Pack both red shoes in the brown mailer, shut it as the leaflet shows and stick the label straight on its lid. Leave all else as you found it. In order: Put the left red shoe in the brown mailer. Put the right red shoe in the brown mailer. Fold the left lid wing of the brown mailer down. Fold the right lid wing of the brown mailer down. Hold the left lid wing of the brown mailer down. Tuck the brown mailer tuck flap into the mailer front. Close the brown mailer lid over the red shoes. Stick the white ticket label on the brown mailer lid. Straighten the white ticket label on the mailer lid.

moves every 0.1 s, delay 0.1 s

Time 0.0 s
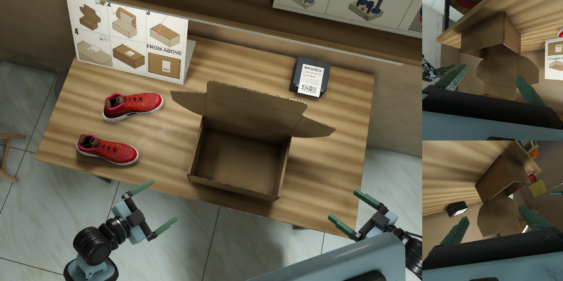C574 R594750275435541564425476439110e690770216 L468743276570546555446484583110e423766187

hold
R500498500 L500498500
R500494500e502491499 L500494500e501497501
R500488500e504482497 L500489500e501493502
R500483500e504477497 L500484499e501487502
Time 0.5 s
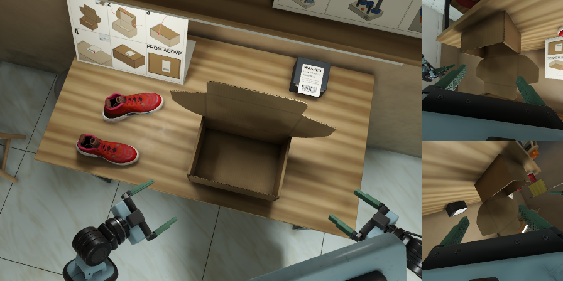C574 R594747275435541564425476439110e690766216 L468740277570545555446484583110e423765188

R500480499e503475497 L500479499e500483502
R500475500501500500500e502472498 L500474500501500500500e500479503
R500472500e502470499 L500472500e499477503
R500475500e501473499 L500476500e499479502
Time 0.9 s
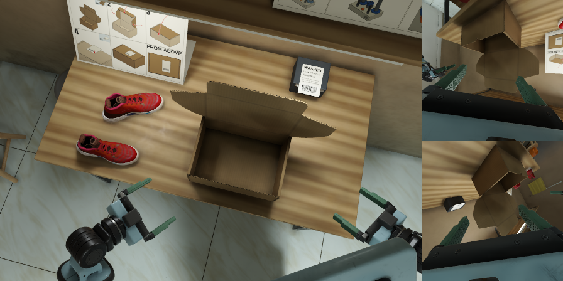C574 R594736275435540564425476439110e691754215 L468730276570545555446483583110e423756189

R500480500e501477497 L500481500e500482501
R500481500e501478496 L500481500e500482500
R500479500e501476497 L499478500e500480500
R500479499e501476496 L500479499e500480500
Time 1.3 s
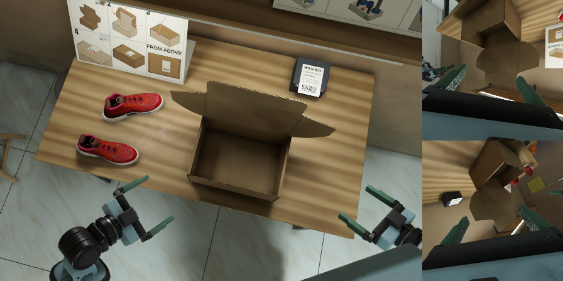C574 R594727275435540564425476439110e692743214 L468720276570545555446483583110e423747189

R500478499e500476496 L500479499e500480499
R500478500501500500500e500475495 L500477500501500500500e500479499
R500478500e500474495 L500477500e500478499
R500479500e500474494 L500479499e500479498
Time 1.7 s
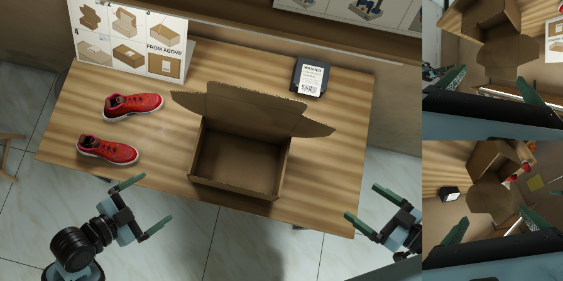C574 R594717275435540565425477438110e692732212 L468710276570544555446483582110e423738189

R500479499e500474493 L500480499e500478498
R500479499e500474492 L499479500e500478498
R501478499e499473492 L499478500e500477498
R500479500e499473491 L500478500e500476497
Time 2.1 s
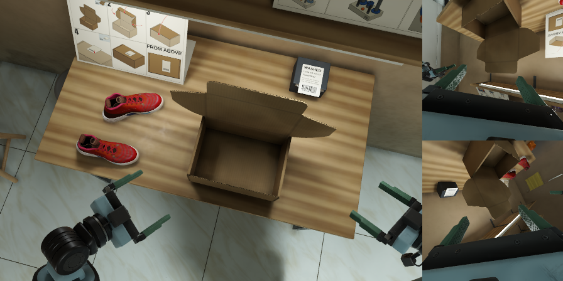C574 R594707275435540565425477438110e692721209 L468701276571544555446483582110e423728188

R500480500e499472490 L500479500e500475495
R500481500e498472489 L500480500e499475495
R500483500e498473488 L500483500e499476495
R500487501e497476487 L500487501e500478494
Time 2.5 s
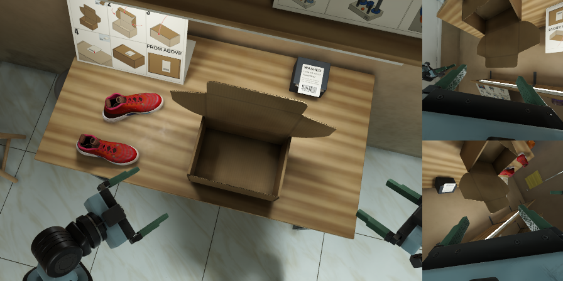C574 R594699275435540565425476438110e691708204 L468692276571544555446483583110e422717187

R501494501499500499500e497482488 L500493502499500500500e500482494
R501501501498500500500e498491493 L500499502498500500500
R500505502 L500504502
hold
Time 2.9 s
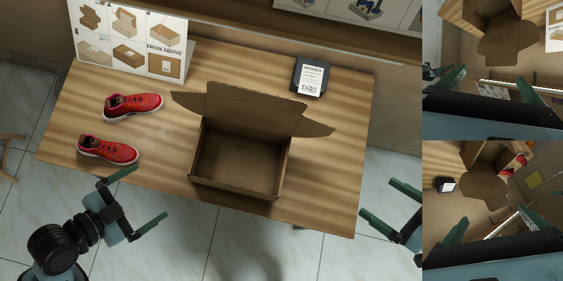C574 R594699275435541564425475439110e690704201 L468692277571546554446485583110e422712185

hold
hold
hold
B500501500
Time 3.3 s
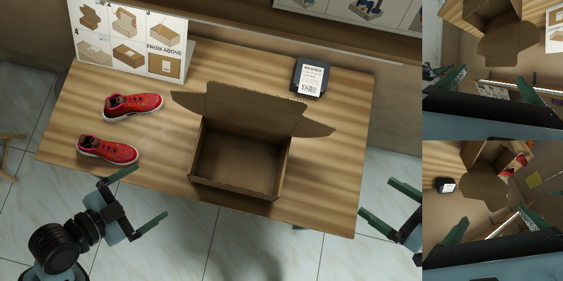C574 R594698275435541564425475439110e690704201 L468691276571545554446484583110e422712185

B501503499
B502507499
B504511498
B505514498
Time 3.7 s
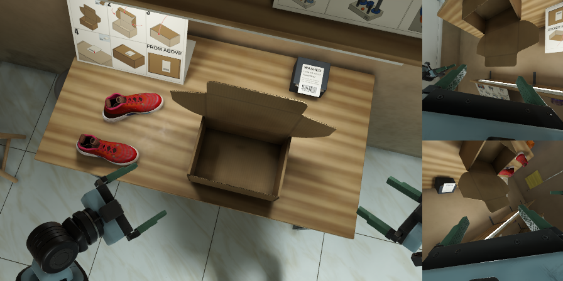C574 R592698276435541564425475439110e687704202 L466691278571546554447484583110e420712187

B506517497
B507521496
B508524495
B509526495
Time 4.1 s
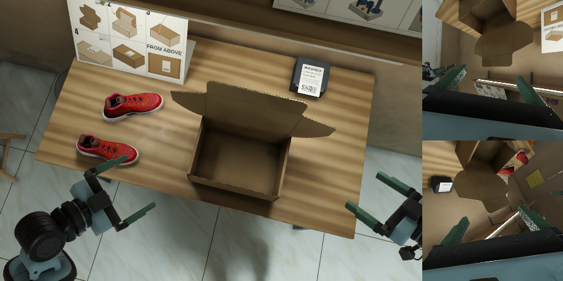C574 R586698280436541565424475440110e682704204 L460691282571546554447484584110e414712191

B510529495
B510531495
B511533494
B512535494
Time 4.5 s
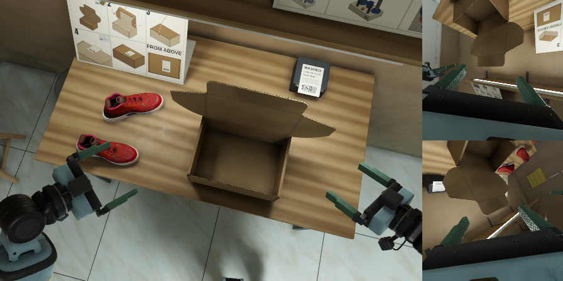C574 R574698286437541566423475441110e668704209 L448691291572545552449484584110e399712201

B512537494
B512537493
B513538493
B513538493
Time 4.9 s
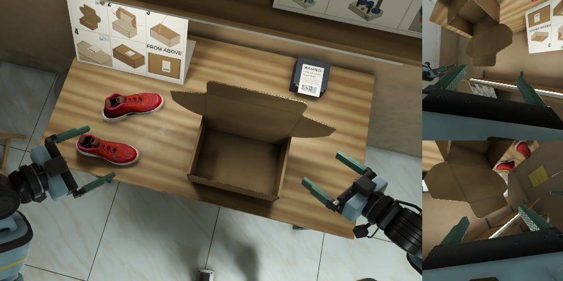C574 R562698292438541567422475443110e657704213 L437691299573545551450484585110e389712209

B513538493
R500500500 B513538493
B513538493
B512537494
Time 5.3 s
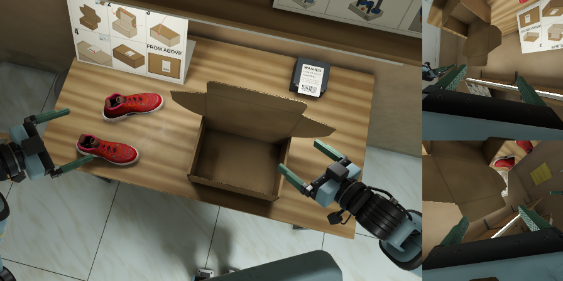C574 R549698300439541568421475444110e642704218 L424691310574545549452484586110e374712220

B512535494
B511533494
B510531494
B510529495
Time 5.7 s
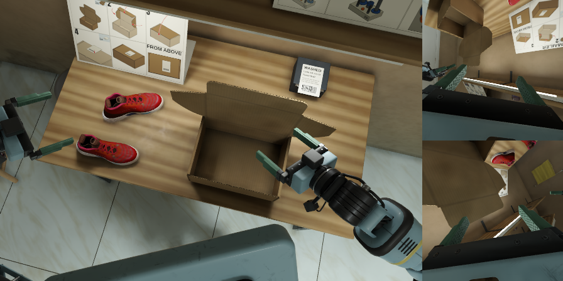C574 R536698308441541570419475446110e625704225 L411691321575545548454484587110e357712234

B509526495
B508524496
B507521496
B506518497
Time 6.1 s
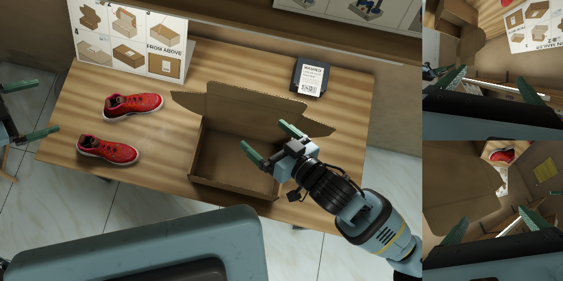C574 R528698313442541570419475447110e616704229 L403691327576545547455484588110e348712241

B505514497
B504511498
B502507499
B501503500
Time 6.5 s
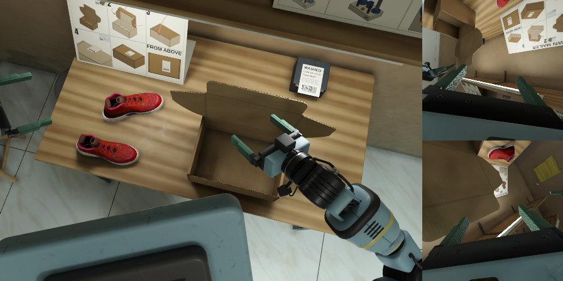C574 R524698316442541571418475448110e612704231 L399691331576545546456484588110e344712245

hold
hold
hold
hold
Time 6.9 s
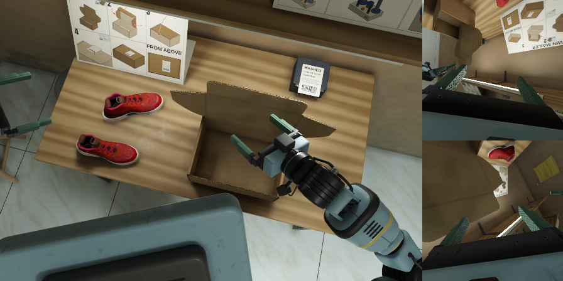C574 R524698316442541571418475448110e612704231 L400691331576545546456484588110e344712245

R501500500499501501460 L500503502500500500482
R509502499495504504460 L507519509498501503500
R517505497491508508460 L513535516497502506500
R521506497488510510473 L515542520497502507500
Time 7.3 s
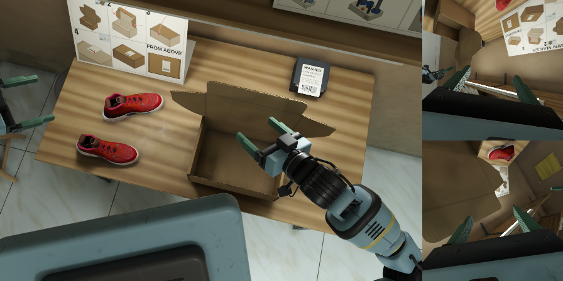C574 R528699315444542571417467455074e613704229 L402699334575550544458484589092e344710246

R521506497488510510500 L515544521497501507500
R521506497488510509500 L515544521496501507500e506498516
R521506497488510510500 L515544521496501507500e512509521
R521505497488510510500 L515543521497502507500e517517523
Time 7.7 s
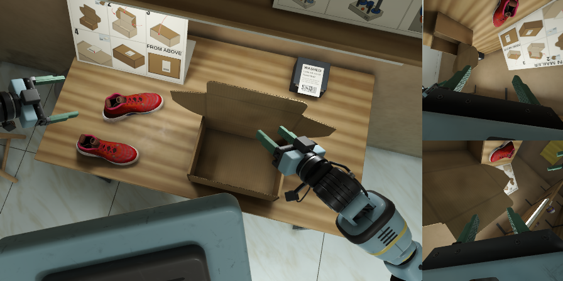C574 R537701314448547571418448475062e616704223 L409718343570560539462485591092e346710253

R522506497488510510500 L515544521497502507500
R521505497488510510500 L516543520496501507500
R520506496488510509500 L516544520496501507500
R520506496488510509500 L515544520496502507500
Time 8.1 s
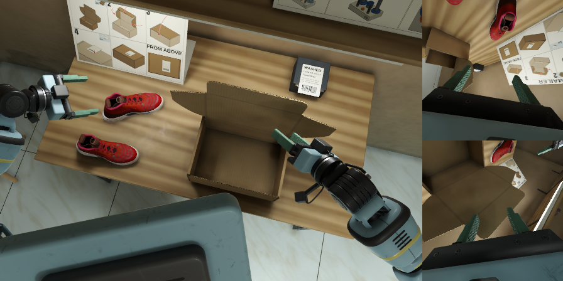C574 R546704312451553570425434498062e618702218 L416738352564569533466487593092e356718263

R521506497488511510500 L515544520496502507500
R521506497488510510500 L515543520497501507500
R521506496488510510500 L515543520497501507500
R520506496488510510500 L514543520497501507500
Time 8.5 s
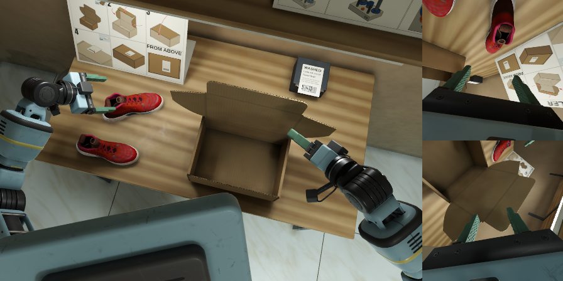C574 R556707311454558567438425523062e620701213 L422757361558577527470489595092e368725273

R520506496488510509500 L513540519497501507500
R520506496488510509500 L508525511498501505500
R520505496488510510500 L503508504
R520505495488510510500
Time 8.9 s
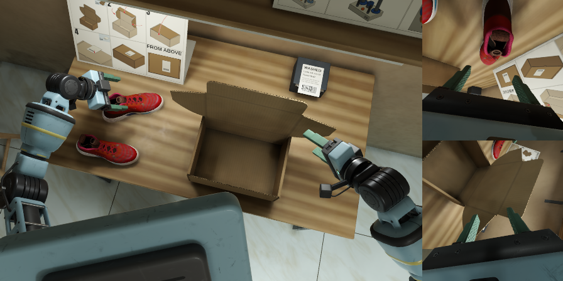C574 R564709310454564562455423545062e621700210 L426768366553582524473490596092e377727279

R519506496488510509500
R519506497488510509500
R519506498489510510500
R518506498488510510500
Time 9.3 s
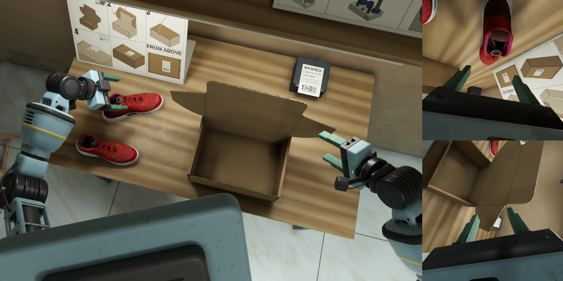C574 R573712308454567558474428564062e622699207 L426768366553582524473490596092e377727279

R517506499488510510500
R516506500488510509500
R515508501488510509500
R515508503488510510500
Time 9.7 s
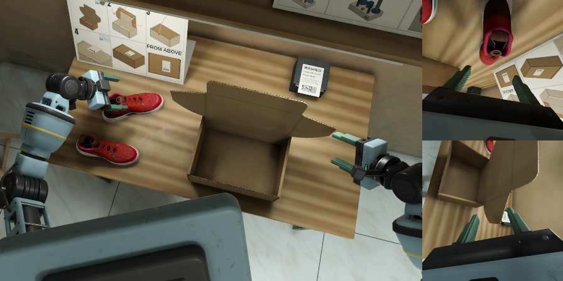C574 R579714308452570553492437577062e622699207 L426768366553582524473490596092e377727279

R515509504488510510500
R515509506488510509500
R514510507488511509500
R513511509488511510500e497500511
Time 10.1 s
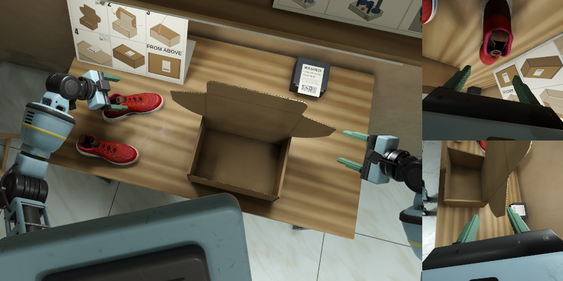C574 R586718310449572547513453587062e621700210 L426768366553582524473490596092e377727279

R512511511489510510500
R511511512489510509500
R509512513488510509500
R508511514488510510500
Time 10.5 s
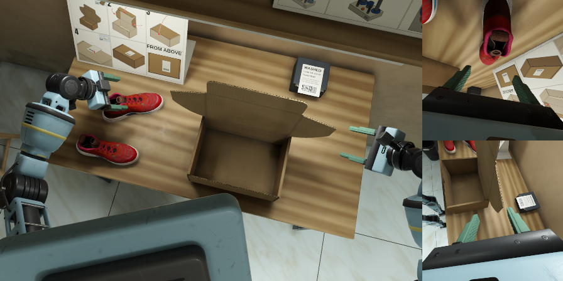C574 R591723315445572542533472590062e619701216 L426768366553582524473490596092e377727279

R508511514488510510500
R509512513488510509500
R509511512489510508500
R505507508493506505500
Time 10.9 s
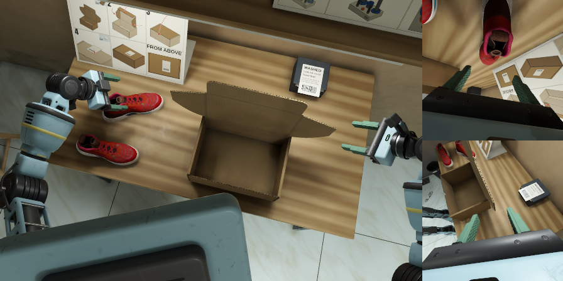C574 R595728321440571537549495587062e616703225 L426768366553582524473490596092e377727279

R501502503498502502500
hold
hold
L500519500500503500500
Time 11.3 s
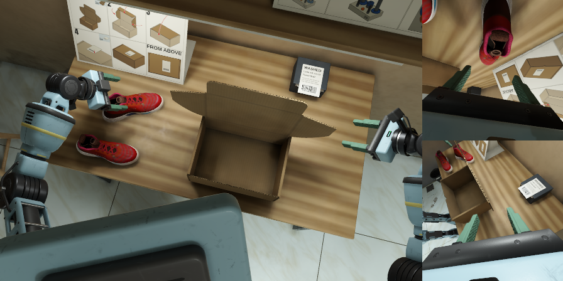C574 R595729322439570537552500585062e614703228 L426768366553581524473489596092e377727279

L500537500500505500500
L501540499500504500500
R500500500 L501532500500502500500
L500529500500501500500
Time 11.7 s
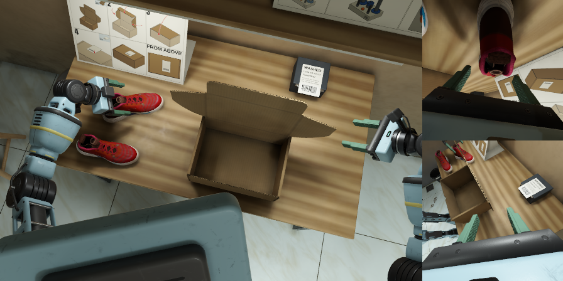C574 R595729323439571537552500585062e614703227 L426783366554581521478490597092e382731279

L500527499
L500516500
L500505500
hold
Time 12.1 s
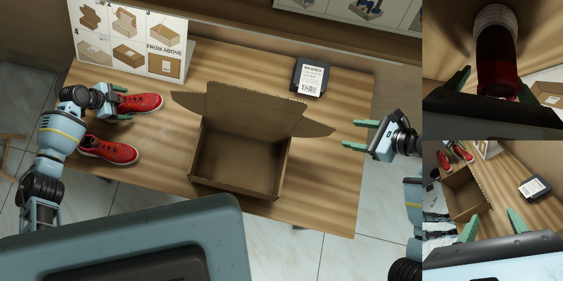C574 R595729323439571537552500585062e614703227 L426791366554581521478490597092e385733279

L500500500500500500460
L500500500500500500460
L500500500500500500460
L500500500500500500460
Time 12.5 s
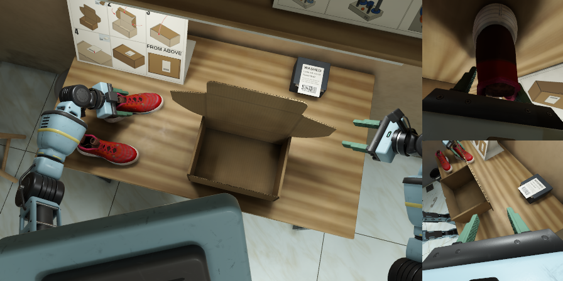C574 R595729322439571537552500585062e614703227 L426790366554581521478489597062e385733279

L500502500500500500490
L500502500500500500490
L500498500500500500490
L500478500501500500490
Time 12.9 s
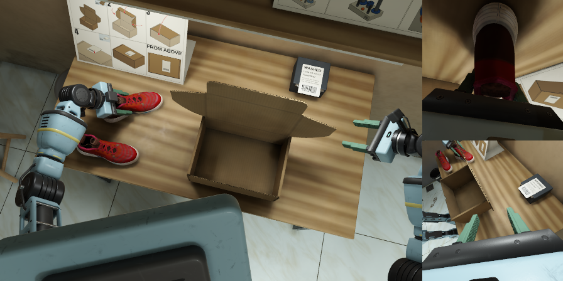C574 R596729322439571537552500585062e614703227 L426790366555581520478490597058e386733280

L500455499
L503445492501502500500e476484497
L509450482501505500500
L516460470502508500500
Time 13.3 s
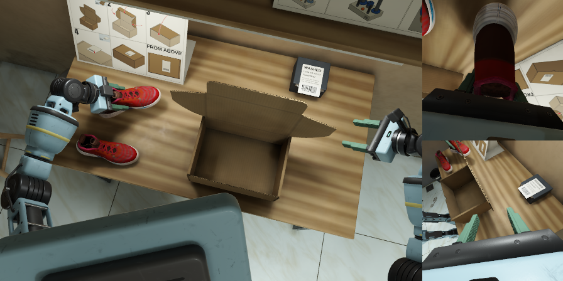C574 R595729322439570537552500585062e614703227 L428770362555581520482488598058e376728277

L521467461504511500500
L524473456504513499500
L523476458504513499500
L514486473
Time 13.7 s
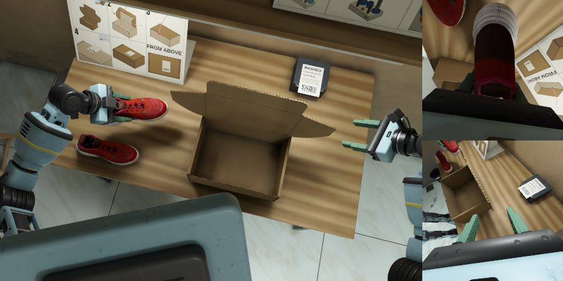C574 R595729322439570537552500585062e614703227 L438757344558580516499482598058e367726271

L505495491500503499500
hold
hold
hold
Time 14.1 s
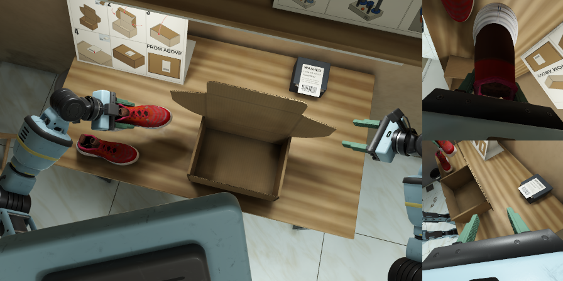C574 R595729323439571537552500585062e614703227 L439756342559580514501482598058e367726270

hold
L522499495501502500500
L544499489502504500500
L554499486502505500500
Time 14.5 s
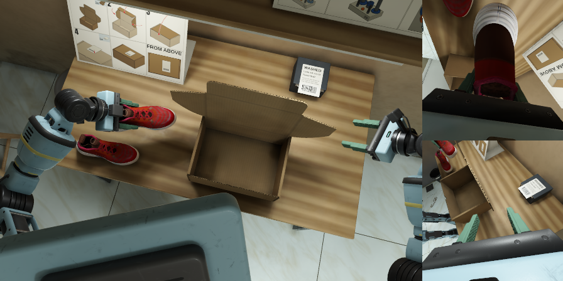C574 R595729322440571537552500585062e614703227 L448756340559580513504481598058e371728272

L554498486502505500500
L552498486501505500500
L552498487501505500500
L552499487502505500500
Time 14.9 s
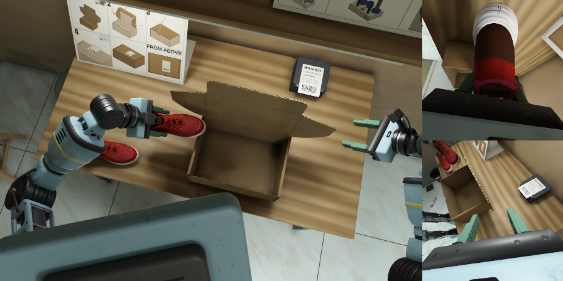C574 R595729322440571537552500585062e614703227 L471755334560579510511479597058e384733279

L552499486502505499500
L552498486502505499500e534503512
L552498487502505500500
L552498487502505500500
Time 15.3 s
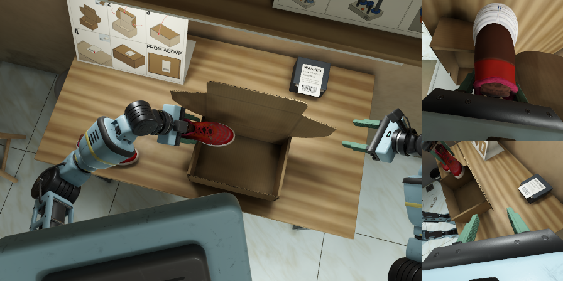C574 R595729322440571537552500585062e614703227 L494755328561579508519475595058e399735284

L552499486501505500500
L552498486502505499500
L550502487502505499500
L540516493501504500500
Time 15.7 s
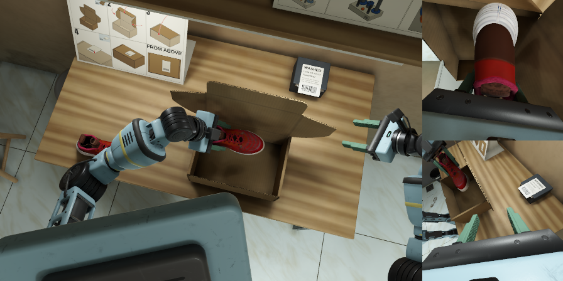C574 R595729322439571537552500585062e614703227 L517755322562579505526473593058e418735286

L529532499501502500500e523505495
L515545504e512510492
L505550508e507513490
L500549508e506512490
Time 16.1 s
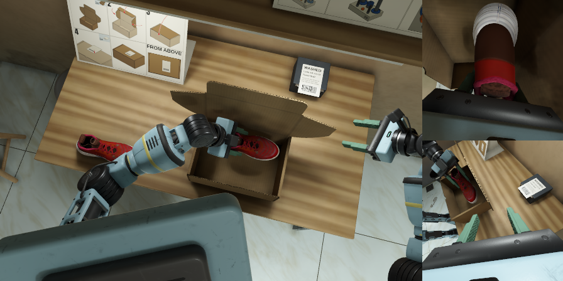C574 R595729322439571537552500585062e614703227 L526772323562579505528473592058e425739283

L500542507
L500532506
L499523503500500500517
L499511502
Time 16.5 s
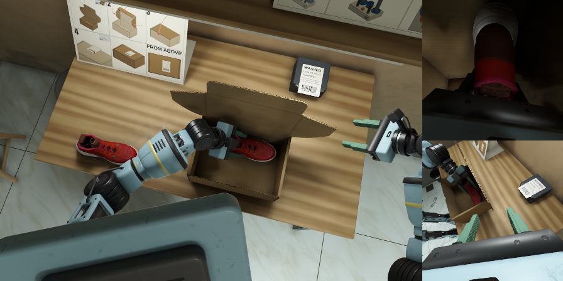C574 R596729322439571537552500585062e614703227 L526787326562578505528472592065e428742280

hold
hold
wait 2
L494479496
L488457492
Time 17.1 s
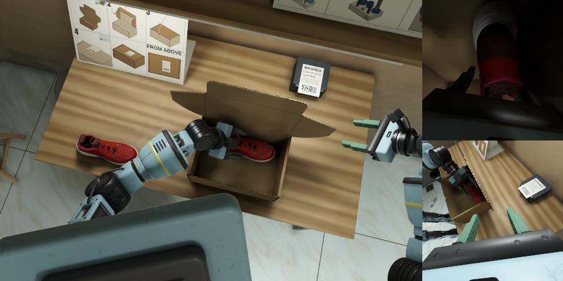C574 R596729322439571537552500585062e614703227 L526787326562579505528473592075e427742280

L485448491
L483452491500500500517e479489511
L473463496499500501500
L460476501497500501500
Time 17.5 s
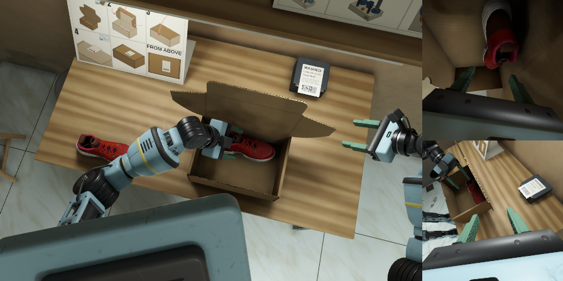C574 R595729322439570537552500585062e614703227 L519766322562578505528472592090e416738284

L451487504496499501500
L447495506496499501500
L447498508496499501500
L447499508496499501500
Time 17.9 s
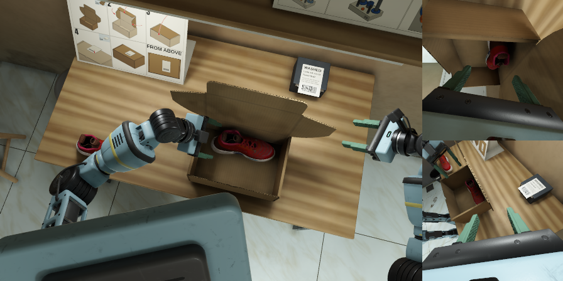C574 R595729322439570537552500585062e614703227 L498761324560580502527477594092e400737282

L448499507496499501500e461491492
L448500507496499501500
L447499508496499501500
L447499507496499501500
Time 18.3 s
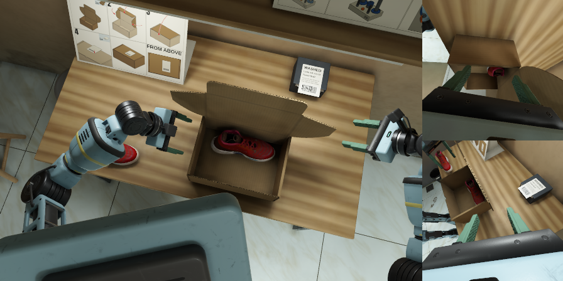C574 R595729322439570537552500585062e614703227 L475760327559580499525483595092e383733278

L448499506496499501500
L448500505496499501500
L447502504496499502500
L447503502496499502500
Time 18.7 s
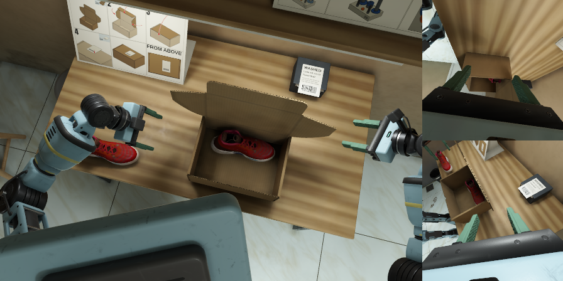C574 R595729322439570537552500585062e614703227 L452760330558581495524489597092e371728272

L448506500497499501500
L448507498497500501500
L449509495496499501500
L449511493496499501500
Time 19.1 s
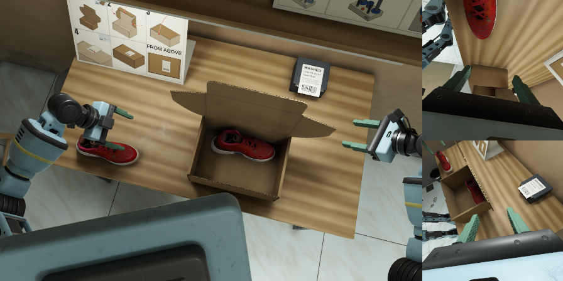C574 R595729322439570537552500585062e614703227 L428763329557582491523494597092e360723265

L449512492496499501500
L453511493497499501500
L471507495
L490503498499500501500
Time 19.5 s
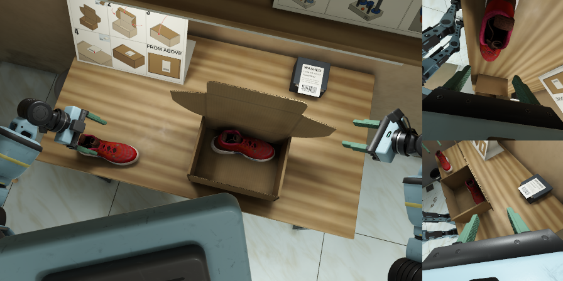C574 R595729322439570537552500585062e614703227 L409767326556582489521499598092e354720260

hold
hold
L501500500
hold
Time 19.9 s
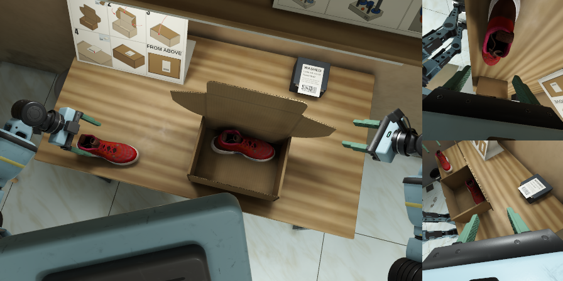C574 R596729322439571537552500585062e614703227 L407768326556582488521500598092e354719259

hold
L501500500
hold
hold
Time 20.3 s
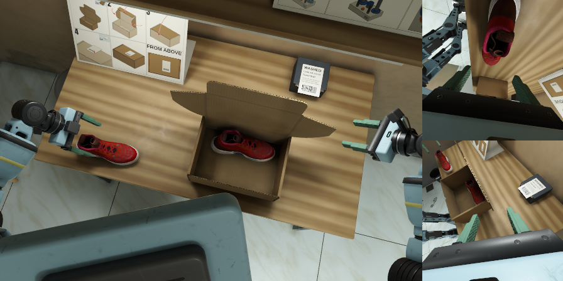C574 R595729322439571537552500585062e614703227 L407768326556582488521500598092e354719259

hold
L500519498
L500536496e503510497
L500540495e504511497
L499533498
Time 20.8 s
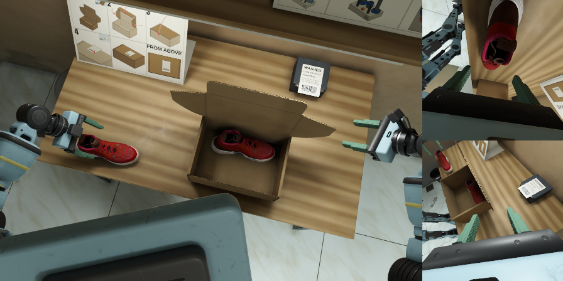C574 R595729322439571537552500585062e614703227 L407776325556582488521500598092e354722258

L500531499
L500528500500500500500
L500516500
L500505500
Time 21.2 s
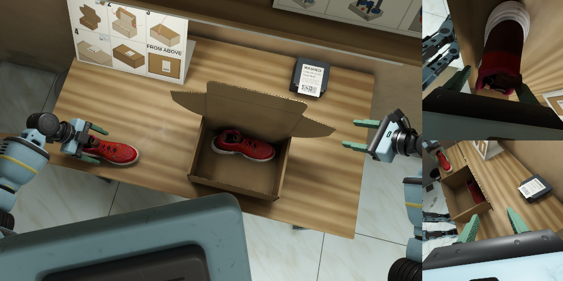C574 R596729322439571537552500585062e614703227 L407790324556582487521500598092e358727258

hold
L500500499500500500460
L500500500500500500460
L500500501500500500460
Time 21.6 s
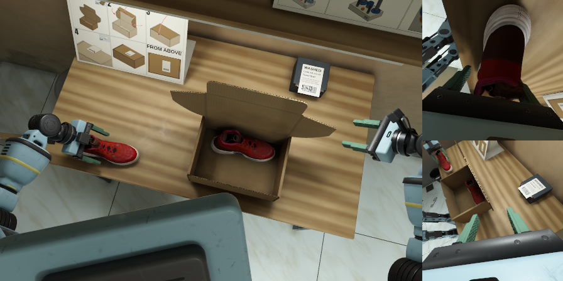C574 R595729322439571537552500585062e614703227 L407791324556582488521500598079e358727258

L500500500500500500460
L500500500500500500460
L500500500500500500490
L500497500500500500490
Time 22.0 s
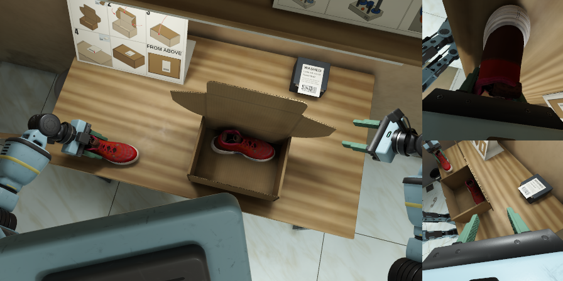C574 R595729322439571537552500585062e614703227 L407791324556582487521500598055e358728258

L500480500501500500490
L501461500
L504451500500500500500
L510453499
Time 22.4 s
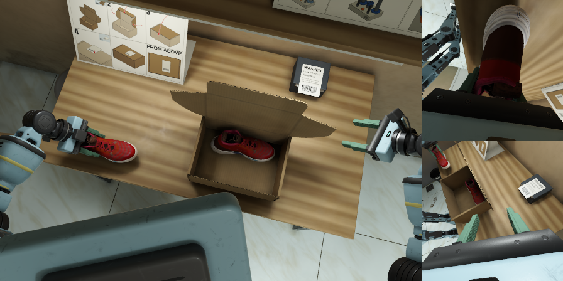C574 R595729322439570537552500585062e614703227 L407780324556582488521500598055e355724258

L520458499
L528463499500501500500
L535468499500502500500
L535472499500502499500
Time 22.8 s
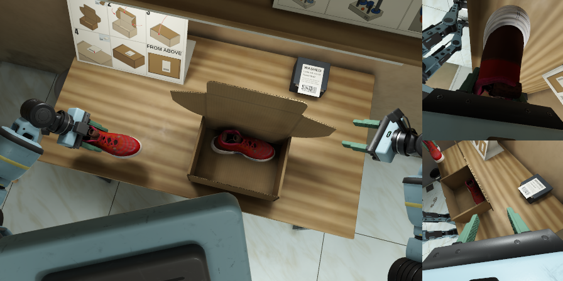C574 R595729322439571537552500585062e614703227 L419760324555582487523500597055e355719262

L522483499
hold
L500500500
hold
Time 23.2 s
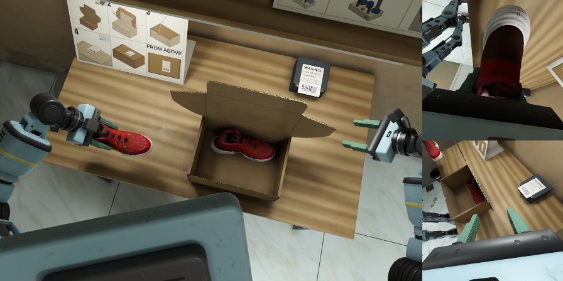C574 R595729322439571537552500585062e614703227 L425756323556582487523500597055e357720264

hold
hold
L522499496
L544499491
L554499489
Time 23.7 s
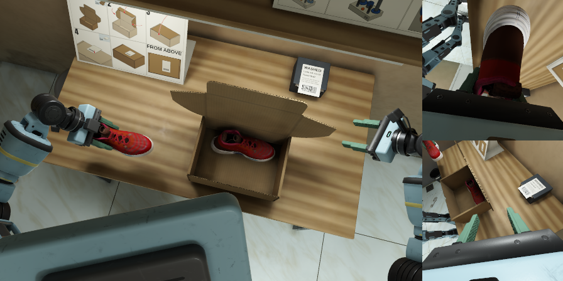C574 R595729322439571537552500585062e614703227 L428756323556582487523500597055e358721265

L553498490
L553499490
L552499490
L552499490
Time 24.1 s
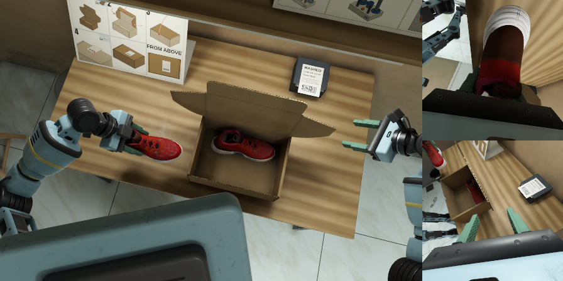C574 R595729322439571537552500585062e614703227 L455756318556582487524500597055e372729273

L552498490
L552498490
L552499490
L552499490
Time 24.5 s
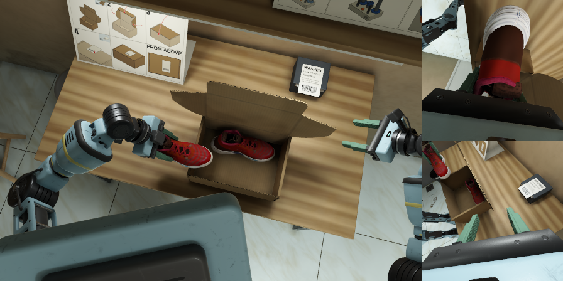C574 R595729322439571537552500585062e614703227 L478755314556582487524500597055e388733280

L552498490e539503513
L552498489
L552499489
L552500490
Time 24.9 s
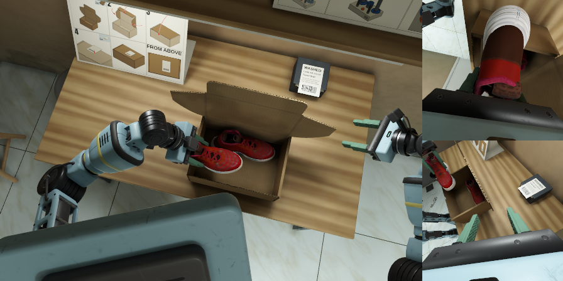C574 R595729322439571537552500585062e614703227 L498755310556582487524500597055e402734285

L549503491
L538518493
L524536497
L510548501
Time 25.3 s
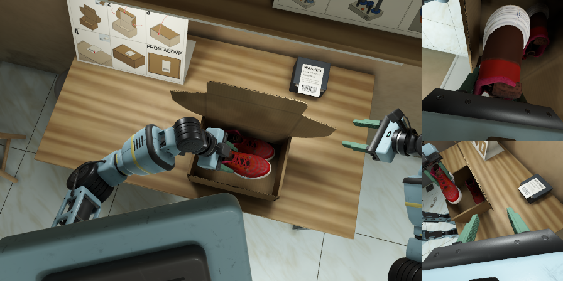C574 R596729322439571537552500585062e614703227 L520761306556582487524500597055e421737284

L502551503e500515488
L499549502e499513489
L498543502e501511490
L499532502e502508492
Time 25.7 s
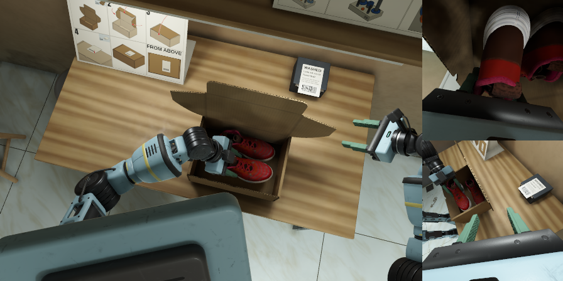C574 R595729323439571537552500585062e614703227 L521779306556582487524500597055e421742281

L499522501500500500517
L499510501
L499503500
hold
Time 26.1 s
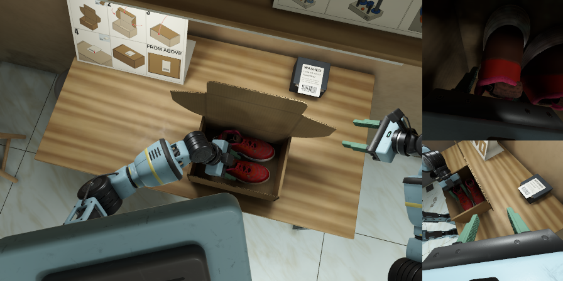C574 R595729322439571537552500585062e614703227 L521789307556582487524499597072e422745278

hold
L500500500
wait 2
R501499500 L496478501
R501499500500500499500 L492456502
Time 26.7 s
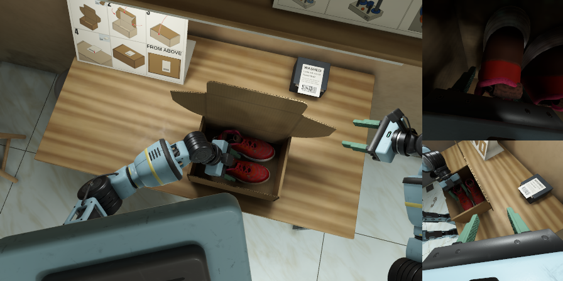C574 R595729322439571537552500585062e614703227 L521789307556582486524500597072e421744279

L490446503
L489449503500501500490e490482516
L485457505504507500500
L481466507509514500500
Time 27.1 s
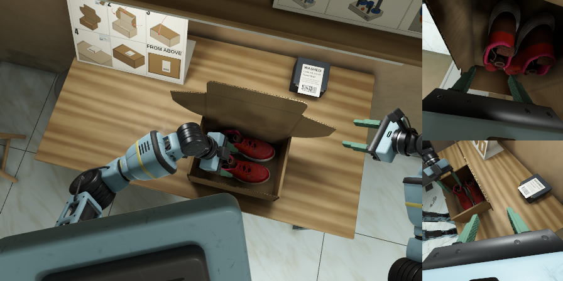C574 R596729322440571537552500585062e614703227 L516767308556582487525498597063e416737285

L477475510513520499500
L474482511516525499500
L472486511517527499500
L472486512517527499500
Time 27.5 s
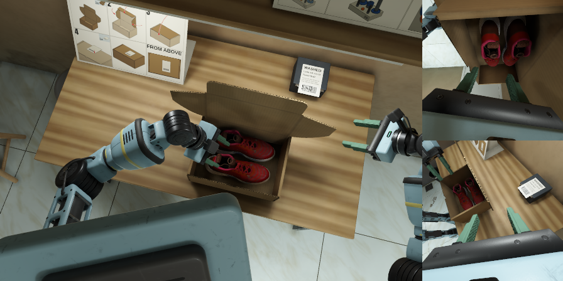C574 R596729322440571537552500585062e614703227 L506757312553584487554478581062e408730289

L472486512517528499500
L473486512518528499500
L473486512518527499500
L472486512518527499500
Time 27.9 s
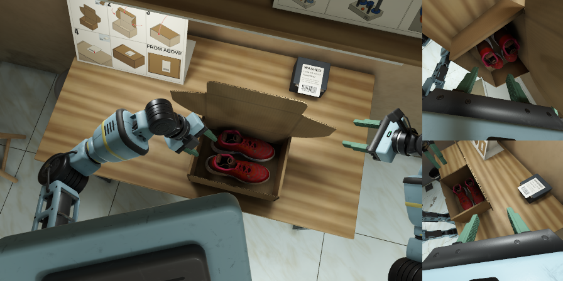C574 R596729322440571537552500585062e614703227 L493751318549586489580460544062e399724291

L472485512517528499500
L472486513517528499500
L473486513518527499500
L473487512518527499500
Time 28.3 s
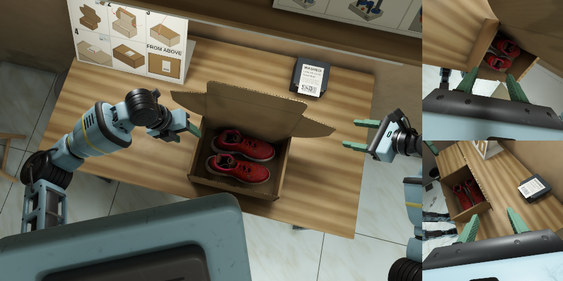C574 R596729322440571537552500585062e614703227 L481744323547588492588453496062e391719290

L475487513518527499500
L477487514517527499500
L480488514517528499500
L482489516518528499500
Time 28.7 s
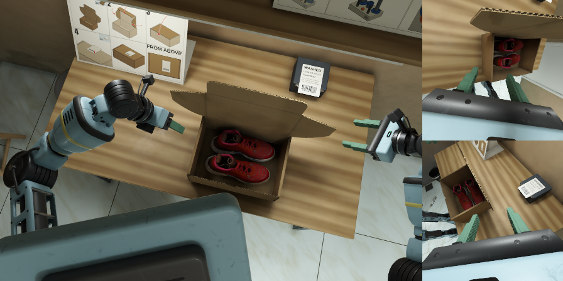C574 R596729322440571537552500585062e614703227 L470739329546588497576458450062e384715289

L484488521518527499500
L486487526518527498500
L492488529518527498500
L497490531518527499500e509488508
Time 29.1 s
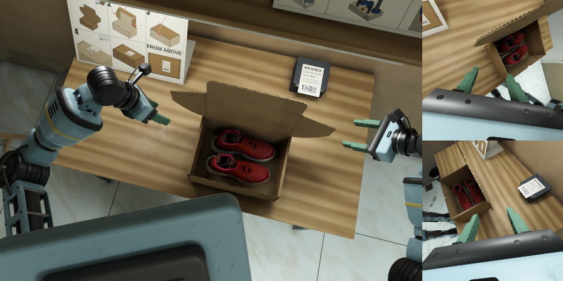C574 R596729322440571537552500585062e614703227 L464733339548587501546475415062e384711290

L500491532518527499500
L500492530517525499500
L501495518511516500500
L500498506
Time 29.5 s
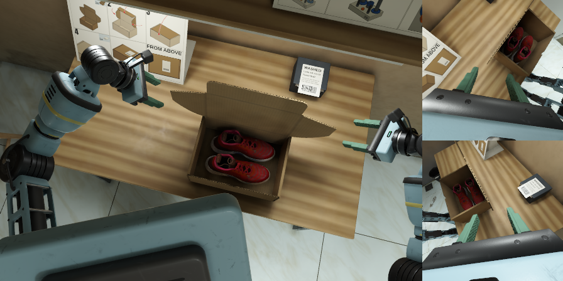C574 R596729322440571537552500585062e614703227 L464730352551586504510498401062e389707294

hold
hold
R485512506 L511516499
R469523509500500501500 L522532496
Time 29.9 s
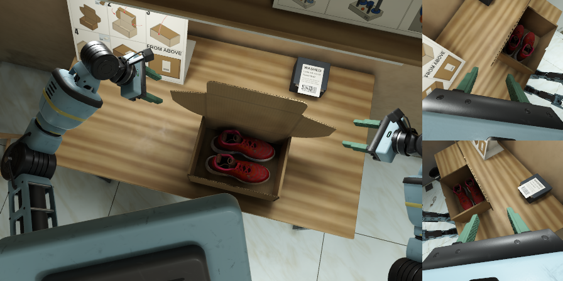C574 R595729323440571537552499585062e614704228 L464730352551586504508500400062e390708294

R461526502 L526536486
R464519493e504509488 L523526478
R477510491 L514514482
R492503496
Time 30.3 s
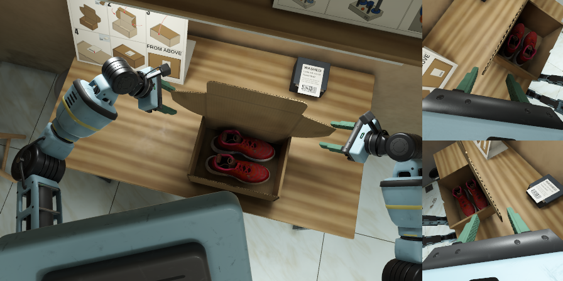C574 R581738323440571537552500585062e613708226 L474742347551586504508500400062e392714293

hold
R501501501500500500460 L500501501500500500460
R500501500500500500460 L500501500500500500460
R500500499500500500460 L500500500500500500460
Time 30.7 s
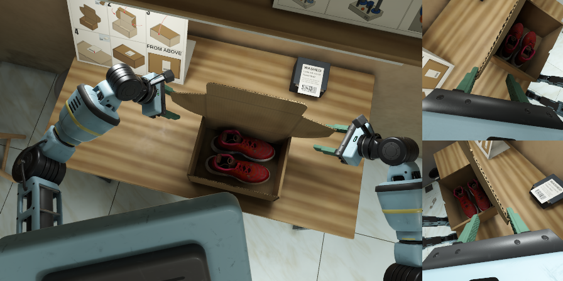C574 R579739322440571537552500585053e614709225 L475744345551586504508500400057e392715292

R500500499500500500461 L500500500500500500460
R500500500 L500499500500500500472
hold
hold
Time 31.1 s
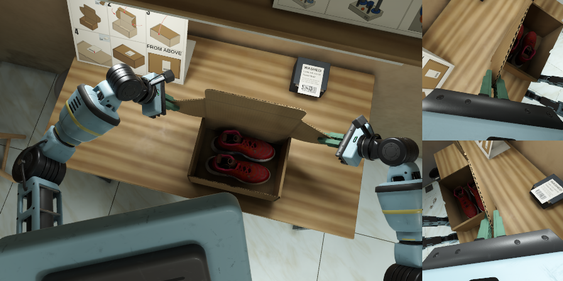C574 R578739322439570537552499586003e614708225 L475743345551586504508500400003e392715292

hold
L498501502500499500500
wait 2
R500502496499509500500 L499501496500490500500
R496502491499516500500 L500501490500483500500
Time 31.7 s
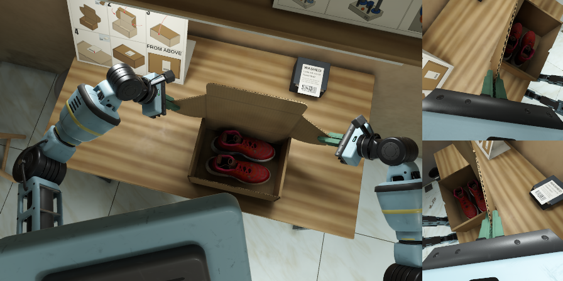C574 R578739322440570538553499585002e615708223 L475743345551586504508500400003e391715292

R494501488499519500500 L501501487500480500500
R493501489499519500500 L502501488500480500500
R492501491499519500500 L503501489500480500500
R492501492499519500500 L504501489500480500500
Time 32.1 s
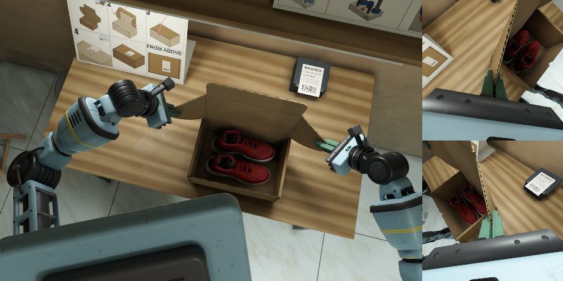C574 R575739318452570553574499567002e619707213 L476743339548586518535500406003e387718289

R491500493499519500500 L505501490500480500500
R490500493499519500500 L506501490499480500500
R490500494498519500500 L507501490499480501500
R488500494499516500540 L508501491500480501500
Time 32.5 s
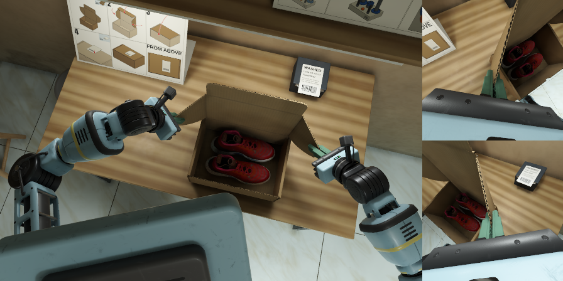C574 R571739315467570563588500547002e620706210 L479743334542586529557500418003e388720289

R483500493500503501540 L509501492500480500500e514503504
R477500491500488501540 L509501492500481500500
R475501490501481501540 L510501492500481501500
R475500490501480501540 L512501492500481500500
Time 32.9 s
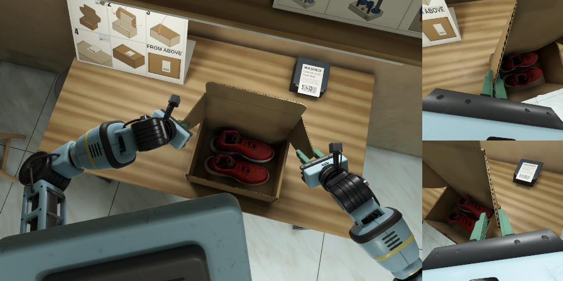C574 R564739312470570565591500542032e620707210 L482743330532586540578500438003e394721290

R478500490501481502537 L513502493500482500500
R480500490501480502500 L513502493500483500500
R483502490501480502500 L513503493501483499500
R486503490501482502500e499500502 L512505491504484499500
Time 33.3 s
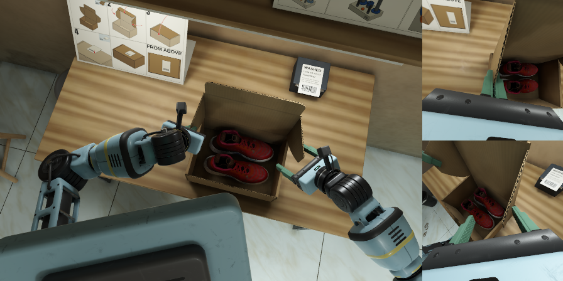C574 R554739307449568553572500569084e620707211 L488744327518585550594500466003e408725292

R488507488501489501500 L510509489508486498500
R489509488501496500500 L507512487511489497500
R491514485 L502516485514494496500
R494515484 L499518485516499497500
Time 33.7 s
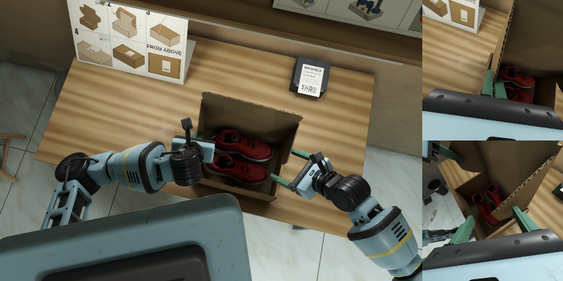C574 R549742301442567546562500578084e620708208 L492747322510576565599499486003e412731289

R496516485 L497520487516502498500
R497517486 L496521488515503498500e484511490
R500518486 L494522490515506500500e481508492
R502517488 L493520492514508502500
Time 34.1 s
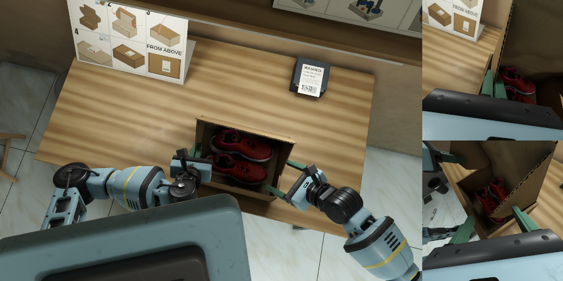C574 R548749295442567547563500578084e621708205 L490753317514558580599496485003e407735285

R502510493 L495513495508506503500
R501502498500499500500
hold
hold
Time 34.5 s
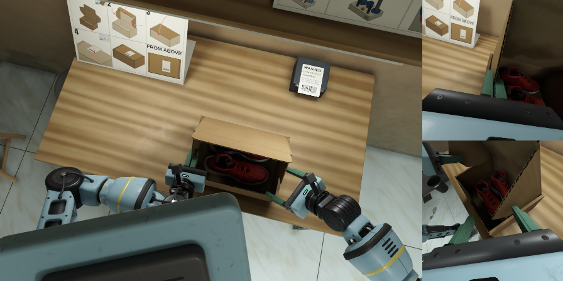C574 R548753292442567546562500578084e621708202 L488758315520546586597499478003e401737283

R517487495499496500506
R533471491498491500500
R533461500498489500500
R524458513497488500500
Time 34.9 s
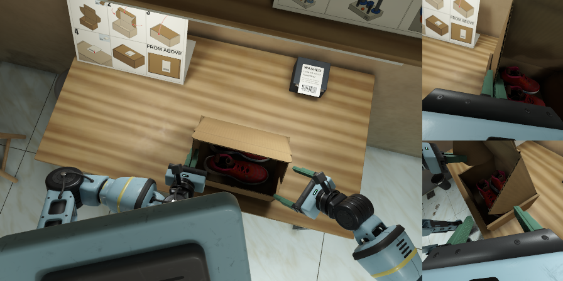C574 R557745290438568540556501583090e623703198 L488758315520546586597499478003e401737283

R514457525497489500500
R508457532497490499500
R505458534498490499500e488495550
R503459534498490500500e485489551
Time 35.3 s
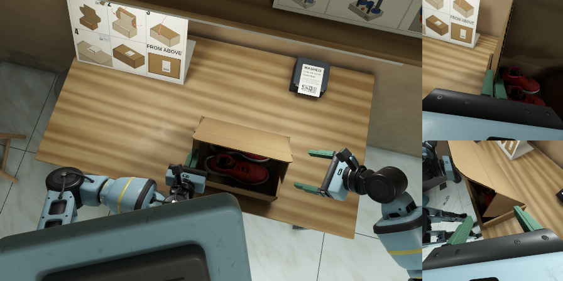C574 R562729299434569528543504590090e621703211 L488758314520546586597499477003e401737283

R494462534498490500500
R483467533498490499500
R467479527499494499500
R455491520
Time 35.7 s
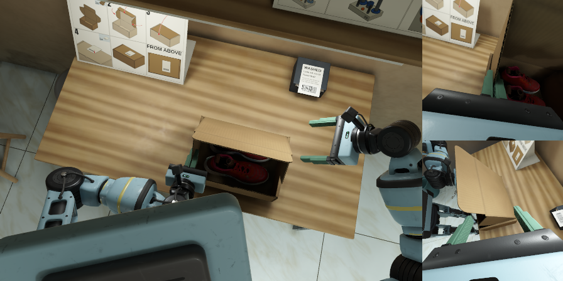C574 R558710315430570515527507596090e609697237 L488758314520546586597499478003e401737283

R449500515
R447503513e481500522
R446504511e480499522
R446503511e478500523
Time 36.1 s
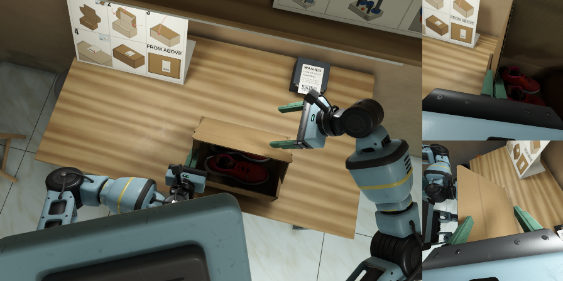C574 R535710321431571514527507596090e601697248 L488758314520546586597499477003e401737283

R446505511e475502524
R450505508500500500500e475501521
R467510495499500497500
R485517481498500493500
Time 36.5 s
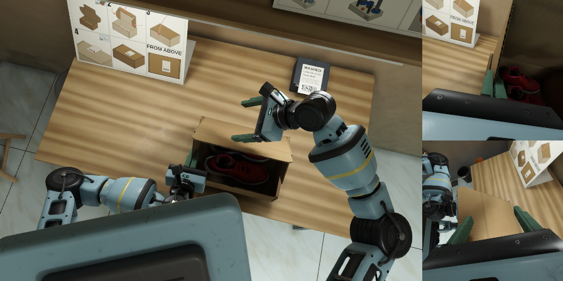C574 R513712324431571514527507596090e591698256 L488758314520546586597499477003e401737283

R496524477497499490500
R497529480496498488500 L501502501
R499535490495498487500
R501538499493498489500
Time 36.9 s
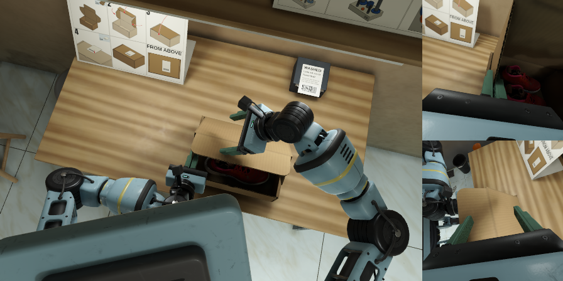C574 R510722316443581509527508596090e591698256 L488759314521546586597499477003e401737283

R504541509488499493500
R505540516486499497500
R504526513491500499500
R502511506498500499500
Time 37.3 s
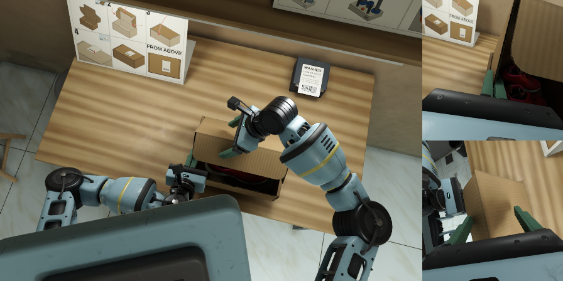C574 R511736319449586495526521594091e584701260 L488759314520547586597500477003e401737283

Re502497500
R502503501501500499460
R502502502501501499460
R502501502501501500465
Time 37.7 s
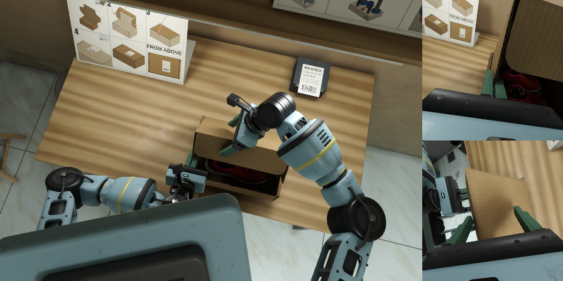C574 R511738320450586492526524594084e582701262 L488759315521547586597500477003e401737283

hold
hold
hold
hold
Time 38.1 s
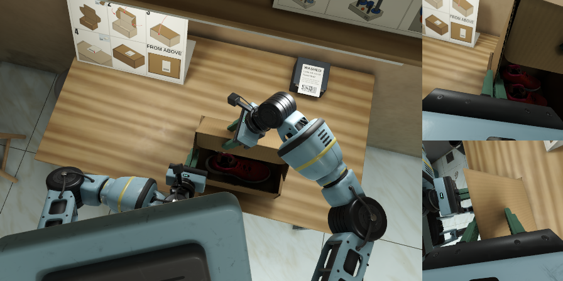C574 R511738321450586494526522594051e583701261 L488759315520547586597500477003e402737283

R500502499499500500496
hold
hold
L500500500500500500534
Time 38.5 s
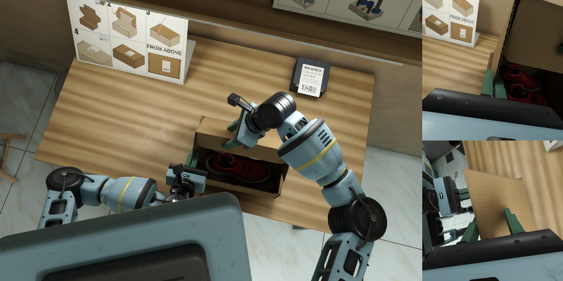C574 R511738321450586494526522594050e583701261 L488759315520547586597500477003e402737283

hold
hold
hold
hold
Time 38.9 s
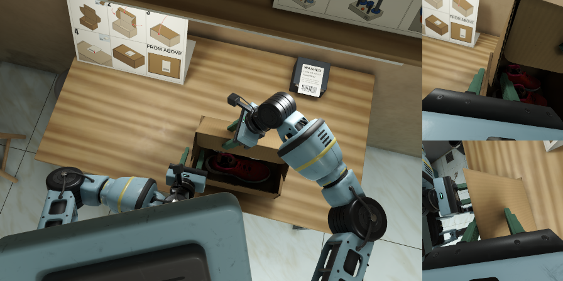C574 R511738321450586494526522594050e583701261 L488759315520547586597500477037e401737283

hold
L498501493495500501500
L494503480487500503500
L491504472483500504500
L491504470481500505500e501500499
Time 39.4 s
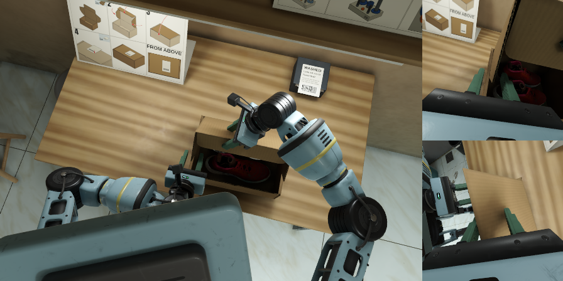C574 R511738321450586494526522594050e583701261 L487759311519555581597500477037e401737283

R500503497500500500500 L481503479482504505500e486494500
R499504496502500499500 L465501494485510505500e455483498
R498509492506500498500 L454501506489514504500e434472492
R497514488511500497496 L456497515495517501500e429463486
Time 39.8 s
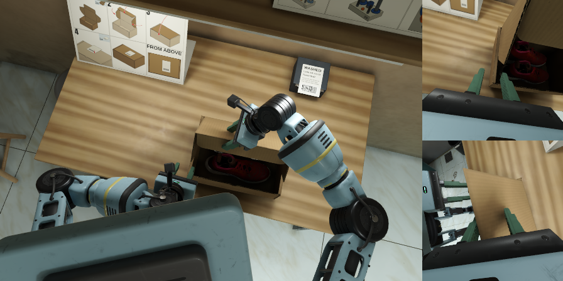C574 R511739320451587497526518595049e585702260 L475761302521576561594501467037e385731281

R497518485514500496509 L470498518499519500464
R497521483515500496500 L488499518500519499500
R498517488512500498500 L499498514501514499500
R499509495505500499500 L501500507
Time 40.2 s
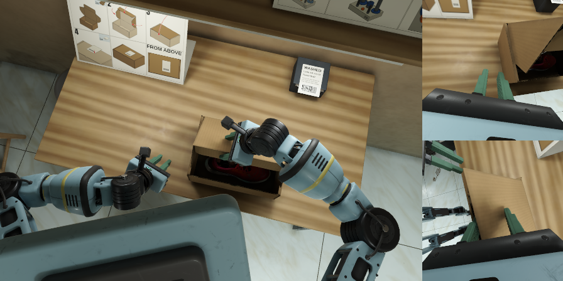C574 R509746313456588517527495596050e592705253 L465760309536577552582500443007e368720276

L501501502500501500500
hold
hold
R500500500500500500500
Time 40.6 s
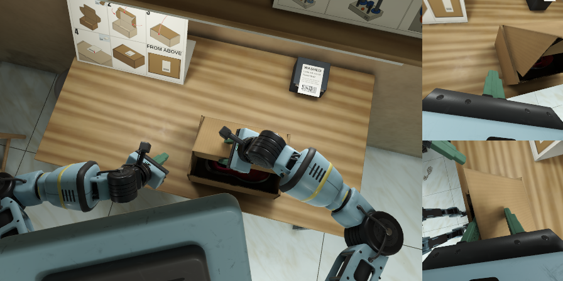C574 R509746313456588519527492596050e592705253 L465760310538577551581500441000e368720276

hold
hold
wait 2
R499509496506499499500 L502500506500508499500
R498518491513497497500 L504500513501515499500
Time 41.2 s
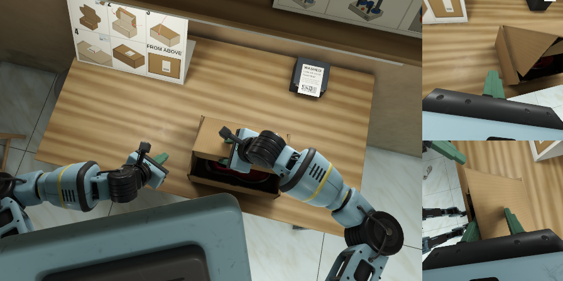C574 R509746313457588521526490596050e593706252 L466760310539577551580500439000e367719275

R498524490516498496500 L504499516501517499500
R499525491516500496500 L504499516501518498500
R499525493516500497500 L504499516501518498500
R499524493514500497500 L504499515501518498500
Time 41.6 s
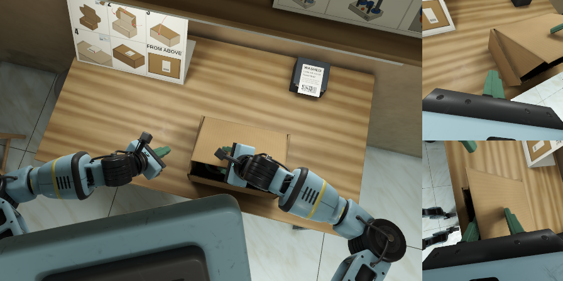C574 R508754309460583538523469592050e596710248 L467760316551575541564499423000e364715275

R497519490501500500500 L504499515501518498500
R495514488487500503540 L504499515501518498500
R495513488481500504500 L503499515501518498500
R496515489479500504500 L503500514501518499500
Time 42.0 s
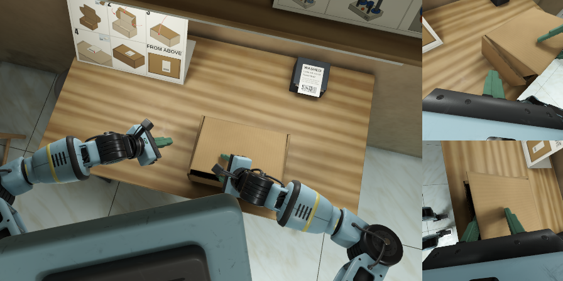C574 R507762304460583539523468592060e596715246 L469759324564573525538499407000e365710278

R498513493480500504500 L503499514501517499500
R500511496480500505500 L503498513501516498500e510498509
R500508498481500504500 L503499508501511498500
R500505499483500504500
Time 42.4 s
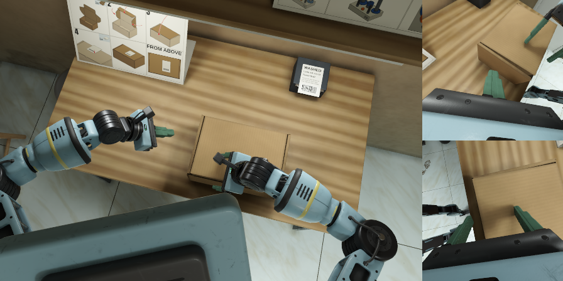C574 R506767301455588513524498597090e592715249 L470759330570571510515500401000e369709281

R500502499489500502500
hold
R500502499499500500500
hold
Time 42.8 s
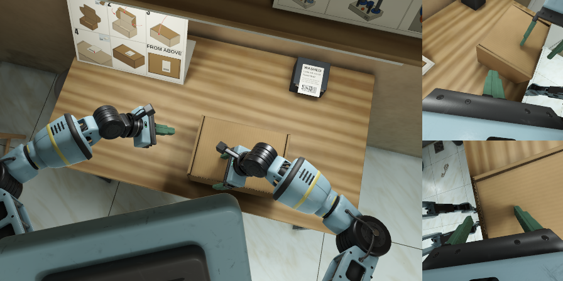C574 R506767302452588502524511596090e591716250 L470759330570571509513500401000e369709281

R501500499500500500460
R508487503502500498460e506488501
R517474509504501496460
R531477517508502494471
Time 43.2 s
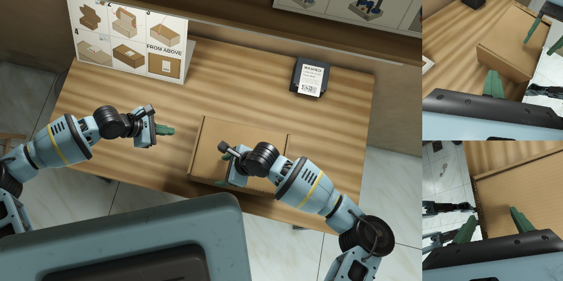C574 R510762303455589505525507597061e593711250 L470759330570571509513500401000e369709282

R543490522511503492500
R549496525513503490500
R550497526514503490500
R549497526514503490500
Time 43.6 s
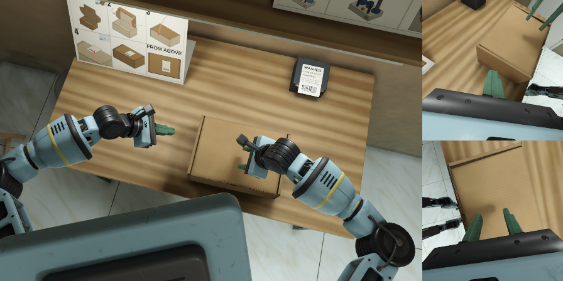C574 R530759314467591524528485595046e601706245 L470759330570571509513500401000e369709281

R549497526514503490500e514490487
R549496526514503490500
R550496526514503490500
R549497526514503489500
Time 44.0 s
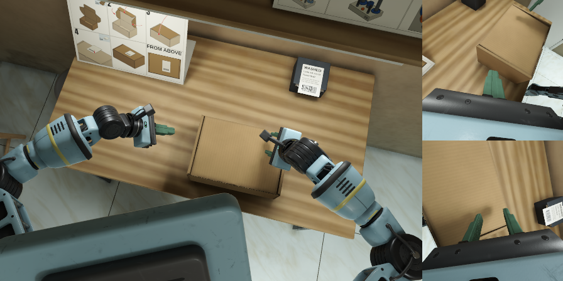C574 R551757325482588544529461588046e607703239 L470759330570571509513500401000e369709281

R547498526514503489500
R543502528514503490500
R538506531514503490500
R533512534514504489500
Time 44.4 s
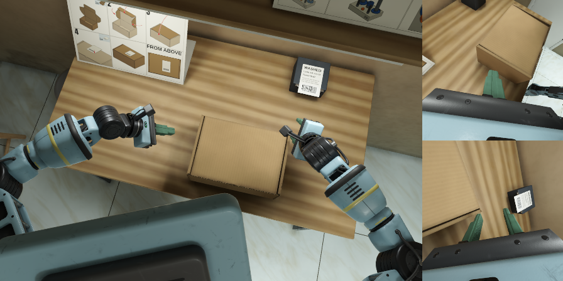C574 R570757338498578562525440576046e608705237 L470759330570571509513500401000e369709281

R527517538515504489500
R520522541515503490500
R515526542514503490500
R511528542514503490500
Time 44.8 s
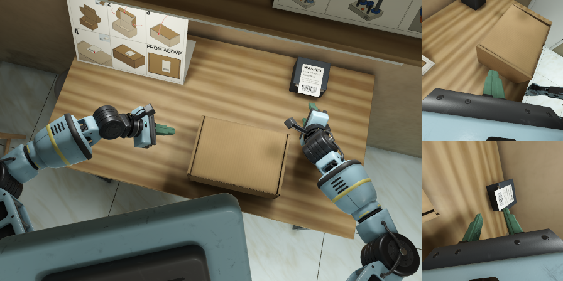C574 R580766356512562577517422560046e600714243 L470759330570571509513500401000e369709281

R509527538514503491500
R504518522509502494500
R500507507
hold
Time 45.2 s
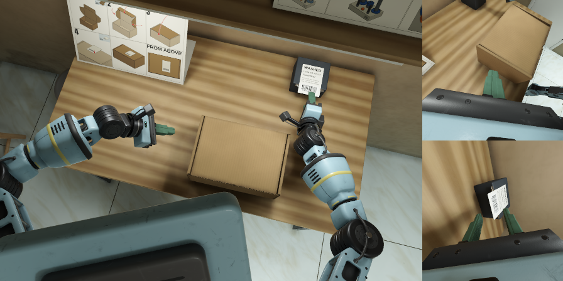C574 R583774366520550584511414549046e589722248 L470759330570571509513500401000e369709282

hold
hold
hold
hold
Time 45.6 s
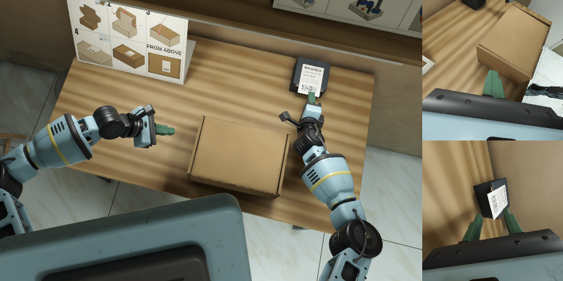C574 R583774366520550584511414549046e589722248 L470759330570571509513500401000e369709281

R499501500
hold
hold
hold
R505504514
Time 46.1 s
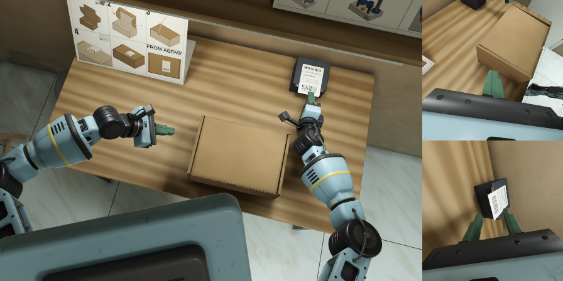C574 R582774366520550584512414549046e588722248 L470759330570571509513500401000e369709281

R508508526
R506506525
R504503518499500500460
R503499510500500500460
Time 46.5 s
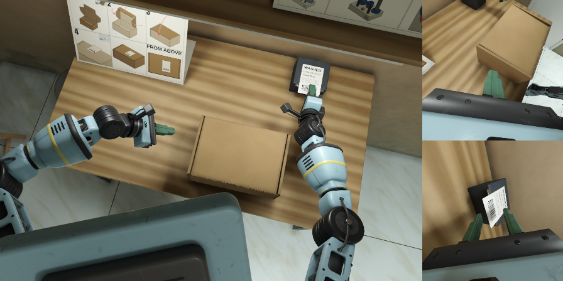C574 R585776376519551584512414549042e576721258 L470759330570571509513500401000e369709282

R501499504500500500460
R501499502500500500472
hold
hold
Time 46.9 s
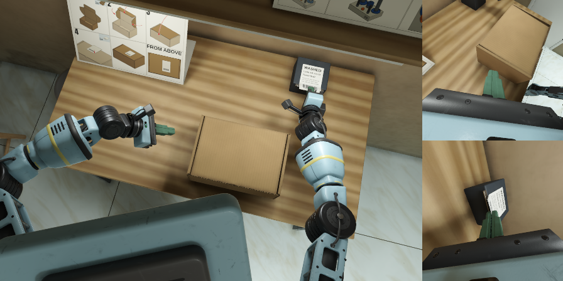C574 R586776377519550584512414549000e573720259 L471759330570571509513500401000e369709281

R500501500
hold
R500499500
R500487499
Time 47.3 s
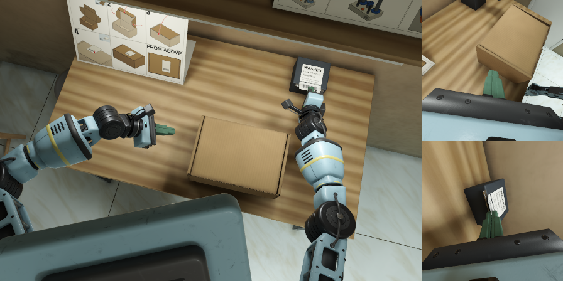C574 R586776377519550584512414549000e574720259 L470759330570571509513500401000e369709281

R499473497e527486492
R498464490e536482487
R497463484
R495460479
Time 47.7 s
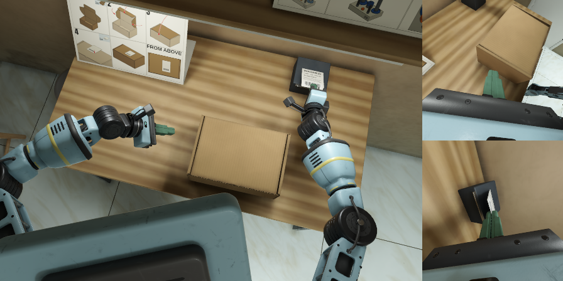C574 R585762373520551584511414549000e588714254 L470759330570571509513500401000e369709281

R494460477
R496475483
R499491494
hold
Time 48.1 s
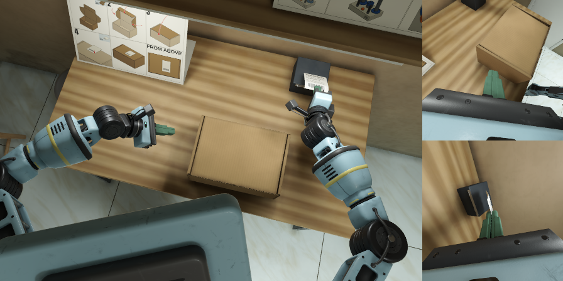C574 R583751366519551584511414549000e597709248 L470759330570571509513500401000e369709281

hold
hold
hold
hold
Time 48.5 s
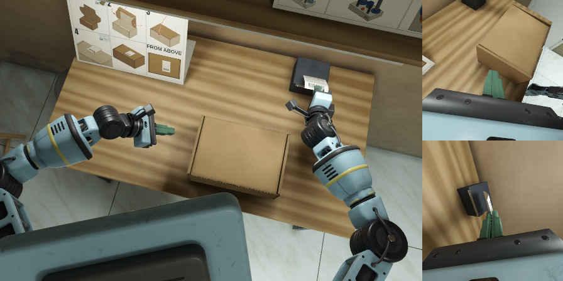C574 R583751366519551584511414549000e597709248 L470759330570571509513500401000e369709282

R500500500
hold
hold
R483493486498500500500
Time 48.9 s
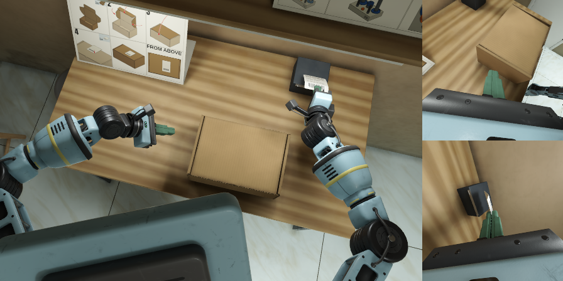C574 R583751366519551584511414549000e597709248 L470759330570571509513500401000e369709282

R466487472497500501500
R459485467496500501500e509493493
R458489466495500501500e505493497
R458492467495500501500e502496500
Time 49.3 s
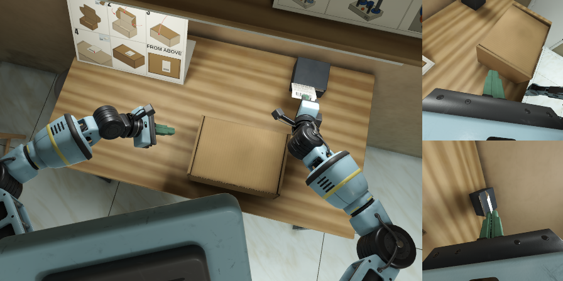C574 R567746353519556581512417554000e600707245 L470759330570571509513500401000e369709281

R457496466495500501500e498500502 L503501500
R456499465495500501500e495502505 L521500499
R457500465495500501500 L541499497
R458504465495500502500 L550501496
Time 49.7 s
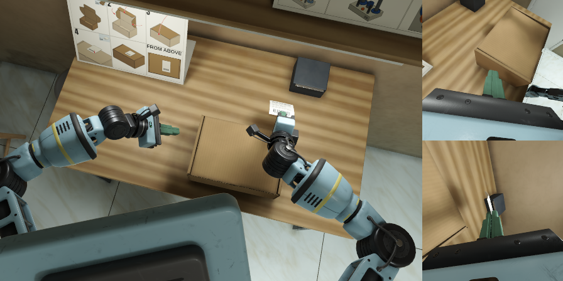C574 R549745338518561577513421560000e599708247 L479759329570571509513500401000e375711285

R457504466495500502500 L551500496
R457504465495501501500 L550500496500500500500e539503518
R458505465495501501500 L549500496
R464511469494500501500 L549500496
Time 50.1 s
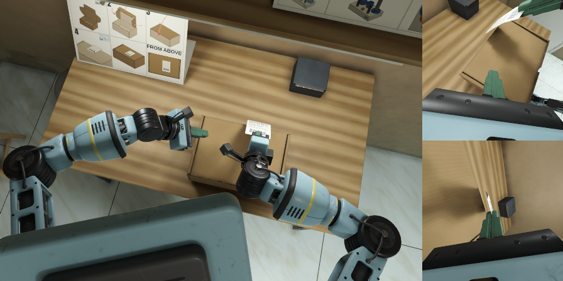C574 R530747322517567572515426565000e592712252 L501759327570571509513500401000e392713293

R472519472493500502500e484510508 L550501495
R483525476492500502500 L550502495500500500500
R491527479492500502500 L546504495
R496527484495500501500 L532513496
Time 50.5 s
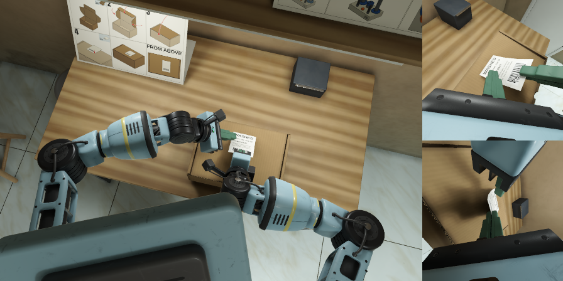C574 R522756312515575564517434573000e587717253 L523760325570571508512500401000e411715297

R498524489 L515520496
R498515495499500500500 L504515497
L500505499
hold
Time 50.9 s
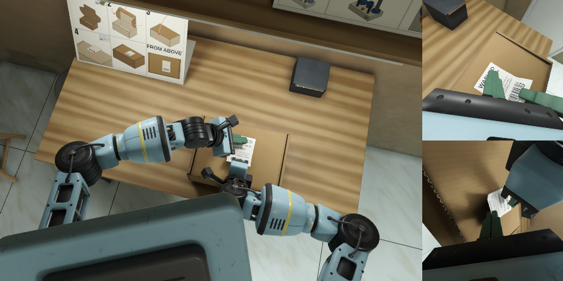C574 R521763309515576563517435574000e587720251 L527766324570571509513500401000e415718296

hold
hold
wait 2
L499500501
hold
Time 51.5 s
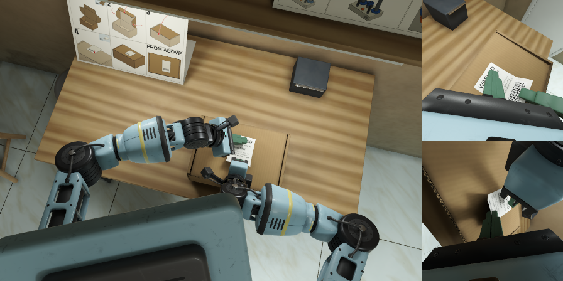C574 R521763309515577563517436575000e587720251 L527766324570571509513500401000e415718296

hold
hold
L500508500
L500515500e503504498
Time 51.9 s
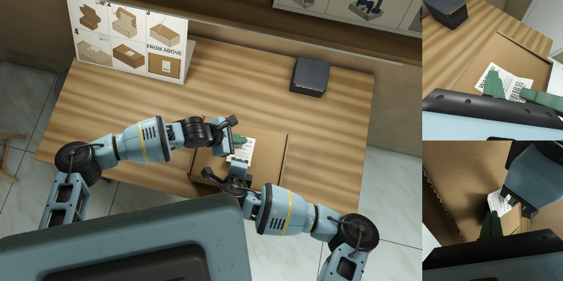C574 R521763309515576563517436575000e587720251 L527766324570571509513500401000e415718296

L500515500
L500509500
L499509500
hold
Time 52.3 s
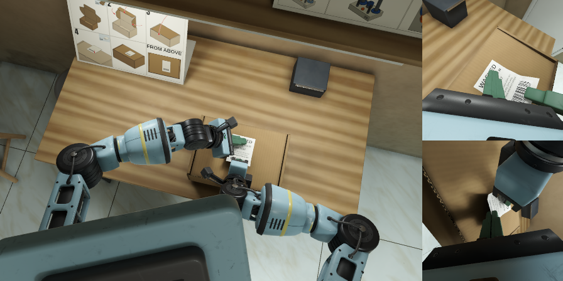C574 R521763309515576563517435574000e587720251 L527770324571570509513500401000e415720295

hold
hold
R500500500500499500515
hold
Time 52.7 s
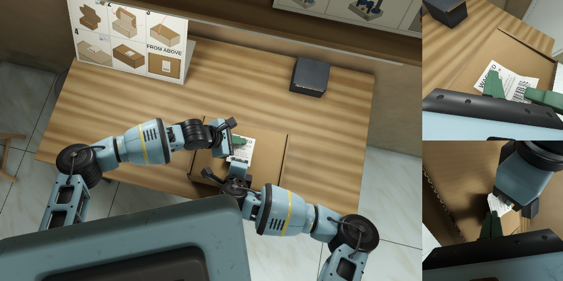C574 R521763309515576563517435574000e587720251 L527770324571569509512500401000e415720295

hold
hold
R502498500 L500508500
R508495490500495500500 L500503500
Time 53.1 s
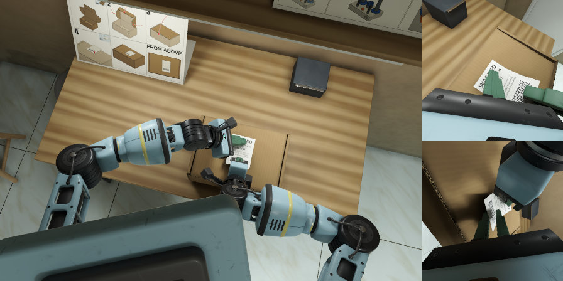C574 R521763308514576563517435575015e587720251 L527770324571569509513500401000e415720295

R517492481500490500500 L499498497
R530486482500490500500 L496496484
R540482489500494500540 L493497471
R545482495500496500540 L494505477
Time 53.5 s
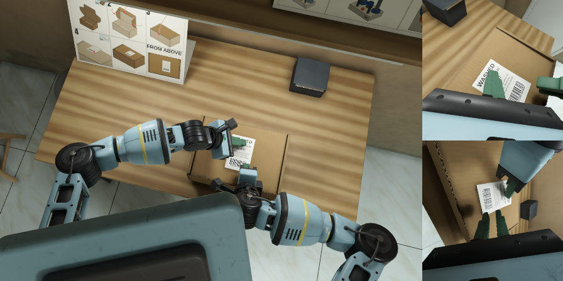C574 R529760302508576564509435576015e598717244 L526769322570571509513500401000e414720295

R547487499500496500540e536474462 L497511490
R549491502500496500540 L500509498
R550494503499496500540
R550495504499496500540 L500502499
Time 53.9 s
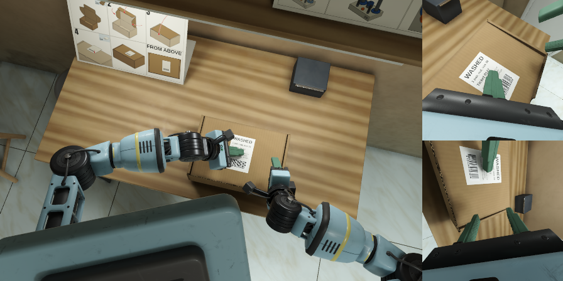C574 R551753302503576565503435576074e616704223 L525770316571570509513500401000e411721294

R550495504500496500529 L499498496
R550495504500496500500 L496497482
R546495503500496500500 L494498471
R528496501 L495505477e493504497
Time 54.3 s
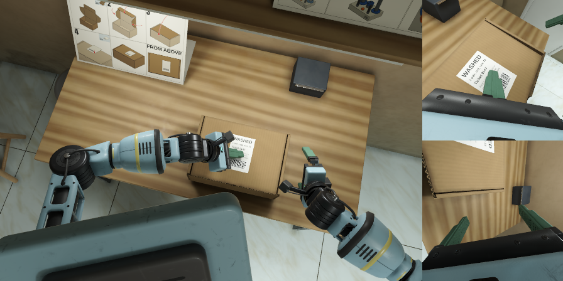C574 R573751304499576564498436576110e622697207 L523769310570571509513500401000e408723293

R509499501500499500500 L497510490
L499508499
hold
hold
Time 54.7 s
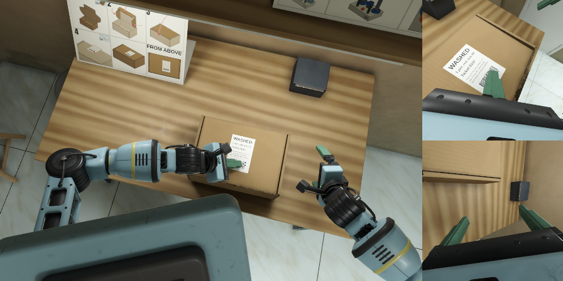C574 R578750304498576565497435576110e623697206 L523770306571570509513500401000e407723293

hold
R500500500
hold
L499506500
L499499500
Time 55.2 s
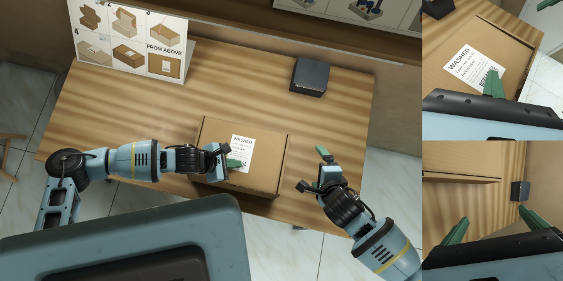C574 R578750304498576564497436576110e623697206 L523770306571570509512500401000e407723293

L496491500499500502540
L482482503500500501540
L465477506500500500540
L456477506500500500540
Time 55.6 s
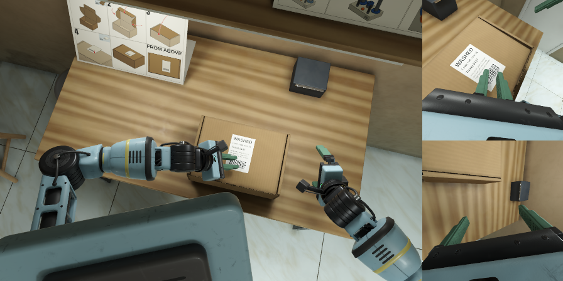C574 R578750304498576565497435576110e623697206 L515764307570571509513500401032e399719293

L456477506500501500540
L457478507500501500540
L457477507500500500540
L456477506499500500535e461477487
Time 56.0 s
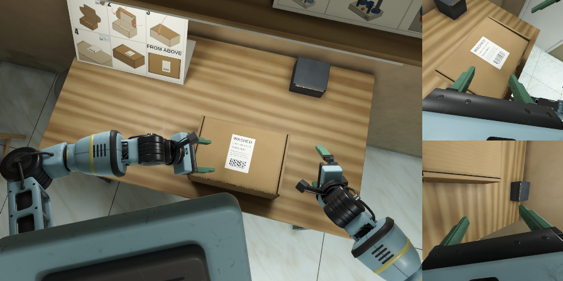C574 R578750304498576565497435576110e623697206 L495753310570571509513500401090e381711289

L459479506
L475488504
L492496501
hold
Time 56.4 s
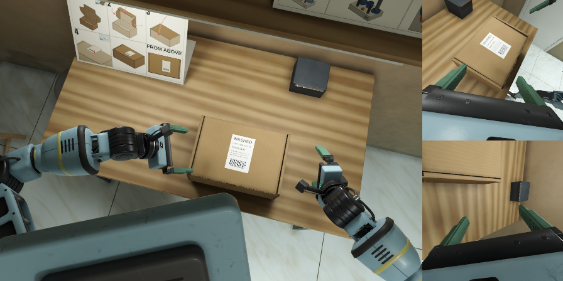C574 R578750304498576565497435576110e623697206 L484748312570571509512500401110e371705285

hold
hold
hold
hold
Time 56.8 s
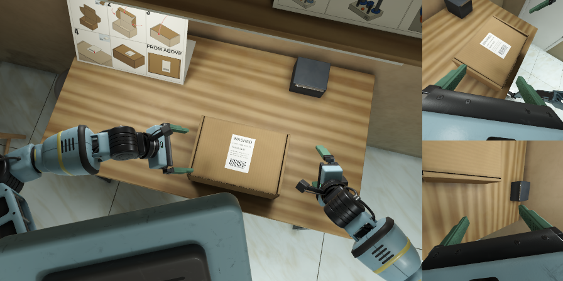C574 R578750304498576565497435576110e623697206 L484748312570571509512500401110e371705285

hold
hold
hold
hold
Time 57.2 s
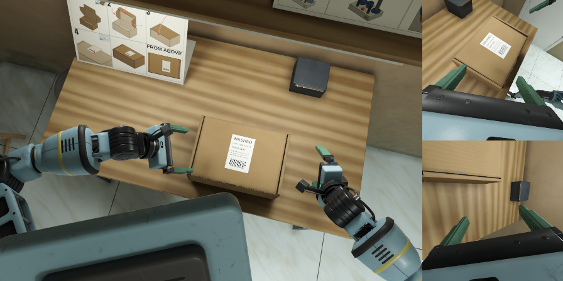C574 R578750304498576564497435576110e623697206 L484748312570571509512500401110e371705285

hold
hold
hold
hold
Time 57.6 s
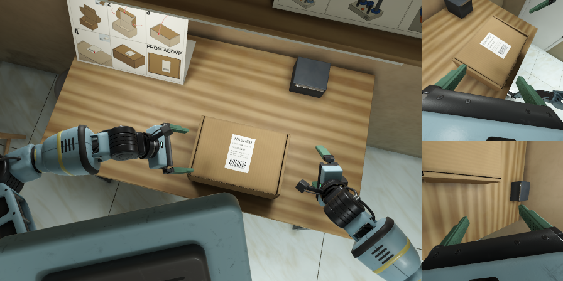C574 R578750304498576564497435576110e623697206 L484748312570571508512500401110e371705285

done
